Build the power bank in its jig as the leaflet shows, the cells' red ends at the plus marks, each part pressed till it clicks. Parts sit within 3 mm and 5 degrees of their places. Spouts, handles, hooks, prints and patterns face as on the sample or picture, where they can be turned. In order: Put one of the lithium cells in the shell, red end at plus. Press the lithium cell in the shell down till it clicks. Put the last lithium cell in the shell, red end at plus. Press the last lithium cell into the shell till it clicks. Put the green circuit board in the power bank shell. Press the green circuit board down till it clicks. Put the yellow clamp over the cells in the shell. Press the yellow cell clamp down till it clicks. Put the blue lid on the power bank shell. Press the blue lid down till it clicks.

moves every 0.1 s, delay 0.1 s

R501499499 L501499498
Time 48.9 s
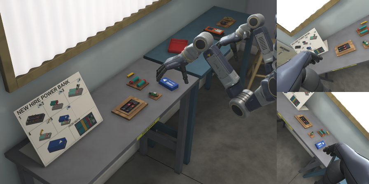C536 R611731636500600500406500534096t515488623i521606624m504606625r487607622l472604602e666738592 L538718569500600500594500466096t515512623i521394624m504394625r487393622l472396602e606722527

B503499499
B509496497
L500500500 B518493494
B527489491
B536485489
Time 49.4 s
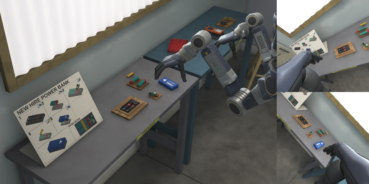C536 R609730640500600500407500536096t515488623i521606624m504606625r487607622l472604602e663738595 L535718573500600500593500464096t515512623i521394624m504394625r487393622l472396602e603722530

B543482487
R498501501 B548480485
B552478483
B555477482
B556477482
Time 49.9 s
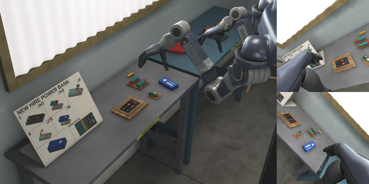C536 R594731662500600500409500541096t515488623i521606624m504606625r487607622l472604602e648738613 L517718600500600500591500459096t515512623i521394624m504394625r487393622l472396602e584722551

B556477482
B554477483
B551479484
B546481485
B540484486
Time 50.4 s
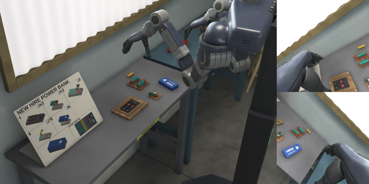C536 R580731688500600499412500547096t515488623i521606624m504606625r487607622l472604602e631738635 L499719632500600499588500453096t515512623i521394624m504394625r487393622l472396602e563722578

B533486489
B525490492
B517493495
hold
hold
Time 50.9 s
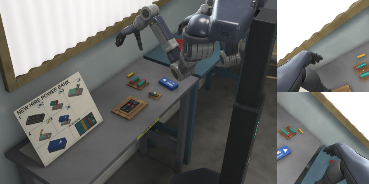C536 R575731702500600499413500550096t515488623i521606624m504606625r487607622l472604602e622738648 L492718648500600499587500450096t515512623i521394624m504394625r487393622l472396602e552722594

hold
hold
hold
hold
R499501500 L499501500
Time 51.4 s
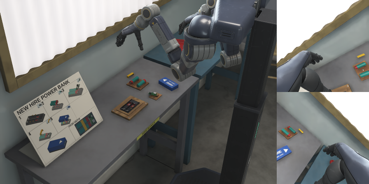C536 R575730701500600500413500550096t515488623i521606624m504606625r487607622l472604602e622738649 L492718647500600500587500450096t515512623i521394624m504394625r487393622l472396602e552722594

R501505498e500507500 L501506498e500507500
R502513497e500515501 L502513497e500515500
R501520497e499521499 L501520497e500521500
R500525499e497522494 L500525498e501523498
R500524499e498521495 L500525499e501522498
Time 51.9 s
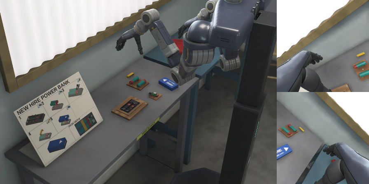C536 R575738701500600500413500550096t515488623i521606624m504606625r487607622l472604602e621744648 L492726647500600500587500450096t515512623i521394624m504394625r487393622l472396602e552727594

R501521499e500520499 L501521499e500520500
R501519498e500520501 L501519499e499520500
R501519498e500520501 L501518499e499520500
R500515498e503519505 L500516498e499518503
R500508499e505514510 L500509498e499512505
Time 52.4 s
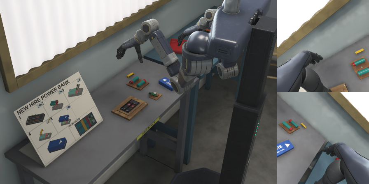C536 R575750701500600500413500550096t515488623i521606624m504606625r487607622l472604602e621756646 L492738647500600500587500450096t515512623i521394624m504394625r487393622l472396602e552739593

Le499505503
hold
hold
hold
hold
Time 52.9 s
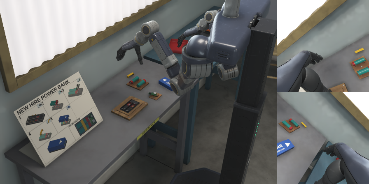C536 R575751701500600500413500550096t515488623i521606624m504606625r487607622l472604602e622759649 L492739647500600500587500450096t515512623i521394624m504394625r487393622l472396602e552742594

L499498498
L492494494502498501500
L481487486505495503500e499497503
L470480476508492505500e500495506
L460475463510489507500e498493508
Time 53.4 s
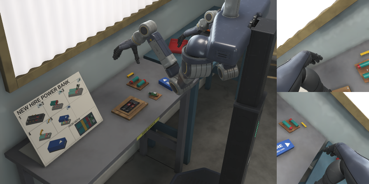C536 R575751701500600500413500550096t515488623i521606624m504606625r487607622l472604602e622759649 L486735643497600505589505455096t515512623i521394624m504394625r487393622l472396602e552742595

L453472449511486508500e497491509
L452473433510482509500e496488511
L455478418508478510500e496488511
R501500498 L463485405505475510500e495488511
L476492397502473508500e494487511
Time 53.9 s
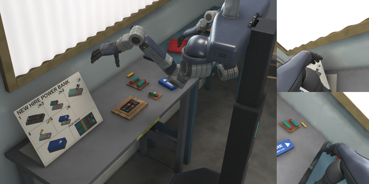C536 R575751701500600500413500550096t515488623i521606624m504606625r487607622l472604602e622759649 L460722610477596518596525489096t515512623i521394624m504394625r487393622l472396602e550736600

L490500395500473506500e494486510
L504507399497474503500e494486509
L515511409495476501500e495488507
L522512424495479499500e496490506
L524511441495483498500e497490505
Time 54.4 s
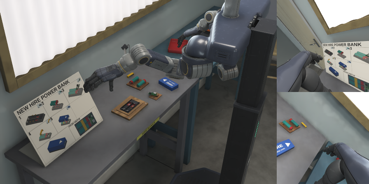C536 R575751701500600500413500550096t515488623i521606624m504606625r487607622l472604602e622759649 L459724556465594501589532532096t515512623i521394624m504394625r487393622l472396602e546728606

L520509459496488497500e498494504
L512505477498493498500e498497502
L505502491499497499500e500499501
hold
hold
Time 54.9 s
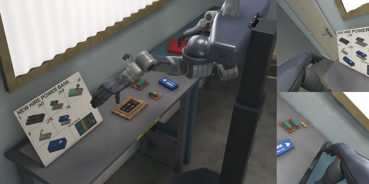C536 R575751701500600500413500550096t515488623i521606624m504606625r487607622l472604602e622759649 L466728541469595492584531545096t515512623i521394624m504394625r487393622l472396602e545725607

hold
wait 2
L501499498
L501499497
hold
hold
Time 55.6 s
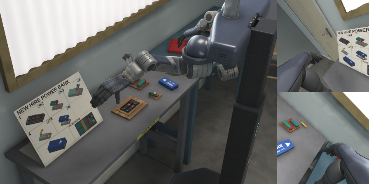C536 R575751701500600500413500550096t515488623i521606624m504606625r487607622l472604602e622759649 L466727541469595492584531544096t515512623i521394624m504394625r487393622l472396602e544725607

hold
Rm500499500
Ri498500500m500485500r500492501l500499501
Ri496500500m500453485r500462496l502480507
Ri495500500m501445465r502437471l505448498
Rm502458453r502447450l507438471
Ri498500500m502483464r502474452l505459452
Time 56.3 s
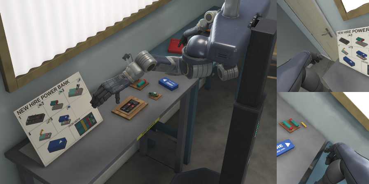C536 R575751701500600500413500550076t515488623i517605624m505553601r488553606l475565607e622759649 L466727541469595492584531544096t515512623i521394624m504394625r487393622l472396602e544725607

Rm501495483r501496473l502486462
Rm501499495l500500483
hold
R499500499500501500500t500508501i500492501m500500499r500500498l501501497
R497500498500502500500t500504501i500497501 L501500499
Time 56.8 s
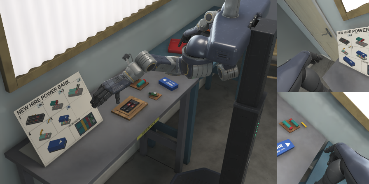C536 R575751701500600500413500550072t515488623i515605624m506544575r490540567l478538561e622759649 L466727541469595492584531544096t515512623i521394624m504394625r487393622l472396602e544725607

R490502496500506500500t500517503i500484503m500500497r500500497l501500498
R481505493500512500500t500503501i500496501m500499500r500499500l500500499
R470509490500519500500t500513502i500487502m500500499r500500499l500500499
R460511487500525500500t500497499i500503499m500500501r500500501l500500501
R454512485500529500500t500502500i500498500l500501500
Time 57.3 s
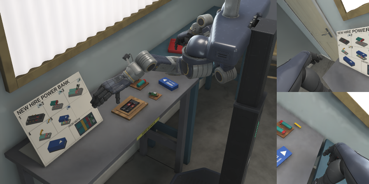C536 R564755698500600499427501568050t515502626i515590627m506543573r490540565l479539559e618760644 L466727541469595492584531544096t515512623i521394624m504394625r487393622l472396602e544725607

R452513485501531500500t500511500i500489500m500500498r500501498l500501498
R452514485501531500500t500498500i500501500m500500501r500500501l501500500
R452514486501531500500t500505500i500496500m500500499r500500499l500500499
R456511488501528501500t500491498i500510498m500500502r500500502l500500501
R466508489501522501500r500500501l500500501
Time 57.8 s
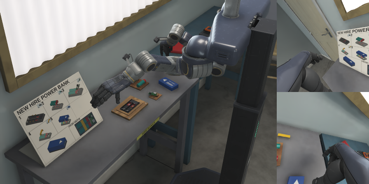C536 R538762691501600500475501597045t515505626i515587627m506543573r490540565l479539558e610757659 L466727541469595492584531544096t515512623i521394624m504394625r487393622l472396602e544725607

R474507490500517501500
R476506491500515501500
R476506492500515501500e467498485
R475508492500516501500e464503466
R474512491500517500500e465501465
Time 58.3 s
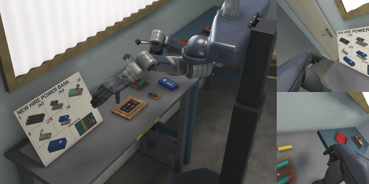C536 R522766687500600500508500600056t515498624i515595625m506543574r490540566l479539559e591753665 L466727541469595492584531544096t515512623i521394624m504394625r487393622l472396602e544725607

R473512490500517500500e465494472
R468514489500519500500e462487478
R462517488500523501500e456478485
R464518488500523501500
R471516490500519500500
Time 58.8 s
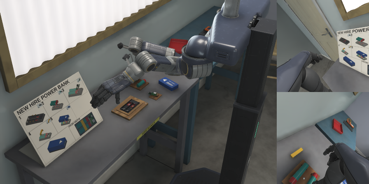C536 R504775682500600500545500589056t515498624i515595625m506543574r490540566l479539559e569748651 L466727541469595492584531544096t515512623i521394624m504394625r487393622l472396602e544725607

R481511493500513500500
R490506496500507501500
R497502499500503501500
hold
hold
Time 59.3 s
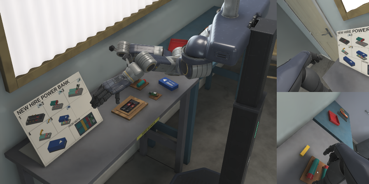C536 R496779679500600500560500580056t515498624i515595625m506543574r490540566l479539559e557738648 L466727540469595492584531544096t515512623i521394624m504394625r487393622l472396602e544725607

R501500500
hold
R501502499
R501506500
R501513500
R501520500
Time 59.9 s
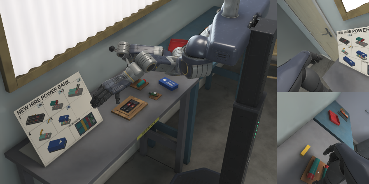C536 R496781679500600500560500580056t515498624i515595625m506543574r490540566l479539559e557738648 L466727541469595492584531544096t515512623i521394624m504394625r487393622l472396602e544725607

R501520500
R501514500
R501507500
hold
hold
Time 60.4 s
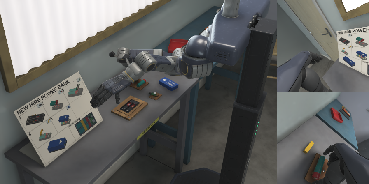C536 R496789680500600500560500580056t515498624i515595625m506543574r490540566l479539559e558739647 L466727541469595492584531544096t515512623i521394624m504394625r487393622l472396602e544725607

hold
hold
R502499499
R503498499
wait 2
Rt500502500i500498500
Rt500506500i500494500
hold
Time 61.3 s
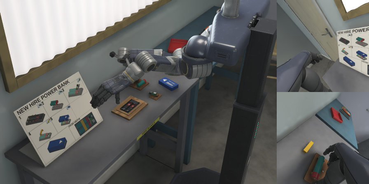C536 R497789679500600500560500580055t515499624i515595625m506543574r490540566l479539559e558739647 L466727541469595492584531544096t515512623i521394624m504394625r487393622l472396602e544725607

Rt500506500i500494500
Rt500506500i500494500
Rt500506500i500494500
Rt500504500
Rt500512500i500488500m500500497r500500498l500500498
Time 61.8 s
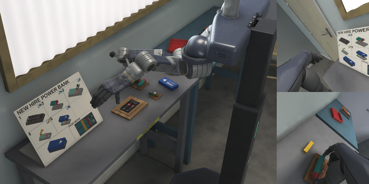C536 R496789679500600500560500580045t515506624i515587625m506543574r490540566l479539559e558739647 L466727541469595492584531544096t515512623i521394624m504394625r487393622l472396602e544725607

Rt501520499i501480499r500500497
Rt501522499i501479499m500500497l501500497
Rt502523498i502478498m500500497r500500497
Rm500500497r500500497l501501498
Rt501522498m500500497r500500497l501500498
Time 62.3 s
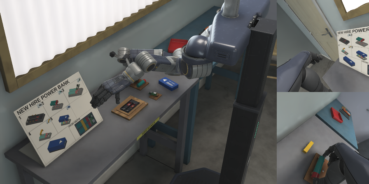C536 R496789679500600500560500580043t515507624i515586625m506544571r490540563l479539557e558739647 L466727541469595492584531544096t515512623i521394624m504394625r487393622l472396602e544725607

Rm500500497r500500497l500500498
R501498499
R501496499m500500497r500501497l500500498
R501491498500497500500
R501485495501493500500m500500497l500501498
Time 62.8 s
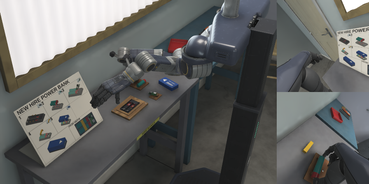C536 R496788679500600500560500580042t515507624i515585625m506544566r490540559l479540554e558739647 L466727541469595492584531544096t515512623i521394624m504394625r487393622l472396602e544725607

R501482491501488500500
R500480487500482500500m500501498r499501499
R500483482500476500500
R500488479500471500500t502522498m500501499l500501499
R500493477500468500500r500501499
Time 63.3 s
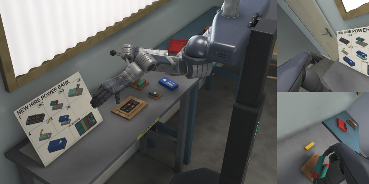C536 R496780673500600500535500594043t515507624i515585625m506544563r490541557l478541552e564744647 L466727541469595492584531544096t515512623i521394624m504394625r487393622l472396602e544725607

R499496476500467500500
R499499475500467500500
R500500476500467500500
R500499476500466500500
R499499476500466500500
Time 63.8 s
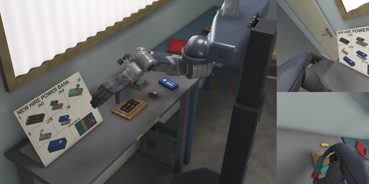C536 R495778660500600500473500596043t515507624i515585625m506545562r490542556l478542551e576752646 L466727541469595492584531544096t515512623i521394624m504394625r487393622l472396602e544725607

R499499476500467500500
R499500475500467500500
R500500476500466500500
R500499476500466500500
R499499476499467500500
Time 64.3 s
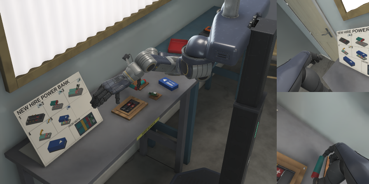C536 R494778647500600501421500561043t515507624i515585625m506545562r490542556l478542551e586757646 L466727541469595492584531544096t515512623i521394624m504394625r487393622l472396602e544725607

R499499476499467500500
R500499475500466501500e503500507
R500500476500466501500
R499500476500466500500
R499500476500466500500
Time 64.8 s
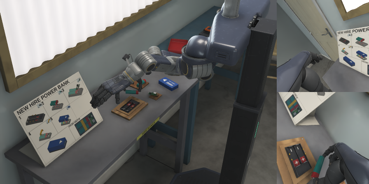C536 R493778634500600500400500502043t515507624i515585625m506545562r490542556l478542551e589757649 L466727541469595492584531544096t515512623i521394624m504394625r487393622l472396602e544725607

R499499476500467500500
R500501476500467500500
R500503477500468500500
R500505479499470500500
R500506482499476500500
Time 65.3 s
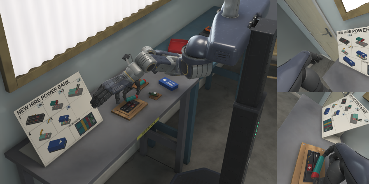C536 R492779621500600501418500442043t515507624i515585625m506545562r490542556l478542551e582754653 L466727541469595492584531544096t515512623i521394624m504394625r487393622l472396602e544725607

R500507487500482500500
R500507491500488500500
R501505495500493500500
R501502498
hold
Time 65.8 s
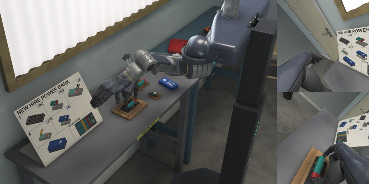C536 R491783614500600500440500420043t515507624i515585625m506545562r490542556l478542551e576751655 L466727540469595492584531544096t515512623i521394624m504394625r487393622l472396602e544725607

hold
hold
R499501500
R498503500500499500500
R498504499
R499505499
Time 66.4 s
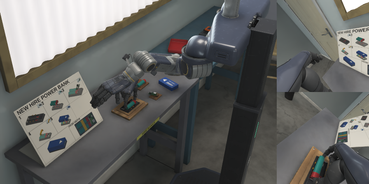C536 R490784614500600500441500419043t515507624i515585625m506545562r490542556l478542551e576751655 L466727541469595492584531544096t515512623i521394624m504394625r487393622l472396602e544725607

R501506499
R502506500
R502507500
R501508500
R502508500
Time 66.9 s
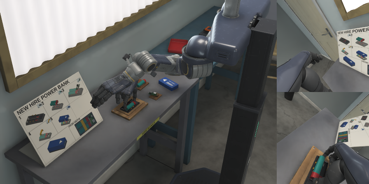C536 R490786614499600499441499419043t515506624i515584625m506545562r490542556l478542551e576751654 L466727541469595492584531544096t515512623i521394624m504394625r487393622l472396602e544725607

hold
R502507499t501523497i502479497r500501500
hold
hold
R504503500
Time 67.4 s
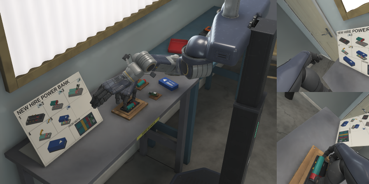C536 R490786614500600500441500419037t513511624i516581625m506545562r490543556l478542551e575750654 L466727540469595492584531544096t515512623i521394624m504394625r487393622l472396602e544725607

R504502501
R504503502499500500500
hold
R503504501
R503505501
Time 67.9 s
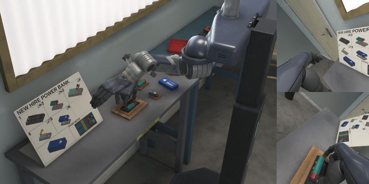C536 R490786614500600500441500419037t514512624i515582625m506545562r490543556l478542551e576751654 L466727540469595492584531545096t515512623i521394624m504394625r487393622l472396602e544725607

R503506501
R503506500
hold
R503506500t504519498
hold
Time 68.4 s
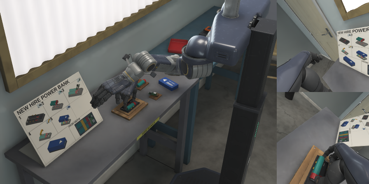C536 R490786614500600500441500419037t513512624i515582625m506545562r490543556l478542551e576751654 L466727540469595492584531544096t515512623i521394624m504394625r487393622l472396602e544725607

hold
R503503500t504514499i501485499
R503501500t501505500i500495500
R503500500t499499500i500501500
R503500500t499498500i500502500
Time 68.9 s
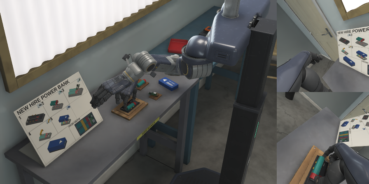C536 R490786614500600500441500419037t514512624i515583625m506545562r490543556l478542551e576751654 L466727540469595492584531544096t515512623i521394624m504394625r487393622l472396602e544725607

R502500501t500496500i500503500
Rt500495500i500503500
Rt501485500i500512500m500499505r500498503l500499504
Rt502483500m500499506r500497504l500499503
R501499499t502490500i500507500m500501507r500498506l501498506
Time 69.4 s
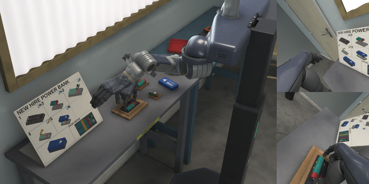C536 R490786614500600500441500419052t513502624i515593625m506544565r490542558l478541553e576751654 L466727541469595492584531544096t515512623i521394624m504394625r487393622l472396602e544725607

Rt501499500m500500506l500500503
Rm500500505l500500503
Rm500499504r500500502l500500502
R501499500r500500502
R501494500501500500500r500500502
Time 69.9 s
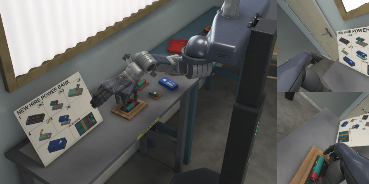C536 R490786614500600500441500419058t515497624i515596625m506544574r490540564l478540558e576751654 L466727541469595492584531544096t515512623i521394624m504394625r487393622l472396602e544725607

R501489500502500499500r500500502l501500501
R502487500504500498500
R503489502505500496500
R509492510506500496500l500499501
R515495517506501496500
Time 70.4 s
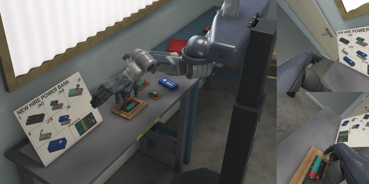C536 R491781615505600506441508419058t515497624i515596625m506544574r490540566l479540559e573749655 L466727540469595492584531544096t515512623i521394624m504394625r487393622l472396602e544725607

R517499520506501496500
R515502517506500495500
R509505509505500496500
R503506502503500498500
R501508500
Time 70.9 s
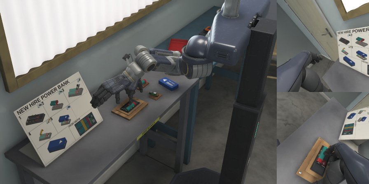C536 R498782624512598516442520421058t515497624i515596625m506544574r490540566l479539560e575749657 L466727541469595492584531544096t515512623i521394624m504394625r487393622l472396602e544725607

R500509500
R501510500
R502514500
R501517501
R501519501i500503500
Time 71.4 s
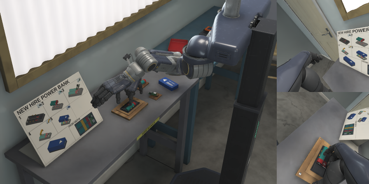C536 R498783623509599514441517421057t515497624i515594626m506544574r490540566l479539560e576750657 L466727540469595492584532544096t515512623i521394624m504394625r487393622l472396602e544725607

R502520502
Ri500506499
hold
Ri500507499
hold
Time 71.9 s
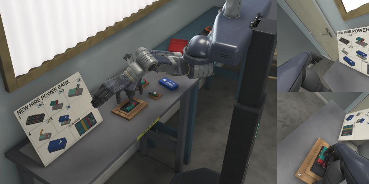C536 R498784623507599512441514420056t515497624i516593626m506544574r490540566l479539560e577751657 L466727541469595492584532544096t515512623i521394624m504394625r487393622l472396602e545725607

R502522501i499508499
R502525500i499508498
Ri499509498
R502525501i499510497
Ri499511498
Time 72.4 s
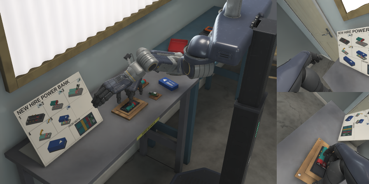C536 R498784623506599510441512420056t515497624i515593626m506544574r490540566l479539560e578751656 L467727541468595492584532544096t515512623i521394624m504394625r487393622l472396602e544725607

Ri499512498
Rt500501500 L496502498
R502522501 L499506492499500501500
R502519501i499513497 L501511485
R501512502 L503516478499500502500
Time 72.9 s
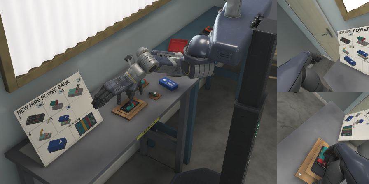C536 R498784623506599510442512420056t515498624i515594626m506544574r490540566l479539560e578751656 L467728539467594491583533544096t515512623i521394624m504394625r487393622l472396602e544727606

R501504504 L505520472499500502500
R502496511505501496500 L508522467498500503500
R503487518503501498500 L511523463498500504500
R506482528500501500500i500497500 L515524461498500504500e505526473
R509484536498500502500i500492502e509498514 L517525459498500505500e507523473
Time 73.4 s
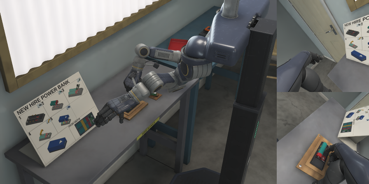C536 R499780630510599513442517421061t515498624i514605623m506544574r490540566l479539560e577750658 L470740521463592488582539543096t515512623i521394624m504394625r487393622l472396602e544740596

R510490544496500503500i500492502 L516526458498500505500
R509496548496500503500 L515527457498500505500
R509500548495500503500i501497500 L514528457498500505500
R509501547495500503500 L514527458498499505500
R509503543496500503500 L514525460498499504500
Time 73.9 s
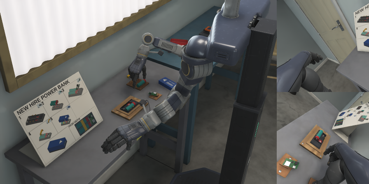C536 R504777654504600505441507420056t515498624i515596625m506544574r490540566l479539560e584751664 L478755498455588485578547541096t515512623i521394624m504394625r487393622l472396602e548751580

R507504538497500503500 L513524463498500504500e494508481
R506505529497500502500 L511522467498500504500e487504484
R504505521 L510519471498500503500e492505484
R503504512 L508515477498500502500e502506484
R502502506500501501500 L506511483499500502500
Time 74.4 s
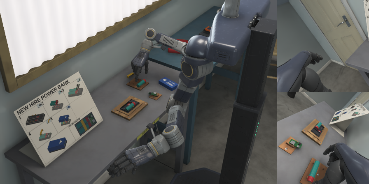C536 R507779671500600500441500420056t515498624i515595625m506544574r490540566l479539560e587750669 L484766479449584482575554539096t515512623i521394624m504394625r487393622l472396602e545756569

R501501502 L504506490
R501500500500500500500
hold
hold
R501500500
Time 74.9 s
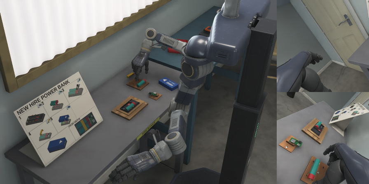C536 R507780672500600500440500420056t515498624i515595625m506544574r490540566l479539560e588750669 L485769476448583481574555539096t515512623i521394624m504394625r487393622l472396602e547758565

hold
hold
L501500501
L501500501
hold
hold
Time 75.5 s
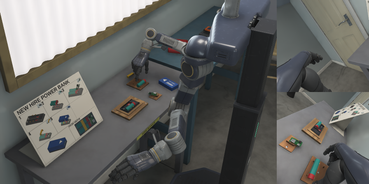C536 R507780672500600500440500420056t515498624i515595625m506544574r490540566l479539560e588750669 L485769476448583481574555539096t515512623i521394624m504394625r487393622l472396602e547757566

R501504499
R501509499
R500516500
R500521500
R501517499
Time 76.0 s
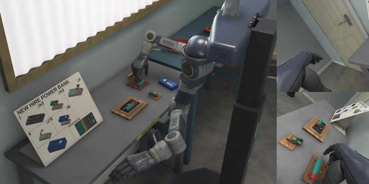C536 R507785672500600500440500420056t515498624i515595625m506544574r490540566l479539560e588750668 L485769476448583481574555539096t515512623i521394624m504394625r487393622l472396602e547757566

R501511499
hold
R501501500
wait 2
Rt501506500i500493500
hold
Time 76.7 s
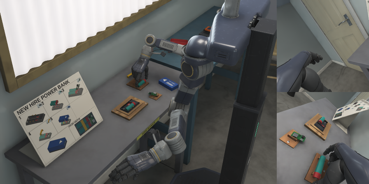C536 R507790672500600500440500420056t515498624i515595625m506544574r490540566l479539560e589751667 L485769476448583481574555539096t515512623i521394624m504394625r487393622l472396602e547757566

Rt500505500i500493500
Rt500505500i500493500
Rt500505500i500493500
Rt500501500i500498500
Rt500508500i500492500m500500499r500500499l500500499
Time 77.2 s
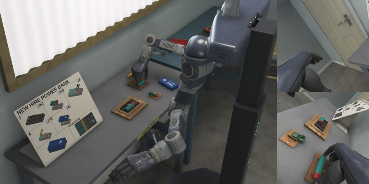C536 R507790672500600500440500420045t515505624i515586625m506544574r490540566l479539560e589751667 L485769476448583481574555539096t515512623i521394624m504394625r487393622l472396602e547757566

Rt500517500i501484500m500500497r500500497l501500497
Rt501523499i502478499
Ri502479498m500500497r500500497l501501497
Rt501522498i501478497m500500497r500500497l501501497
Rm500500497
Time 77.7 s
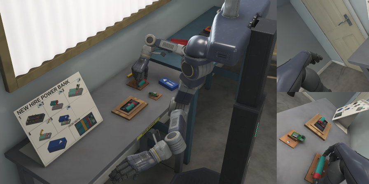C536 R507789672500600500440500420043t515506624i516585626m506544571r490540562l479539556e589751667 L485769476448583481574555539096t515512623i521394624m504394625r487393622l472396602e547757566

Rm500500497r500500497l500500498
hold
Ri502479498m500500497r500501497l500500498
R501498500
R501495500m500500497l500501498
R500491497r499501498
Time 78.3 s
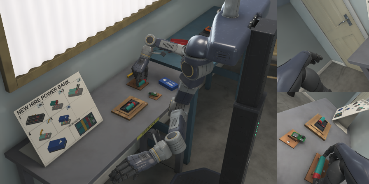C536 R507789672500600500440500420043t515506624i515584625m506544566r490541558l479540553e589751667 L485769476448583481574555539096t515512623i521394624m504394625r487393622l472396602e547757566

R498485493
R495481485m500501499r500501499l500501499
R492480476
R489483467m500501499r500502499
R486488459
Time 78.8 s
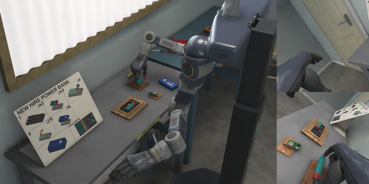C536 R504782666500600500440500420044t515506624i515585625m506544563r490542556l478541551e587751667 L485769476448583481574555539096t515512623i521394624m504394625r487393622l472396602e547757566

R484493454
R484497451
R483498450
R483500450
R484503453
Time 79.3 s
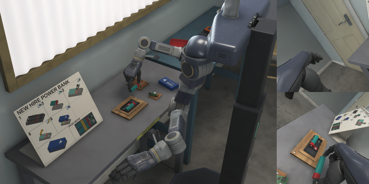C536 R495778641500600500440500420044t515506624i515585625m506545563r490543556l478541551e580750661 L485769476448583481574555539096t515512623i521394624m504394625r487393622l472396602e547757566

R486506458
R489507466e488495494
R492508475
R495507484
R498506492
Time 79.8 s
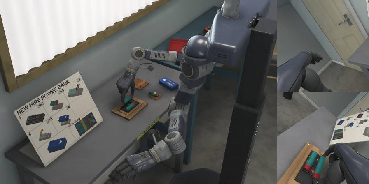C536 R487782620500600500440500420044t515506624i515585625m506545563r490543556l478541551e573748657 L484769476448583481574555539096t515512623i521394624m504394625r487393622l472396602e547757566

R500503498
hold
hold
hold
R501501499
R501503499500499500500
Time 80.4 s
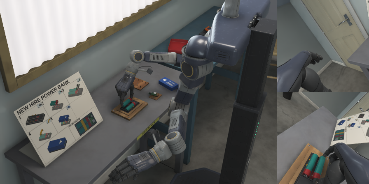C536 R486784618500600500440500420044t515506624i515585625m506545563r490543556l478541551e572748656 L484769476448583481574555539096t515512623i521394624m504394625r487393622l472396602e547757566

R501505499
R501505500
R501506500
R501506500
R501505500
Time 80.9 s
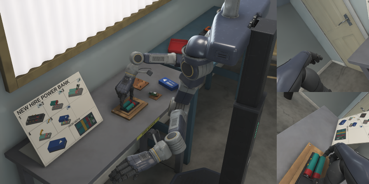C536 R486787617500600500441500419044t515506624i515585625m506545563r490543556l478541551e573748656 L485769476448583481574555539096t515512623i521394624m504394625r487393622l472396602e547757566

R501503500
R501501500
hold
Rt500522499
hold
Rt500517500i502484499
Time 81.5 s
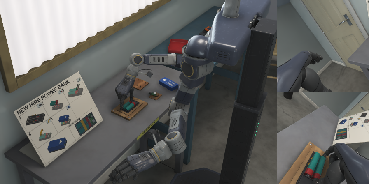C536 R485788617500600500441500419044t515506624i515584625m506545563r490543556l478541551e573748655 L485769476448583481574555539096t515512623i521394624m504394625r487393622l472396602e547757566

Rt500506500i500495500
R501500500t500499500i500501500
Rt500498500i500502500
Rt500497500i500503500
R502498500t500497500i500504500
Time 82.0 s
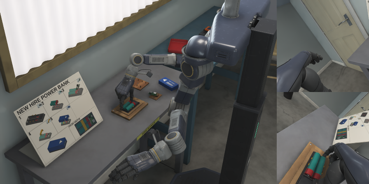C536 R485788617500600500441500419048t515503624i515586625m506545563r490543556l478541551e573748655 L484769476448583481574555539096t515512623i521394624m504394625r487393622l472396602e547757566

R502496500t500493500i500510500m500499505r500498504l500500503
R501491501501500500500t500496500i500508500m500499506l500499503
R501485501502500499500m500500506r500498507l501498506
R501484501503500497500m500500506r500499504l500499503
R503487502505500496500m500500505r500500504l500500503
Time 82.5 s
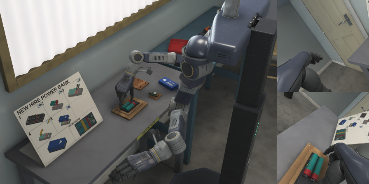C536 R486784617501600502441502419058t515497624i515596625m506544569r490541561l478540556e572748656 L485769476448583481574555539096t515512623i521394624m504394625r487393622l472396602e547757566

R509491511506500496500r500500502l500500502
R515495519506500496500m500500502r500500502
R516498522506500496500r500500502
R514501519506500496500l501500501
R509505511505500496500r500499501
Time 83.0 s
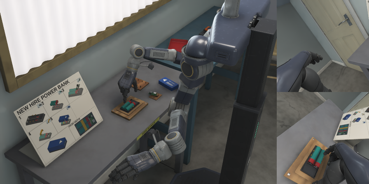C536 R491780626509599513441516421057t515497624i515596625m506544574r490541565l478540558e571746658 L485769476448583481574555539096t515512623i521394624m504394625r487393622l472396602e547757566

R503507503
R501509500501500499500l500499501
R501511500
R502513500
R502517501
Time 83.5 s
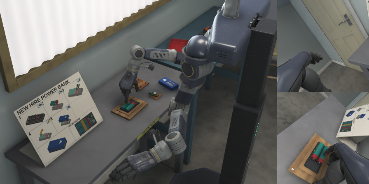C536 R492783627511598515442519421057t515497624i515594626m506544574r490540566l479539560e572746659 L485769476448583481574555539096t515512623i521394624m504394625r487393622l472396602e547757566

R502521502i501503500
R502524502i501505500
R503525502i501506499
Ri500508499
Ri501509498
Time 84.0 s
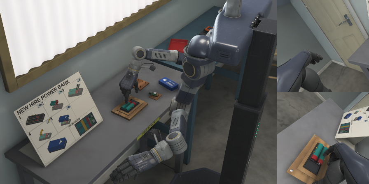C536 R492784627507599511441513420055t515497624i515591626m506544574r490540566l479539560e573747658 L485769476448583481574555539096t515512623i521394624m504394625r487393622l472396602e547757566

Ri501510499
R503523502i500511498
R503519502i500511498
R503514501i500511498
R502503500505501495500i500511498
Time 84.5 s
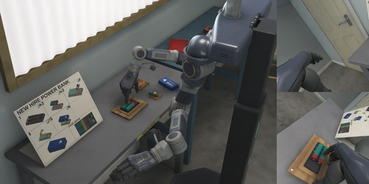C536 R493784627507599511441513420057t515497624i515594625m506544574r490540566l479539560e574748658 L485769476448583481574555539096t515512623i521394624m504394625r487393622l472396602e547757566

R502492500502500498500
R501484500496500503500
R503481501491500506500i500496501
R504487501492500506500i500493502
R503492502495500505500i500493501 L503499500
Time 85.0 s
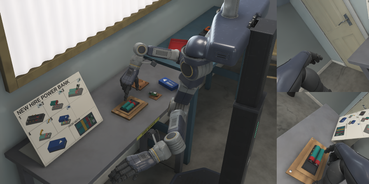C536 R493778627503600503441504419060t515498624i515602624m506544574r490540566l479539560e576749659 L484769476448583481574555539096t515512623i521394624m504394625r487393622l472396602e547757566

R501496502497501502500
hold
R500500499500500500500
hold
R502500500
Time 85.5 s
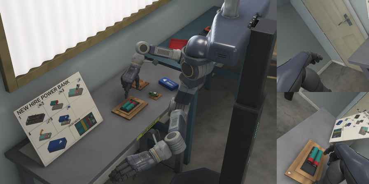C536 R493777628500600500440500420058t515497624i515596625m506544574r490540566l479539560e578750659 L484769476448583481574555539096t515512623i521394624m504394625r487393622l472396602e547757566

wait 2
Rt500498500i500503500
Rt500494500i500506500
Rt500492499i500508499
Rt500493499
hold
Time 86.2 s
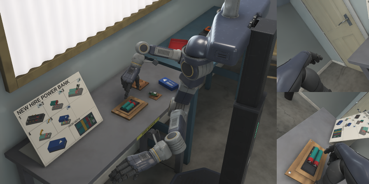C536 R493777628500600500440500420067t515492624i515603625m506544574r490540566l479539560e578750659 L485769476448583481574555539096t515512623i521394624m504394625r487393622l472396602e547757566

hold
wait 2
R502499501500501500500t500511502i500492502
R504500502500504500500t500515502i500488502
R508500504500508500500t500514501i500488501
R512500506499513501500i500489495
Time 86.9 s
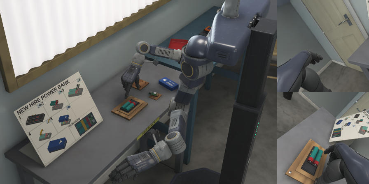C536 R493777628500600500438500421060t515495624i515597626m506544574r490540566l479539560e579751658 L485769476448583481574555539096t515512623i521394624m504394625r487393622l472396602e547757566

R517500510499520501500i500490490
R521500512500525501500i501488482
R524500514500528501500t500499497i501490486
R526500515499531501500t501504493i502491492
R527501516499532501500t501510486i501490499
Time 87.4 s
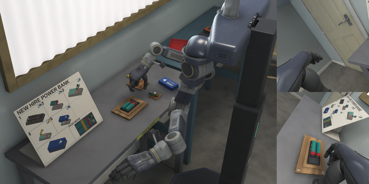C536 R503777633498600499413498451041t515504624i516577609m506544574r490540566l479539560e595758650 L485769476448583481574555539096t515512623i521394624m504394625r487393622l472396602e547757566

R527502516500532501500t501511484i501495500
R526503515501532500500t500510488i500495500
R526504515501531500500t500509494i500497500
R524507513500528501500t501510498i500497500
R521510511500525501500t500502500
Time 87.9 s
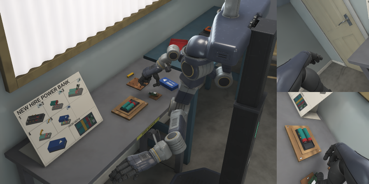C536 R517778642496600500401496510022t516519607i517568608m506544574r490540566l479539560e615761635 L485769476448583481574555539096t515512623i521394624m504394625r487393622l472396602e547757566

R516510509501519501500t501502499i501496498m500500498r500501499l500501498
R511509506501514500500t501502500i500499500m500500501r500501500l501500500
R507507504501508500500t501504500m500500501
R504505502500503500500t500501500i500500501m500500501r500500501l500500501
R502503501t500504498i501496498m500500498r500500499l500501499
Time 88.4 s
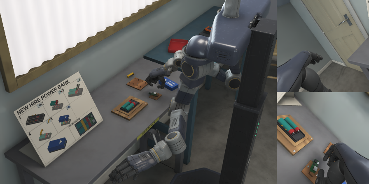C536 R524783646495600502409494541014t517526606i518565607m506544574r490541566l479539559e625759627 L485769476448583481574555539096t515512623i521394624m504394625r487393622l472396602e547757566

Rt500501500i500499500m499500500r500499500l500501500
Rt500501500i499502500m500500501l500500501
Ri499503501m500500501r500500501l500499501
R501500499
R501504499
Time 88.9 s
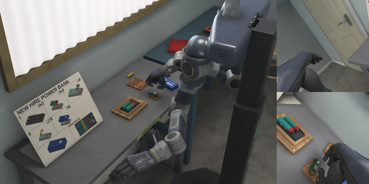C536 R525784646495600502409495542012t517528606i517566607m506544574r490540566l479539560e625759627 L485769476448583481574555539096t515512623i521394624m504394625r487393622l472396602e547757566

R501509500
R501516500500501500500
R501520500
R501517500
R501511501
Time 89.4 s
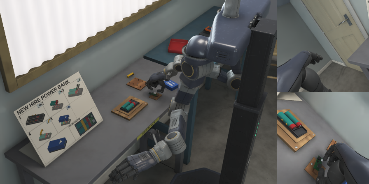C536 R525791646495600502410495543012t517528606i517566607m506544574r490540566l479539560e627758626 L485769476448583481574555539096t515512623i521394624m504394625r487393622l472396602e547757566

hold
R501501500
hold
hold
Rt500505500i500495500
hold
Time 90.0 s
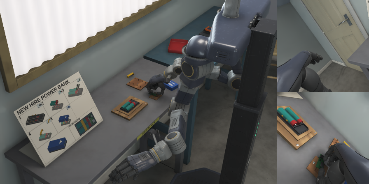C536 R525794646495600502410495543012t517528606i517566608m506544574r490540566l479539560e627758625 L485769476448583481574555539096t515512623i521394624m504394625r487393622l472396602e547757566

hold
Ri500495500
Rt500501500i500495500
Rt500502500i500495500
Rt500503500i500499500
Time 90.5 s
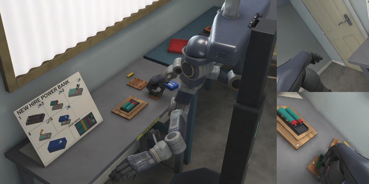C536 R525794646495600502410495543003t517533606i518559608m506544574r490540566l479539560e627758625 L485769476448583481574555539096t515512623i521394624m504394625r487393622l472396602e547757566

Rt501501499i501498498r500500499l500500499
Rt501502498i501496497m500500498r500500497l500501498
Rm500500497l501500497
Rt500503498i500495498m500500497r500500497l501500497
Rt500504498i501494498m500500497r500500497l501500498
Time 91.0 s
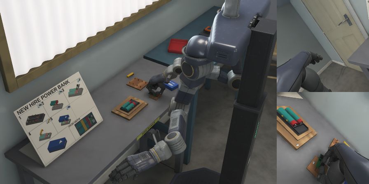C536 R525794646495600502410495543003t518533606i519558608m506544572r490540564l479539558e627758625 L485769476448583481574555539096t515512623i521394624m504394625r487393622l472396602e547757566

Rt500505498m500500497l500501498
Ri501493497m500500497r500500497l500501498
hold
Rt500507497i501492496m500500497r500501497l500501498
Rt501508496i502491495m500500497l500501498
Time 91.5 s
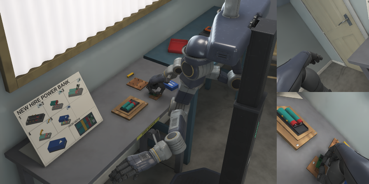C536 R525793646495600502410495543003t518533606i518558608m506544568r491540560l479540554e627758625 L485769476448583481574555539096t515512623i521394624m504394625r487393622l472396602e547757566

hold
R501501500m500501498r499501498l500501498
hold
hold
R501499500t500508496m500501498r500501499
R500496500
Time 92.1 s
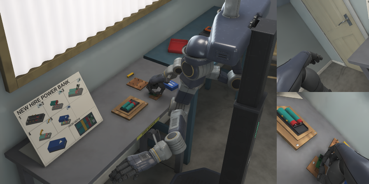C536 R525793646495600502410495543003t518533606i519558608m506545564r490542557l478542551e627758625 L485769476448583481574555539096t515512623i521394624m504394625r487393622l472396602e547757566

R498491498
R495486495500501500500
R488484492501504500500
R482484487500505500500
R476488482500506500500
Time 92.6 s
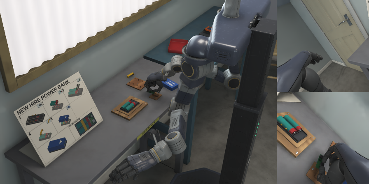C536 R520787643495600503411494546003t518533606i519558608m506546562r490542556l478542551e623760629 L485769476448583481574555539096t515512623i521394624m504394625r487393622l472396602e547757566

R472493480500507500500
R472499480500508500500
R475504482500507500500
R481506486500505501500e469496515
R487507490499504501500
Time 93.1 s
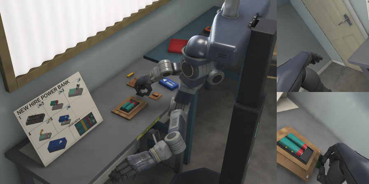C536 R506786634496600504418495557003t518533606i519558608m506546562r490542556l478542551e602760644 L484769476448583481574555539096t515512623i521394624m504394625r487393622l472396602e547757566

R493506495
R498504497
R500501500500500500500
R501500500
hold
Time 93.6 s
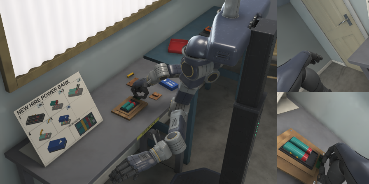C536 R502789632496600503420495559003t518533606i519558608m506546562r490542556l478542551e596759646 L485769476448583481574555539096t515512623i521394624m504394625r487393622l472396602e547758566

hold
R499500497
R496500494499501500500
R494501490499502500500
R493502489499502500500
R495503492499501500500
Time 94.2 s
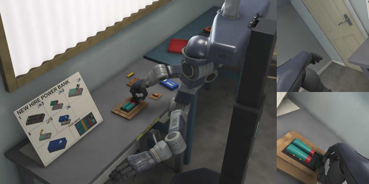C536 R501789629496600503420495560003t518533606i519558608m506546562r490542556l478542551e592758647 L485769476448583481574555539096t515512623i521394624m504394625r487393622l472396602e547758566

R497504496
R500505499
R501505500
R501505500
R501504500
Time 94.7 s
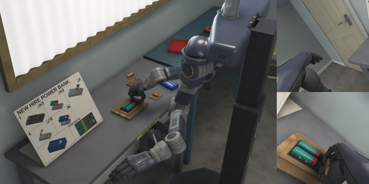C536 R499792626496600502421496561003t518533606i519558608m506546562r490542556l478542551e590758647 L485769476448583481574555539096t515512623i521394624m504394625r487393622l472396602e547758566

hold
hold
hold
R501501500t500504498i500496498
Rt501500500i500499500
Rt500498500i500501500
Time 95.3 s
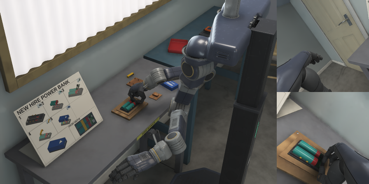C536 R499792626496600502421496561003t518533606i519558608m506546562r490542556l478542551e590758647 L485769476448583481574555539096t515512623i521394624m504394625r487393622l472396602e547757566

R501500500t500496501i500503500
Rt500495501i500505500
R501498500t500494501i500507500m500499503r500499502l500499501
R502493500i499505500m500498507r500497503l500500503
R502488499499500500500t500497500m500498507r500498506l500499504
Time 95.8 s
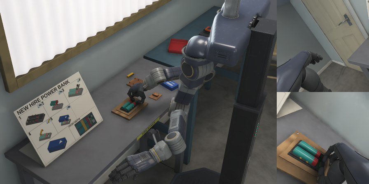C536 R498792626496600502421496561010t518529607i519563608m506545563r490542556l478542551e590758647 L484769476448583481574555539096t515512623i521394624m504394625r487393622l472396602e547758566

R504486497498500497500t500501500m500499507r500499504
R506485494496499493500m500500505r500500503l501498504
R508487492494499491500r500500502
R510490490493499490500t500501499m500500502r500500502l501499503
R510492490493499490500r500500502l500500502
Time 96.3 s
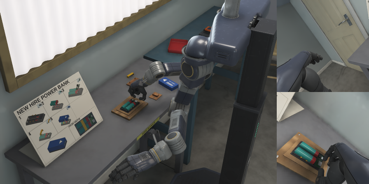C536 R501786624505600496421506561012t518528607i518566608m506543573r490540563l479539557e585756647 L485769476448583481574555539096t515512623i521394624m504394625r487393622l472396602e547758566

R508494492494498491500r500500502
R505497496r500500502l500500501
R502498499
hold
hold
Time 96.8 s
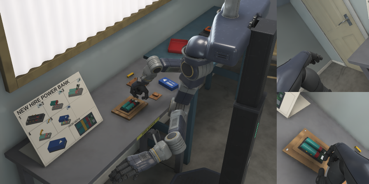C536 R504783620517598488421521558011t518528606i518566608m506543574r490540566l478539559e581755647 L485769476448583481574555539096t515512623i521394624m504394625r487393622l472396602e547758566

R501501500t499496500i499504500
R501502501t498488501i498512499
R502504501t497486508i497520511
R501506500t498482516i498523518
R501508500t499482516
R501508500t501486509
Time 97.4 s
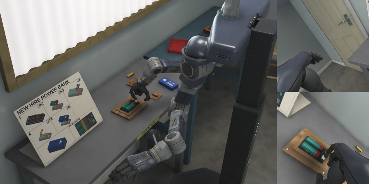C536 R504785620517598488421521558037t515514615i514587620m506543574r490540566l478539559e582755647 L485769476448583481574555539096t515512623i521394624m504394625r487393622l472396602e547758566

R501509501t502494503i501501501
R502511500t501498501
R503514500
R503518500t499499500i502504500
R503521500
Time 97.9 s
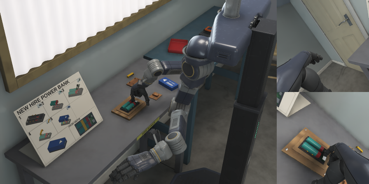C536 R504787620513599489420517558052t516500625i514591626m506543574r490540566l478539559e583756647 L485769476448583481574555539096t515512623i521394624m504394625r487393622l472396602e547757566

R504523500i503506499
R504523500i503508499
R504523500497500492500i504509499
Ri504510500
hold
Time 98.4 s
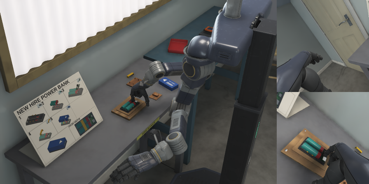C536 R503787620509599491420513559052t516500625i513590625m506543574r490540566l478539559e585756647 L486769475448583481574555539096t515512623i521394624m504394625r487393622l472396602e547757566

Ri505511499
R504525500i506512499
R504528500i506513498
R504528500i506514498
R497502501500500499500i507514498
Ri507515499
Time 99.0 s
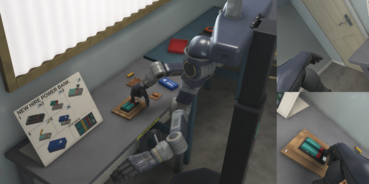C536 R504788620508599492420511559052t515500625i514590625m506543574r490540566l478539559e585756647 L486768475448583481574555539096t515512623i521394624m504394625r487393622l472396602e547757566

Ri505513498
Ri503516497
R499503502i503518496 L501500500
Ri503518496
R498502503498500498500
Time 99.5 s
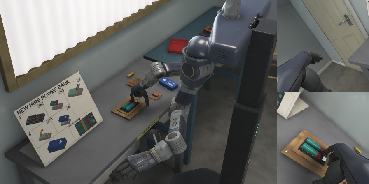C536 R503787620508599493420511559052t515500625i518591627m506543574r490540566l478539559e585757646 L485769476448583481574555539096t515512623i521394624m504394625r487393622l472396602e547758566

R499500503497500496500i502518496
R500496503i502518495
R501492503i500517495
R501487502503500504500
R501485502506500508500i498512496
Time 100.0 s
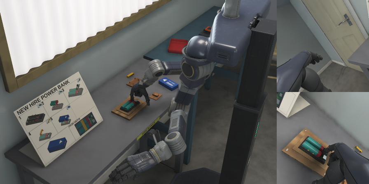C536 R504786620512599490420516559056t515500625i520597625m506543574r490540566l478539559e584756647 L485769476448583481574555539096t515512623i521394624m504394625r487393622l472396602e547758566

R502488501506500508500i497506498
R503493499504500505500i496490503
R502497499502500503500i497486504
hold
Ri500494501
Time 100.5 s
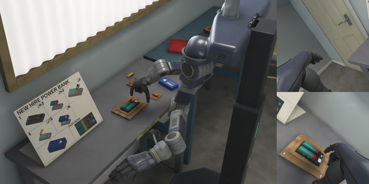C536 R504781620501600498420502559057t515500625i515600624m506543574r490540566l478539559e586757646 L485769476448583481574555539096t515512623i521394624m504394625r487393622l472396602e547758566

hold
Ri500499500
Rt500499500i500501500
Rt500496500i500505500
Rt500492499i500509499
Rt500490498i500509498
Ri500506499
hold
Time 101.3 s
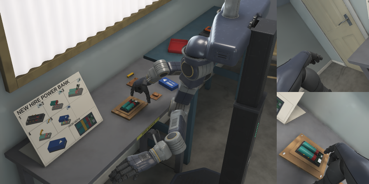C536 R504781620501600498420502559066t515492624i515602625m506543574r490540566l478539559e586757646 L485769476448583481574555539096t515512623i521394624m504394625r487393622l472396602e547758566

hold
Rt500499500
hold
Rt500506502i500494502
R501499502500499500500t500518502i500484502
R501499505500497500500t500516501i500484501
R499499512501494500500t500511500i500489500
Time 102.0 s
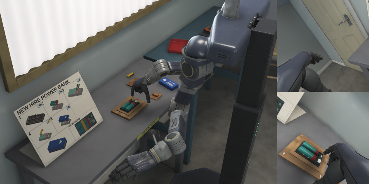C536 R504781621501600499419502558055t515499625i515594626m506543574r490540566l478539559e587757646 L485769476448583481574555539096t515512623i521394624m504394625r487393622l472396602e547758566

R498499519502489499500t500499500i500501500
R496500529502483499500t500507500i500494500m500500499r500501499l500500499
R494499539503478499500t500501500i500501500m500500501r500501500l501500500
R493498547503474499500t500506500i500496500m500501500
R492498551504472500500t500511500i500491500m500500497r500500497l500500498
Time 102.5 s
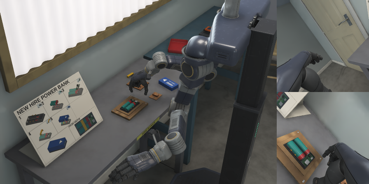C536 R501780636503600503405502532043t515507625i515587626m506543574r490541565l479539559e593758649 L485769476448583481574555539096t515512623i521394624m504394625r487393622l472396602e547758566

R492498552505470501500t500515499i501485499l500500497
R492498553505470501500t500498499i500501499m500500501r500500501l500500501
R492499553504470501500r500500502l500500502e494490530
R492499553504469501500t500491500e490485535
R492499553504469502500i500503500r500500501
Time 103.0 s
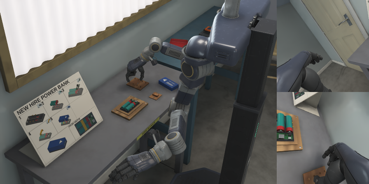C536 R496780665499599512403501477038t515510624i515583625m506544574r490540565l479539559e594756659 L485769476448583481574555539096t515512623i521394624m504394625r487393622l472396602e547758566

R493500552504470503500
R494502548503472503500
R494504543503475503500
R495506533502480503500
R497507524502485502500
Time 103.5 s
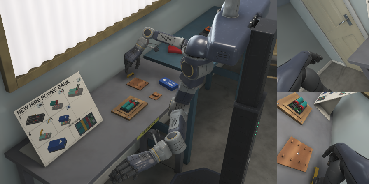C536 R492781692487598514427500432041t515509624i515585625m506544574r490540566l478539559e587745677 L485769476448583481574555539096t515512623i521394624m504394625r487393622l472396602e547757566

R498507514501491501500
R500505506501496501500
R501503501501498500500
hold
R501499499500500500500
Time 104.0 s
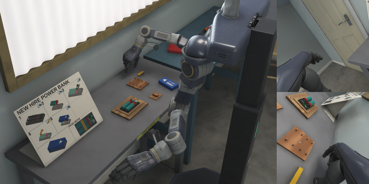C536 R491784698484598514436500424041t515509624i515585625m506544574r490540566l478539559e582740681 L485769476448583481574555539096t515512623i521394624m504394625r487393622l472396602e547757566

R501499500
hold
R502499500
R504499500
R510500501
R516500503
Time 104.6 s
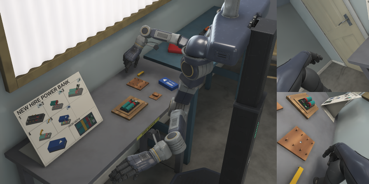C536 R492784698484598513435500424041t515509624i515585625m506544574r490540566l478539559e583740681 L485769476448583481574555539096t515512623i521394624m504394625r487393622l472396602e547757566

R521500504
R524499505
R523499504
R519499503
R513500502
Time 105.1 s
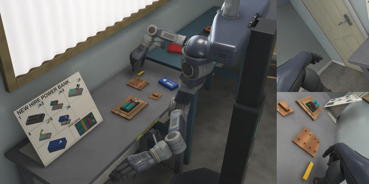C536 R502784700484598514435500424041t515509624i515585625m506544574r490540566l478539559e591744679 L485769476448583481574555539096t515512623i521394624m504394625r487393622l472396602e547757566

R508500501
R504500501
hold
R501499500
hold
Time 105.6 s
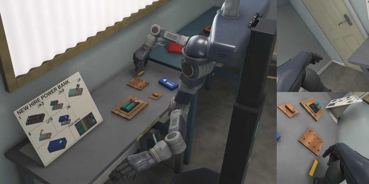C536 R506784701484598513435500424041t515509624i515585625m506544574r490540566l478539559e593746679 L485769476448583481574555539096t515512623i521394624m504394625r487393622l472396602e547757566

hold
hold
hold
R500499499
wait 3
R501503500
R502509500
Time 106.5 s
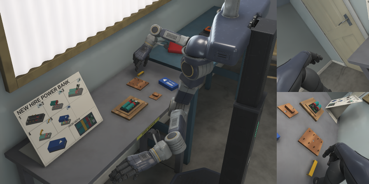C536 R506784701484598513435500424041t515509624i515585625m506544574r490540566l478539559e593745679 L485769476448583481574555539096t515512623i521394624m504394625r487393622l472396602e547757566

R502516499
R501520499
R501517500
R501510500
R501504499
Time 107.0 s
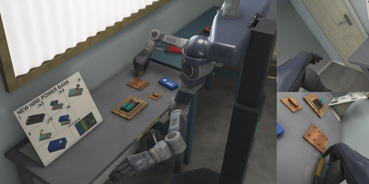C536 R506793701484598513435500424041t515509624i515585625m506544574r490540566l478539559e593747677 L485769476448583481574555539096t515512623i521394624m504394625r487393622l472396602e547757566

R501501499
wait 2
Rt500506500i500494500
hold
Ri500494500
Rt500504500i500495500
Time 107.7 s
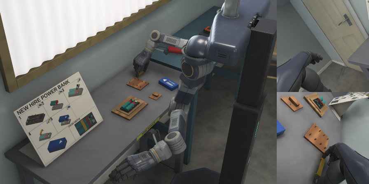C536 R506794701484598513435500424035t515513624i515581625m506544574r490540566l478539559e593747677 L485769476448583481574555539096t515512623i521394624m504394625r487393622l472396602e547757566

Ri500495500
Rt500499500i500499500
Rt501507499i501493499m500500499r500500499l501500499
Rt501516498i502485498m500500497r500500497l501500497
Rt501522496i502480496
Rm500500497r500500497
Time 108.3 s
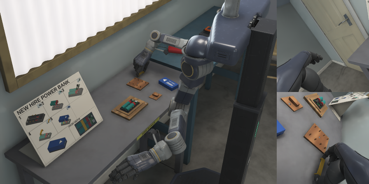C536 R506794701484598513435500424030t515515624i516576625m506544572r490540564l479539558e593747677 L485769476448583481574555539096t515512623i521394624m504394625r487393622l472396602e547757566

Rt501523496i501478496m500500497r500500497l500500498
Ri502478495m500500497l500500498
Rm500500497r500500497l500501498
Rm500500497r500500497l501501498
hold
R501498499m500500497r500501498l500501498
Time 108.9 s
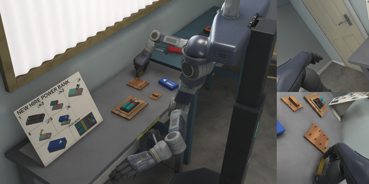C536 R506794701484598513435500424029t515516624i515576625m506544567r491540559l479540554e593747677 L485769476448583481574555539096t515512623i521394624m504394625r487393622l472396602e547757566

R500495499
R500488497500501500500
R499479493500503500500m500501498r499501499l500501499
R498475484500508500500
R496475472500514500500e509510488
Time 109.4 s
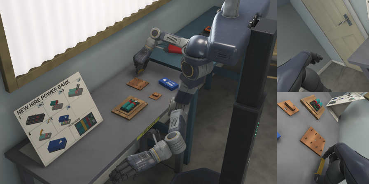C536 R506787699485598514433500426029t515516624i515576625m506544563r490541557l478542552e594747676 L485769476448583481574555539096t515512623i521394624m504394625r487393622l472396602e547757566

R493481461500519500500r500501499l500500499
R491489453500523500500
R490495448500526500500
R489497447500527501500
R489498447500527501500
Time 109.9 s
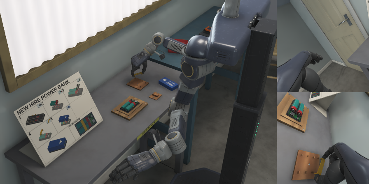C536 R501780675492598519409501459029t515516624i515576625m506545563r490542556l478542551e598755664 L485769476448583481574555539096t515512623i521394624m504394625r487393622l472396602e547757566

R490500447500527500500
R490500448500527500500
R490500448500527500500
R490500448500527500500
R489500449500527500500
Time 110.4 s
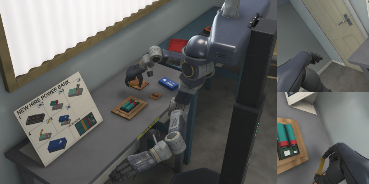C536 R495780646502598521400501508029t515516624i515576625m506545563r490542556l478542551e592757654 L485769476448583481574555539096t515512623i521394624m504394625r487393622l472396602e547757566

R489500449500527501500
R490501450500526501500
R492502456499523501500
R494503466499518501500
R497504477500512500500
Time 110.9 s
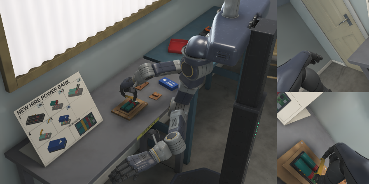C536 R489781621511598518415500552029t515516624i515576625m506545563r490542556l478542551e570749645 L484769476448583481574555539096t515512623i521394624m504394625r487393622l472396602e547757566

R499504488500506500500
R500502495499503500500
R501501499
hold
hold
hold
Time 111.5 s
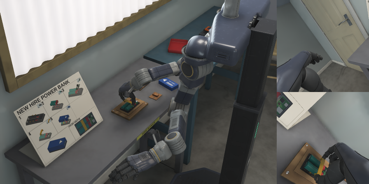C536 R488783616513598517420500560029t515516624i515576625m506545563r490542556l478542551e564746639 L485769476448583481574555539096t515512623i521394624m504394625r487393622l472396602e547757566

hold
hold
hold
R502499501
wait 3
R500502501
R499504501
R500505501500501500500
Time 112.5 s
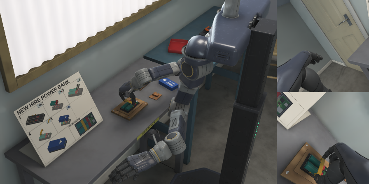C536 R488783616513598517420500560029t515516624i515576625m506545563r490542556l478542551e565746639 L485769476448583481574555539096t515512623i521394624m504394625r487393622l472396602e547757566

R501505501
R501506500
R501506500
R501505500
R502504500
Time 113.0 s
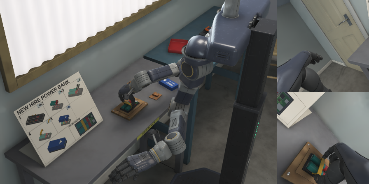C536 R488787616513598517420500560029t515516624i515576625m506545563r490542556l478542551e565746639 L484769476448583481574555539096t515512623i521394624m504394625r487393622l472396602e547757566

hold
hold
R501501501t501517497i502483497
R501500501t500506499i500494499
R502499501t500499500i500501500e498498503
Rt500498500i500502500
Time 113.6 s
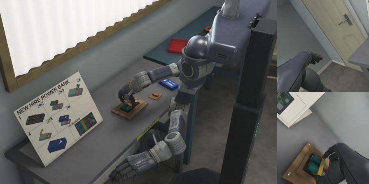C536 R487787616513598517420500560031t514515624i514576625m506545563r490542556l478542551e565747639 L485769476448583481574555539096t515512623i521394624m504394625r487393622l472396602e547757566

Rt500497500i500503500
R501497500t500496500i500504500
R501490500499500500500t500492500i500509500m500499505r500500503l500498504
R501484501497500500500t501494500m500499506r500499504l500499503
R502484502494500499500m500500506r500500505l501498506
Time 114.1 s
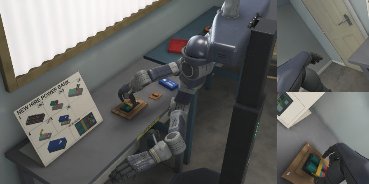C536 R488785616513598516420501560041t514508624i515584625m506544565r490542558l478541553e564746639 L484769476448583481574555539096t515512623i521394624m504394625r487393622l472396602e547757566

R505487500491500499500m500500506r500500504l501500503
R511491496489500499500m500500505r500500503l500500503
R519496492489500498500m500500504l500500502
R521499490490501498500m500500502r500500502
R518502492490501498500
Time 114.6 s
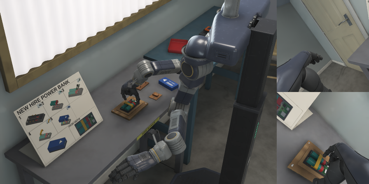C536 R493780613515599498420514559045t515506624i515587625m506544573r490542563l478540558e568748641 L484769476448583481574555539096t515512623i521394624m504394625r487393622l472396602e547757566

R511505496492501499500r500500502l500500501
R504507499495500500500r500499501
R501510500
R501511501r500499501l501499501
R502515500
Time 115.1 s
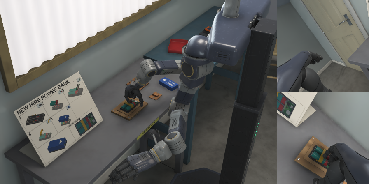C536 R496782611515598488421519558043t515506624i514585625m506544574r490541565l478540559e573751642 L485769476448583481574555539096t515512623i521394624m504394625r487393622l472396602e547757566

R503519500i502504501
R504522500i502506501
R505525500499500495500i502508501
R506525499i502510501
Ri502513501
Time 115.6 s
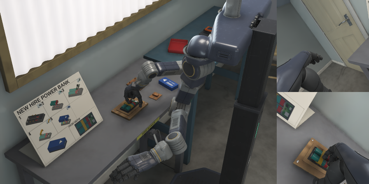C536 R495783611511599490420515559041t515506624i514579624m506544574r490541566l479539560e574752642 L485769476448583481574555539096t515512623i521394624m504394625r487393622l472396602e547757566

Ri502515501
Ri503516501
Ri503518501
Ri503519501
Ri504520500
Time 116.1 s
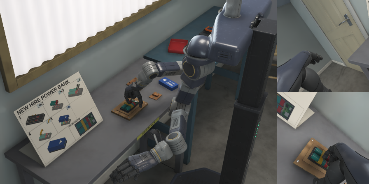C536 R495783611510599490420514559041t515506624i515581625m506544574r490541566l479539560e574752642 L485769476448583481574555539096t515512623i521394624m504394625r487393622l472396602e547757566

Ri504520499
Ri504521499
Ri504521499
Rt500499500i504522498
R504522500i505523498
R504519501i505524497
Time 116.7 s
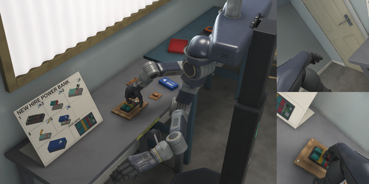C536 R496783611510599490420514559042t515506624i515583626m506544574r490541566l479539560e574752642 L486769475448583481574555539096t515512623i521394624m504394625r487393622l472396602e547757566

R504511503498498492500
R506502507498495493500i504523496
R511494515498491495500
R516486523499487498500i502510498
R525484529501482501500i497490502
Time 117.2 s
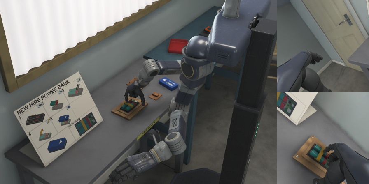C536 R499782614515598490417518553054t515505624i519605623m506544574r490541566l479539560e577753643 L484769476448583481574555539096t515512623i521394624m504394625r487393622l472396602e547758566

R531488535501478502500i496483503
R533494539501475503500i496484502
R533498541501473504500i498491501
R534500542501473504500
R534500542501473504500
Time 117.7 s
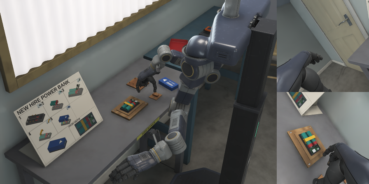C536 R514777633513599498402513515046t515505624i516589625m506544574r490541566l479539560e600760645 L485769476448583481574555539096t515512623i521394624m504394625r487393622l472396602e547757566

R534501542500473504500
R534501542500473504500
R534501542500473504500
R533503540499473503500
R529506537499476503500
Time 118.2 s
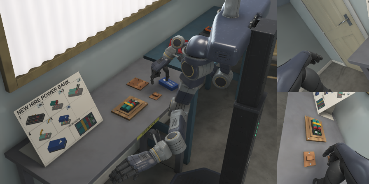C536 R533777656504600502406505466046t515505624i515588626m506544574r490541566l479539560e612761635 L485769476448583481574555539096t515512623i521394624m504394625r487393622l472396602e547757566

R525508532499479502500
R520510523499484501500
R514510516499489501500
R507508509500494500500
R503505504
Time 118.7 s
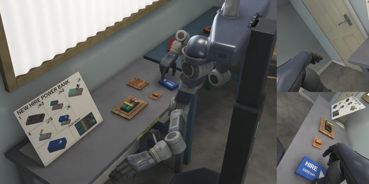C536 R545781671500600500423499436046t515505624i515588626m506544574r490541566l479539560e609761640 L485769476448583481574555539096t515512623i521394624m504394625r487393622l472396602e547757566

hold
R501501500500500500500
R501500499
hold
hold
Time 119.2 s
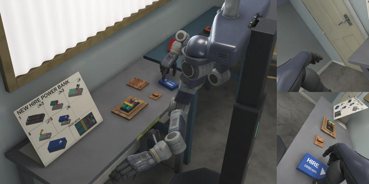C536 R545783672500600500425500434046t515505624i515588626m506544574r490541566l479539560e608761640 L485769476448583481574555539096t515512623i521394624m504394625r487393622l472396602e547757566

hold
hold
R501500499
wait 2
R500501500
R500504500
R501509500
R502516499
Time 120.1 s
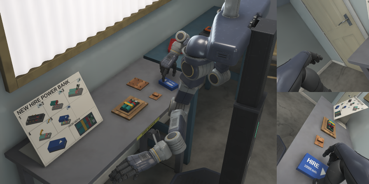C536 R545784672500600500425500434046t515505624i515588626m506544574r490541566l479539560e609761640 L485769476448583481574555539096t515512623i521394624m504394625r487393622l472396602e547757566

R501520499
R501517500
R501511500
R501505500
hold
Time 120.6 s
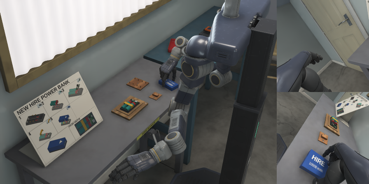C536 R545792672500600500425500434046t515505624i515588626m506544574r490541566l479539560e610761637 L485769476448583481574555539096t515512623i521394624m504394625r487393622l472396602e547757566

hold
Rt500504500i500497500
Rt500505500
Rt500505500i500497500
Rt500505500i500496500
Rt500504500
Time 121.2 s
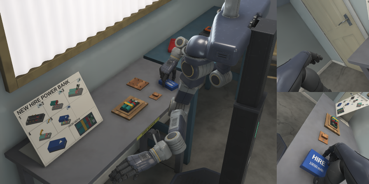C536 R545792672500600500425500434040t515510624i515585626m506544574r490541566l479539560e610761637 L485769476448583481574555539096t515512623i521394624m504394625r487393622l472396602e547757566

Rt500504500i500496500
Rt500504500i500496500
Rt500499500i500500499
Rt500507499i500493499m500500499r500500499l500500499
Rt501516498i501484498m500500497r500500497l500500497
Rt502523496i502478496l501500497
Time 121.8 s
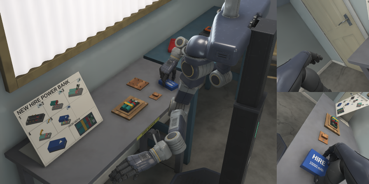C536 R545792672500600500425500434035t515513624i515581625m506544574r490541566l479539560e610761637 L485769476448583481574555539096t515512623i521394624m504394625r487393622l472396602e547757566

Rm500500497r500500497
Rt501524496i502476496m500500497r500500497l501501497
Rm500500497
Rm500500497r500500497l500500498
Rm500500497r500500497l500500498
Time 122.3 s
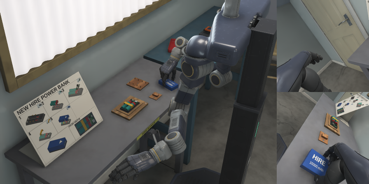C536 R545792672500600500425500434032t515515624i514579625m506544569r490540561l479540555e610761637 L485769476448583481574555539096t515512623i521394624m504394625r487393622l472396602e547757566

R501497500
R500494499t501524495m500500497r500501498l500501498
R498488497500502500500
R495482494500504500500
R490479488500508500500m500501498r499501499l500501499
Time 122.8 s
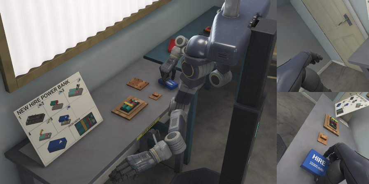C536 R545790671500600500424500435032t515515624i514579625m506544564r491541558l479540552e610761637 L485769476448583481574555539096t515512623i521394624m504394625r487393622l472396602e547757566

R484479482500512500500
R477482476500517500500
R471486470500521501500r500501499l500501499
R467492466500524501500
R465496464500526500500
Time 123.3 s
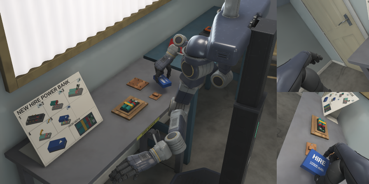C536 R534780661500600500410500457032t515515624i514580625m506545563r490542557l478541551e612761635 L485769476448583481574555539096t515512623i521394624m504394625r487393622l472396602e547757566

R465499463500527500500
R464500464500527501500
R464500464500526501500
R464500463500526501500e468498525
R465500463500527501500
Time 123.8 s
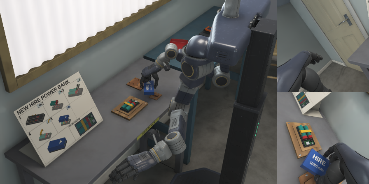C536 R514779641501600500400501505032t515515624i514580625m506545562r490543556l478542551e609761639 L485769476448583481574555539096t515512623i521394624m504394625r487393622l472396602e547757566

R466500466500526500500
R468501468499524501500
R472502471499521501500
R479502477500517501500
R485502484500512501500
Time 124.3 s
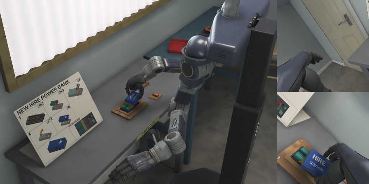C536 R495780623501600500412500548032t515515624i514580625m506545562r490543556l478542551e583755647 L484769476448583481574555539096t515512623i521394624m504394625r487393622l472396602e547757566

R492502491499507500500
R497502497499504500500
R500501500
hold
hold
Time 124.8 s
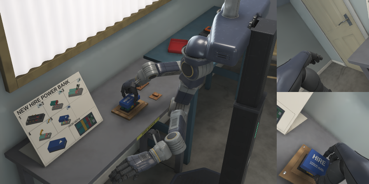C536 R490781618500600500420500560032t515515624i514580625m506545562r490543556l478542551e575752644 L485769476448583481574555539096t515512623i521394624m504394625r487393622l472396602e547757566

hold
hold
R502499501t500524495i504476495
hold
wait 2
R503500499503501504500
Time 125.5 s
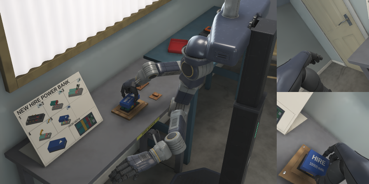C536 R490781619500600500420500560032t513515624i517580625m506545562r490543556l478542551e575752644 L485769476448583481574555539096t515512623i521394624m504394625r487393622l472396602e547757566

R504501498505502507500
R504502499504501506500t503524495i501476495
R502502500
R500503501
R499503501t504524495
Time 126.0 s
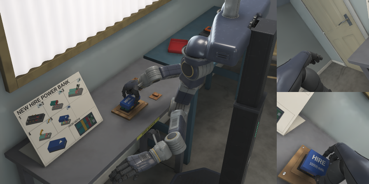C536 R491782618493600506421491560032t513515624i516580625m506545562r490543556l478542551e578754644 L485769476448583481574555539096t515512623i521394624m504394625r487393622l472396602e547757566

R499503501499500498500
R500503500499500495500
R499504500500500493500
R499504500500500493500
R500503500
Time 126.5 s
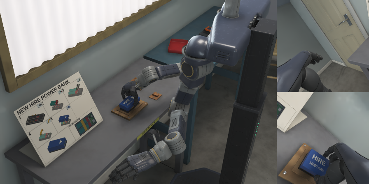C536 R490785618501600505420498561032t515515624i515579625m506545562r490543556l478542551e575752643 L485769476448583481574555539096t515512623i521394624m504394625r487393622l472396602e547757566

R501502500
R502502501
R502503502
R502503502498500501500
R502503502497501502500
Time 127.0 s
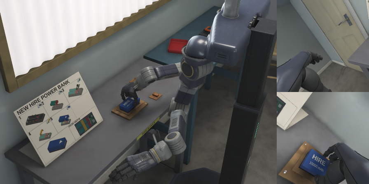C536 R490787618503600504420500561032t515515624i515579625m506545562r490543556l478542551e574752643 L485769476448583481574555539096t515512623i521394624m504394625r487393622l472396602e547757566

R502503501497501502500
R502503501498500502500
hold
hold
hold
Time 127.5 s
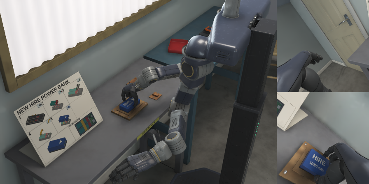C536 R490788619500600500421500561032t515515624i515579625m506545562r490543556l478542551e577753644 L485769476448583481574555539096t515512623i521394624m504394625r487393622l472396602e547757566

R501501500t502518497i501482497
R501500500t500506500i500494500
Rt500499500i500501500
Rt500498500i500502500
R501499500t500497500i500503500
R501497500t500496500i500504500
R501489501499500499500t500490500i500509500m500499505r500500503l500498504
R501482501498500498500t500492500i500507500m500499506r500499504l500499503
R502481500497499497500i500504500m500500506r500498507l501498506
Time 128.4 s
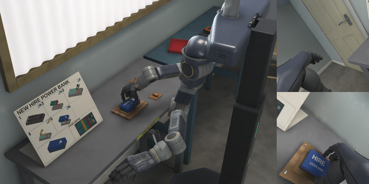C536 R490786619501600500421501561042t514508624i515586626m506545564r490543557l478541551e576753644 L484769476448583481574555539096t515512623i521394624m504394625r487393622l472396602e547757566

R504485499496499495500m500500506l500500503
R511490495496500494500m500500505r500501503l500500503
R518495489496499494500m500499504r500500502l500500502
R520499488496499494500t500501500r500500502
R517502490495500494500r500499502
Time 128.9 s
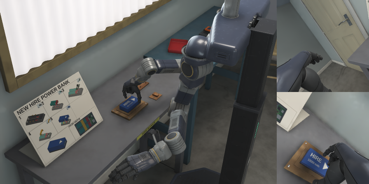C536 R494779616510599493421512560049t514503624i515590626m506544573r490541564l478540557e574752643 L484769476448583481574555539096t515512623i521394624m504394625r487393622l472396602e547757566

R510505494496500496500m500500501l501500501
R504507498498499497500
R501509500
R501510501l500499501
R502515500
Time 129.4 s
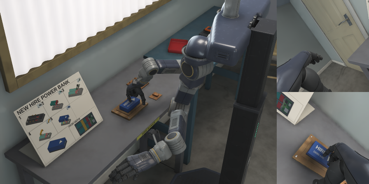C536 R499781613516598488421520558048t514503624i514589625m506543574r490540566l479540559e575752643 L485769476448583481574555539096t515512623i521394624m504394625r487393622l472396602e547757566

R503518500
R504521500i502504500
R505524500i503506500
R505524500i503508500
Ri503510501
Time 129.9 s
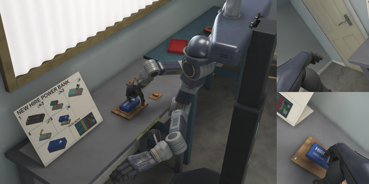C536 R498783613511599490420515559045t515504624i514584624m506543574r490540566l479539560e576753643 L485769476448583481574555539096t515512623i521394624m504394625r487393622l472396602e547757566

Ri503511501
Ri504512501
Ri504514501
Ri504515501
R505524499i505516500
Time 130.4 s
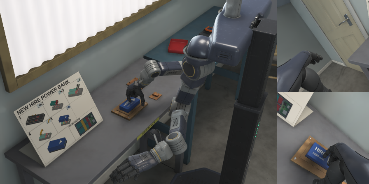C536 R498783613510599490420514559045t515504624i514584625m506543574r490540566l479539560e576753643 L485769476448583481574555539096t515512623i521394624m504394625r487393622l472396602e547757566

Ri505517499
R504526500i505517499
Ri505518499
Ri506519499
Ri506519498
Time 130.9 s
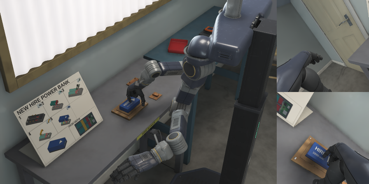C536 R498782613509599491420513559046t514504624i514585626m506543574r490540566l479539560e577753643 L486769475448583481574555539096t515512623i521394624m504394625r487393622l472396602e547757566

R503526500i506520497
R503523500i506521496
R503517500i506521497
R502506500497499493500i506521497
R501492500498499495500e491495503
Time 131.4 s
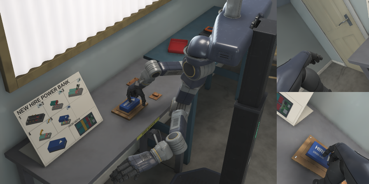C536 R499782613511599490421515559048t514504624i516590626m506543574r490540566l479539560e577753642 L485769476448583481574555539096t515512623i521394624m504394625r487393622l472396602e547757566

R500478501501500499500i504515497
R501465500504500505500i497493501
R504464499505500508500i495485502
R505467499506500508500i495485502
R503476499505500506500
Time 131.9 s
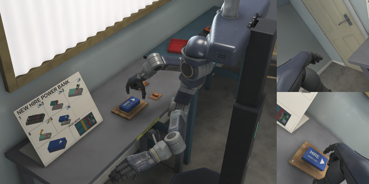C536 R499768613505600496420506560051t514504624i517596625m506543574r490540566l479539560e573751643 L484769476448583481574555539096t515512623i521394624m504394625r487393622l472396602e547758565

R501487500503500503500i499496500
R501495501501500501500
Ri500499500
hold
hold
R501500500
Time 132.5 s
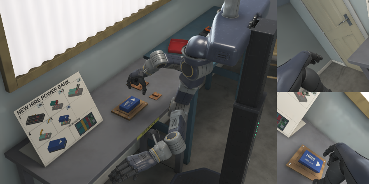C536 R499763613500600500420500560048t515504624i515590625m506543574r490540566l479539560e571750643 L484769476448583481574555539096t515512623i521394624m504394625r487393622l472396602e547757566

hold
hold
hold
hold
hold
hold
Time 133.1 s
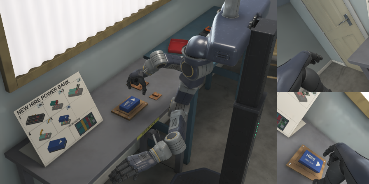C536 R499763613501600500420500560048t515504624i515590625m506543574r490540566l479539560e571750643 L484769476448583481574555539096t515512623i521394624m504394625r487393622l472396602e547757566

hold
hold
hold
hold
hold
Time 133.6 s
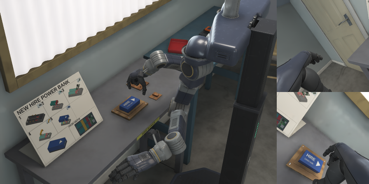C536 R499763613501600500420500560048t515504624i515590625m506543574r490540566l479539560e571750643 L485769476448583481574555539096t515512623i521394624m504394625r487393622l472396602e547757566

done
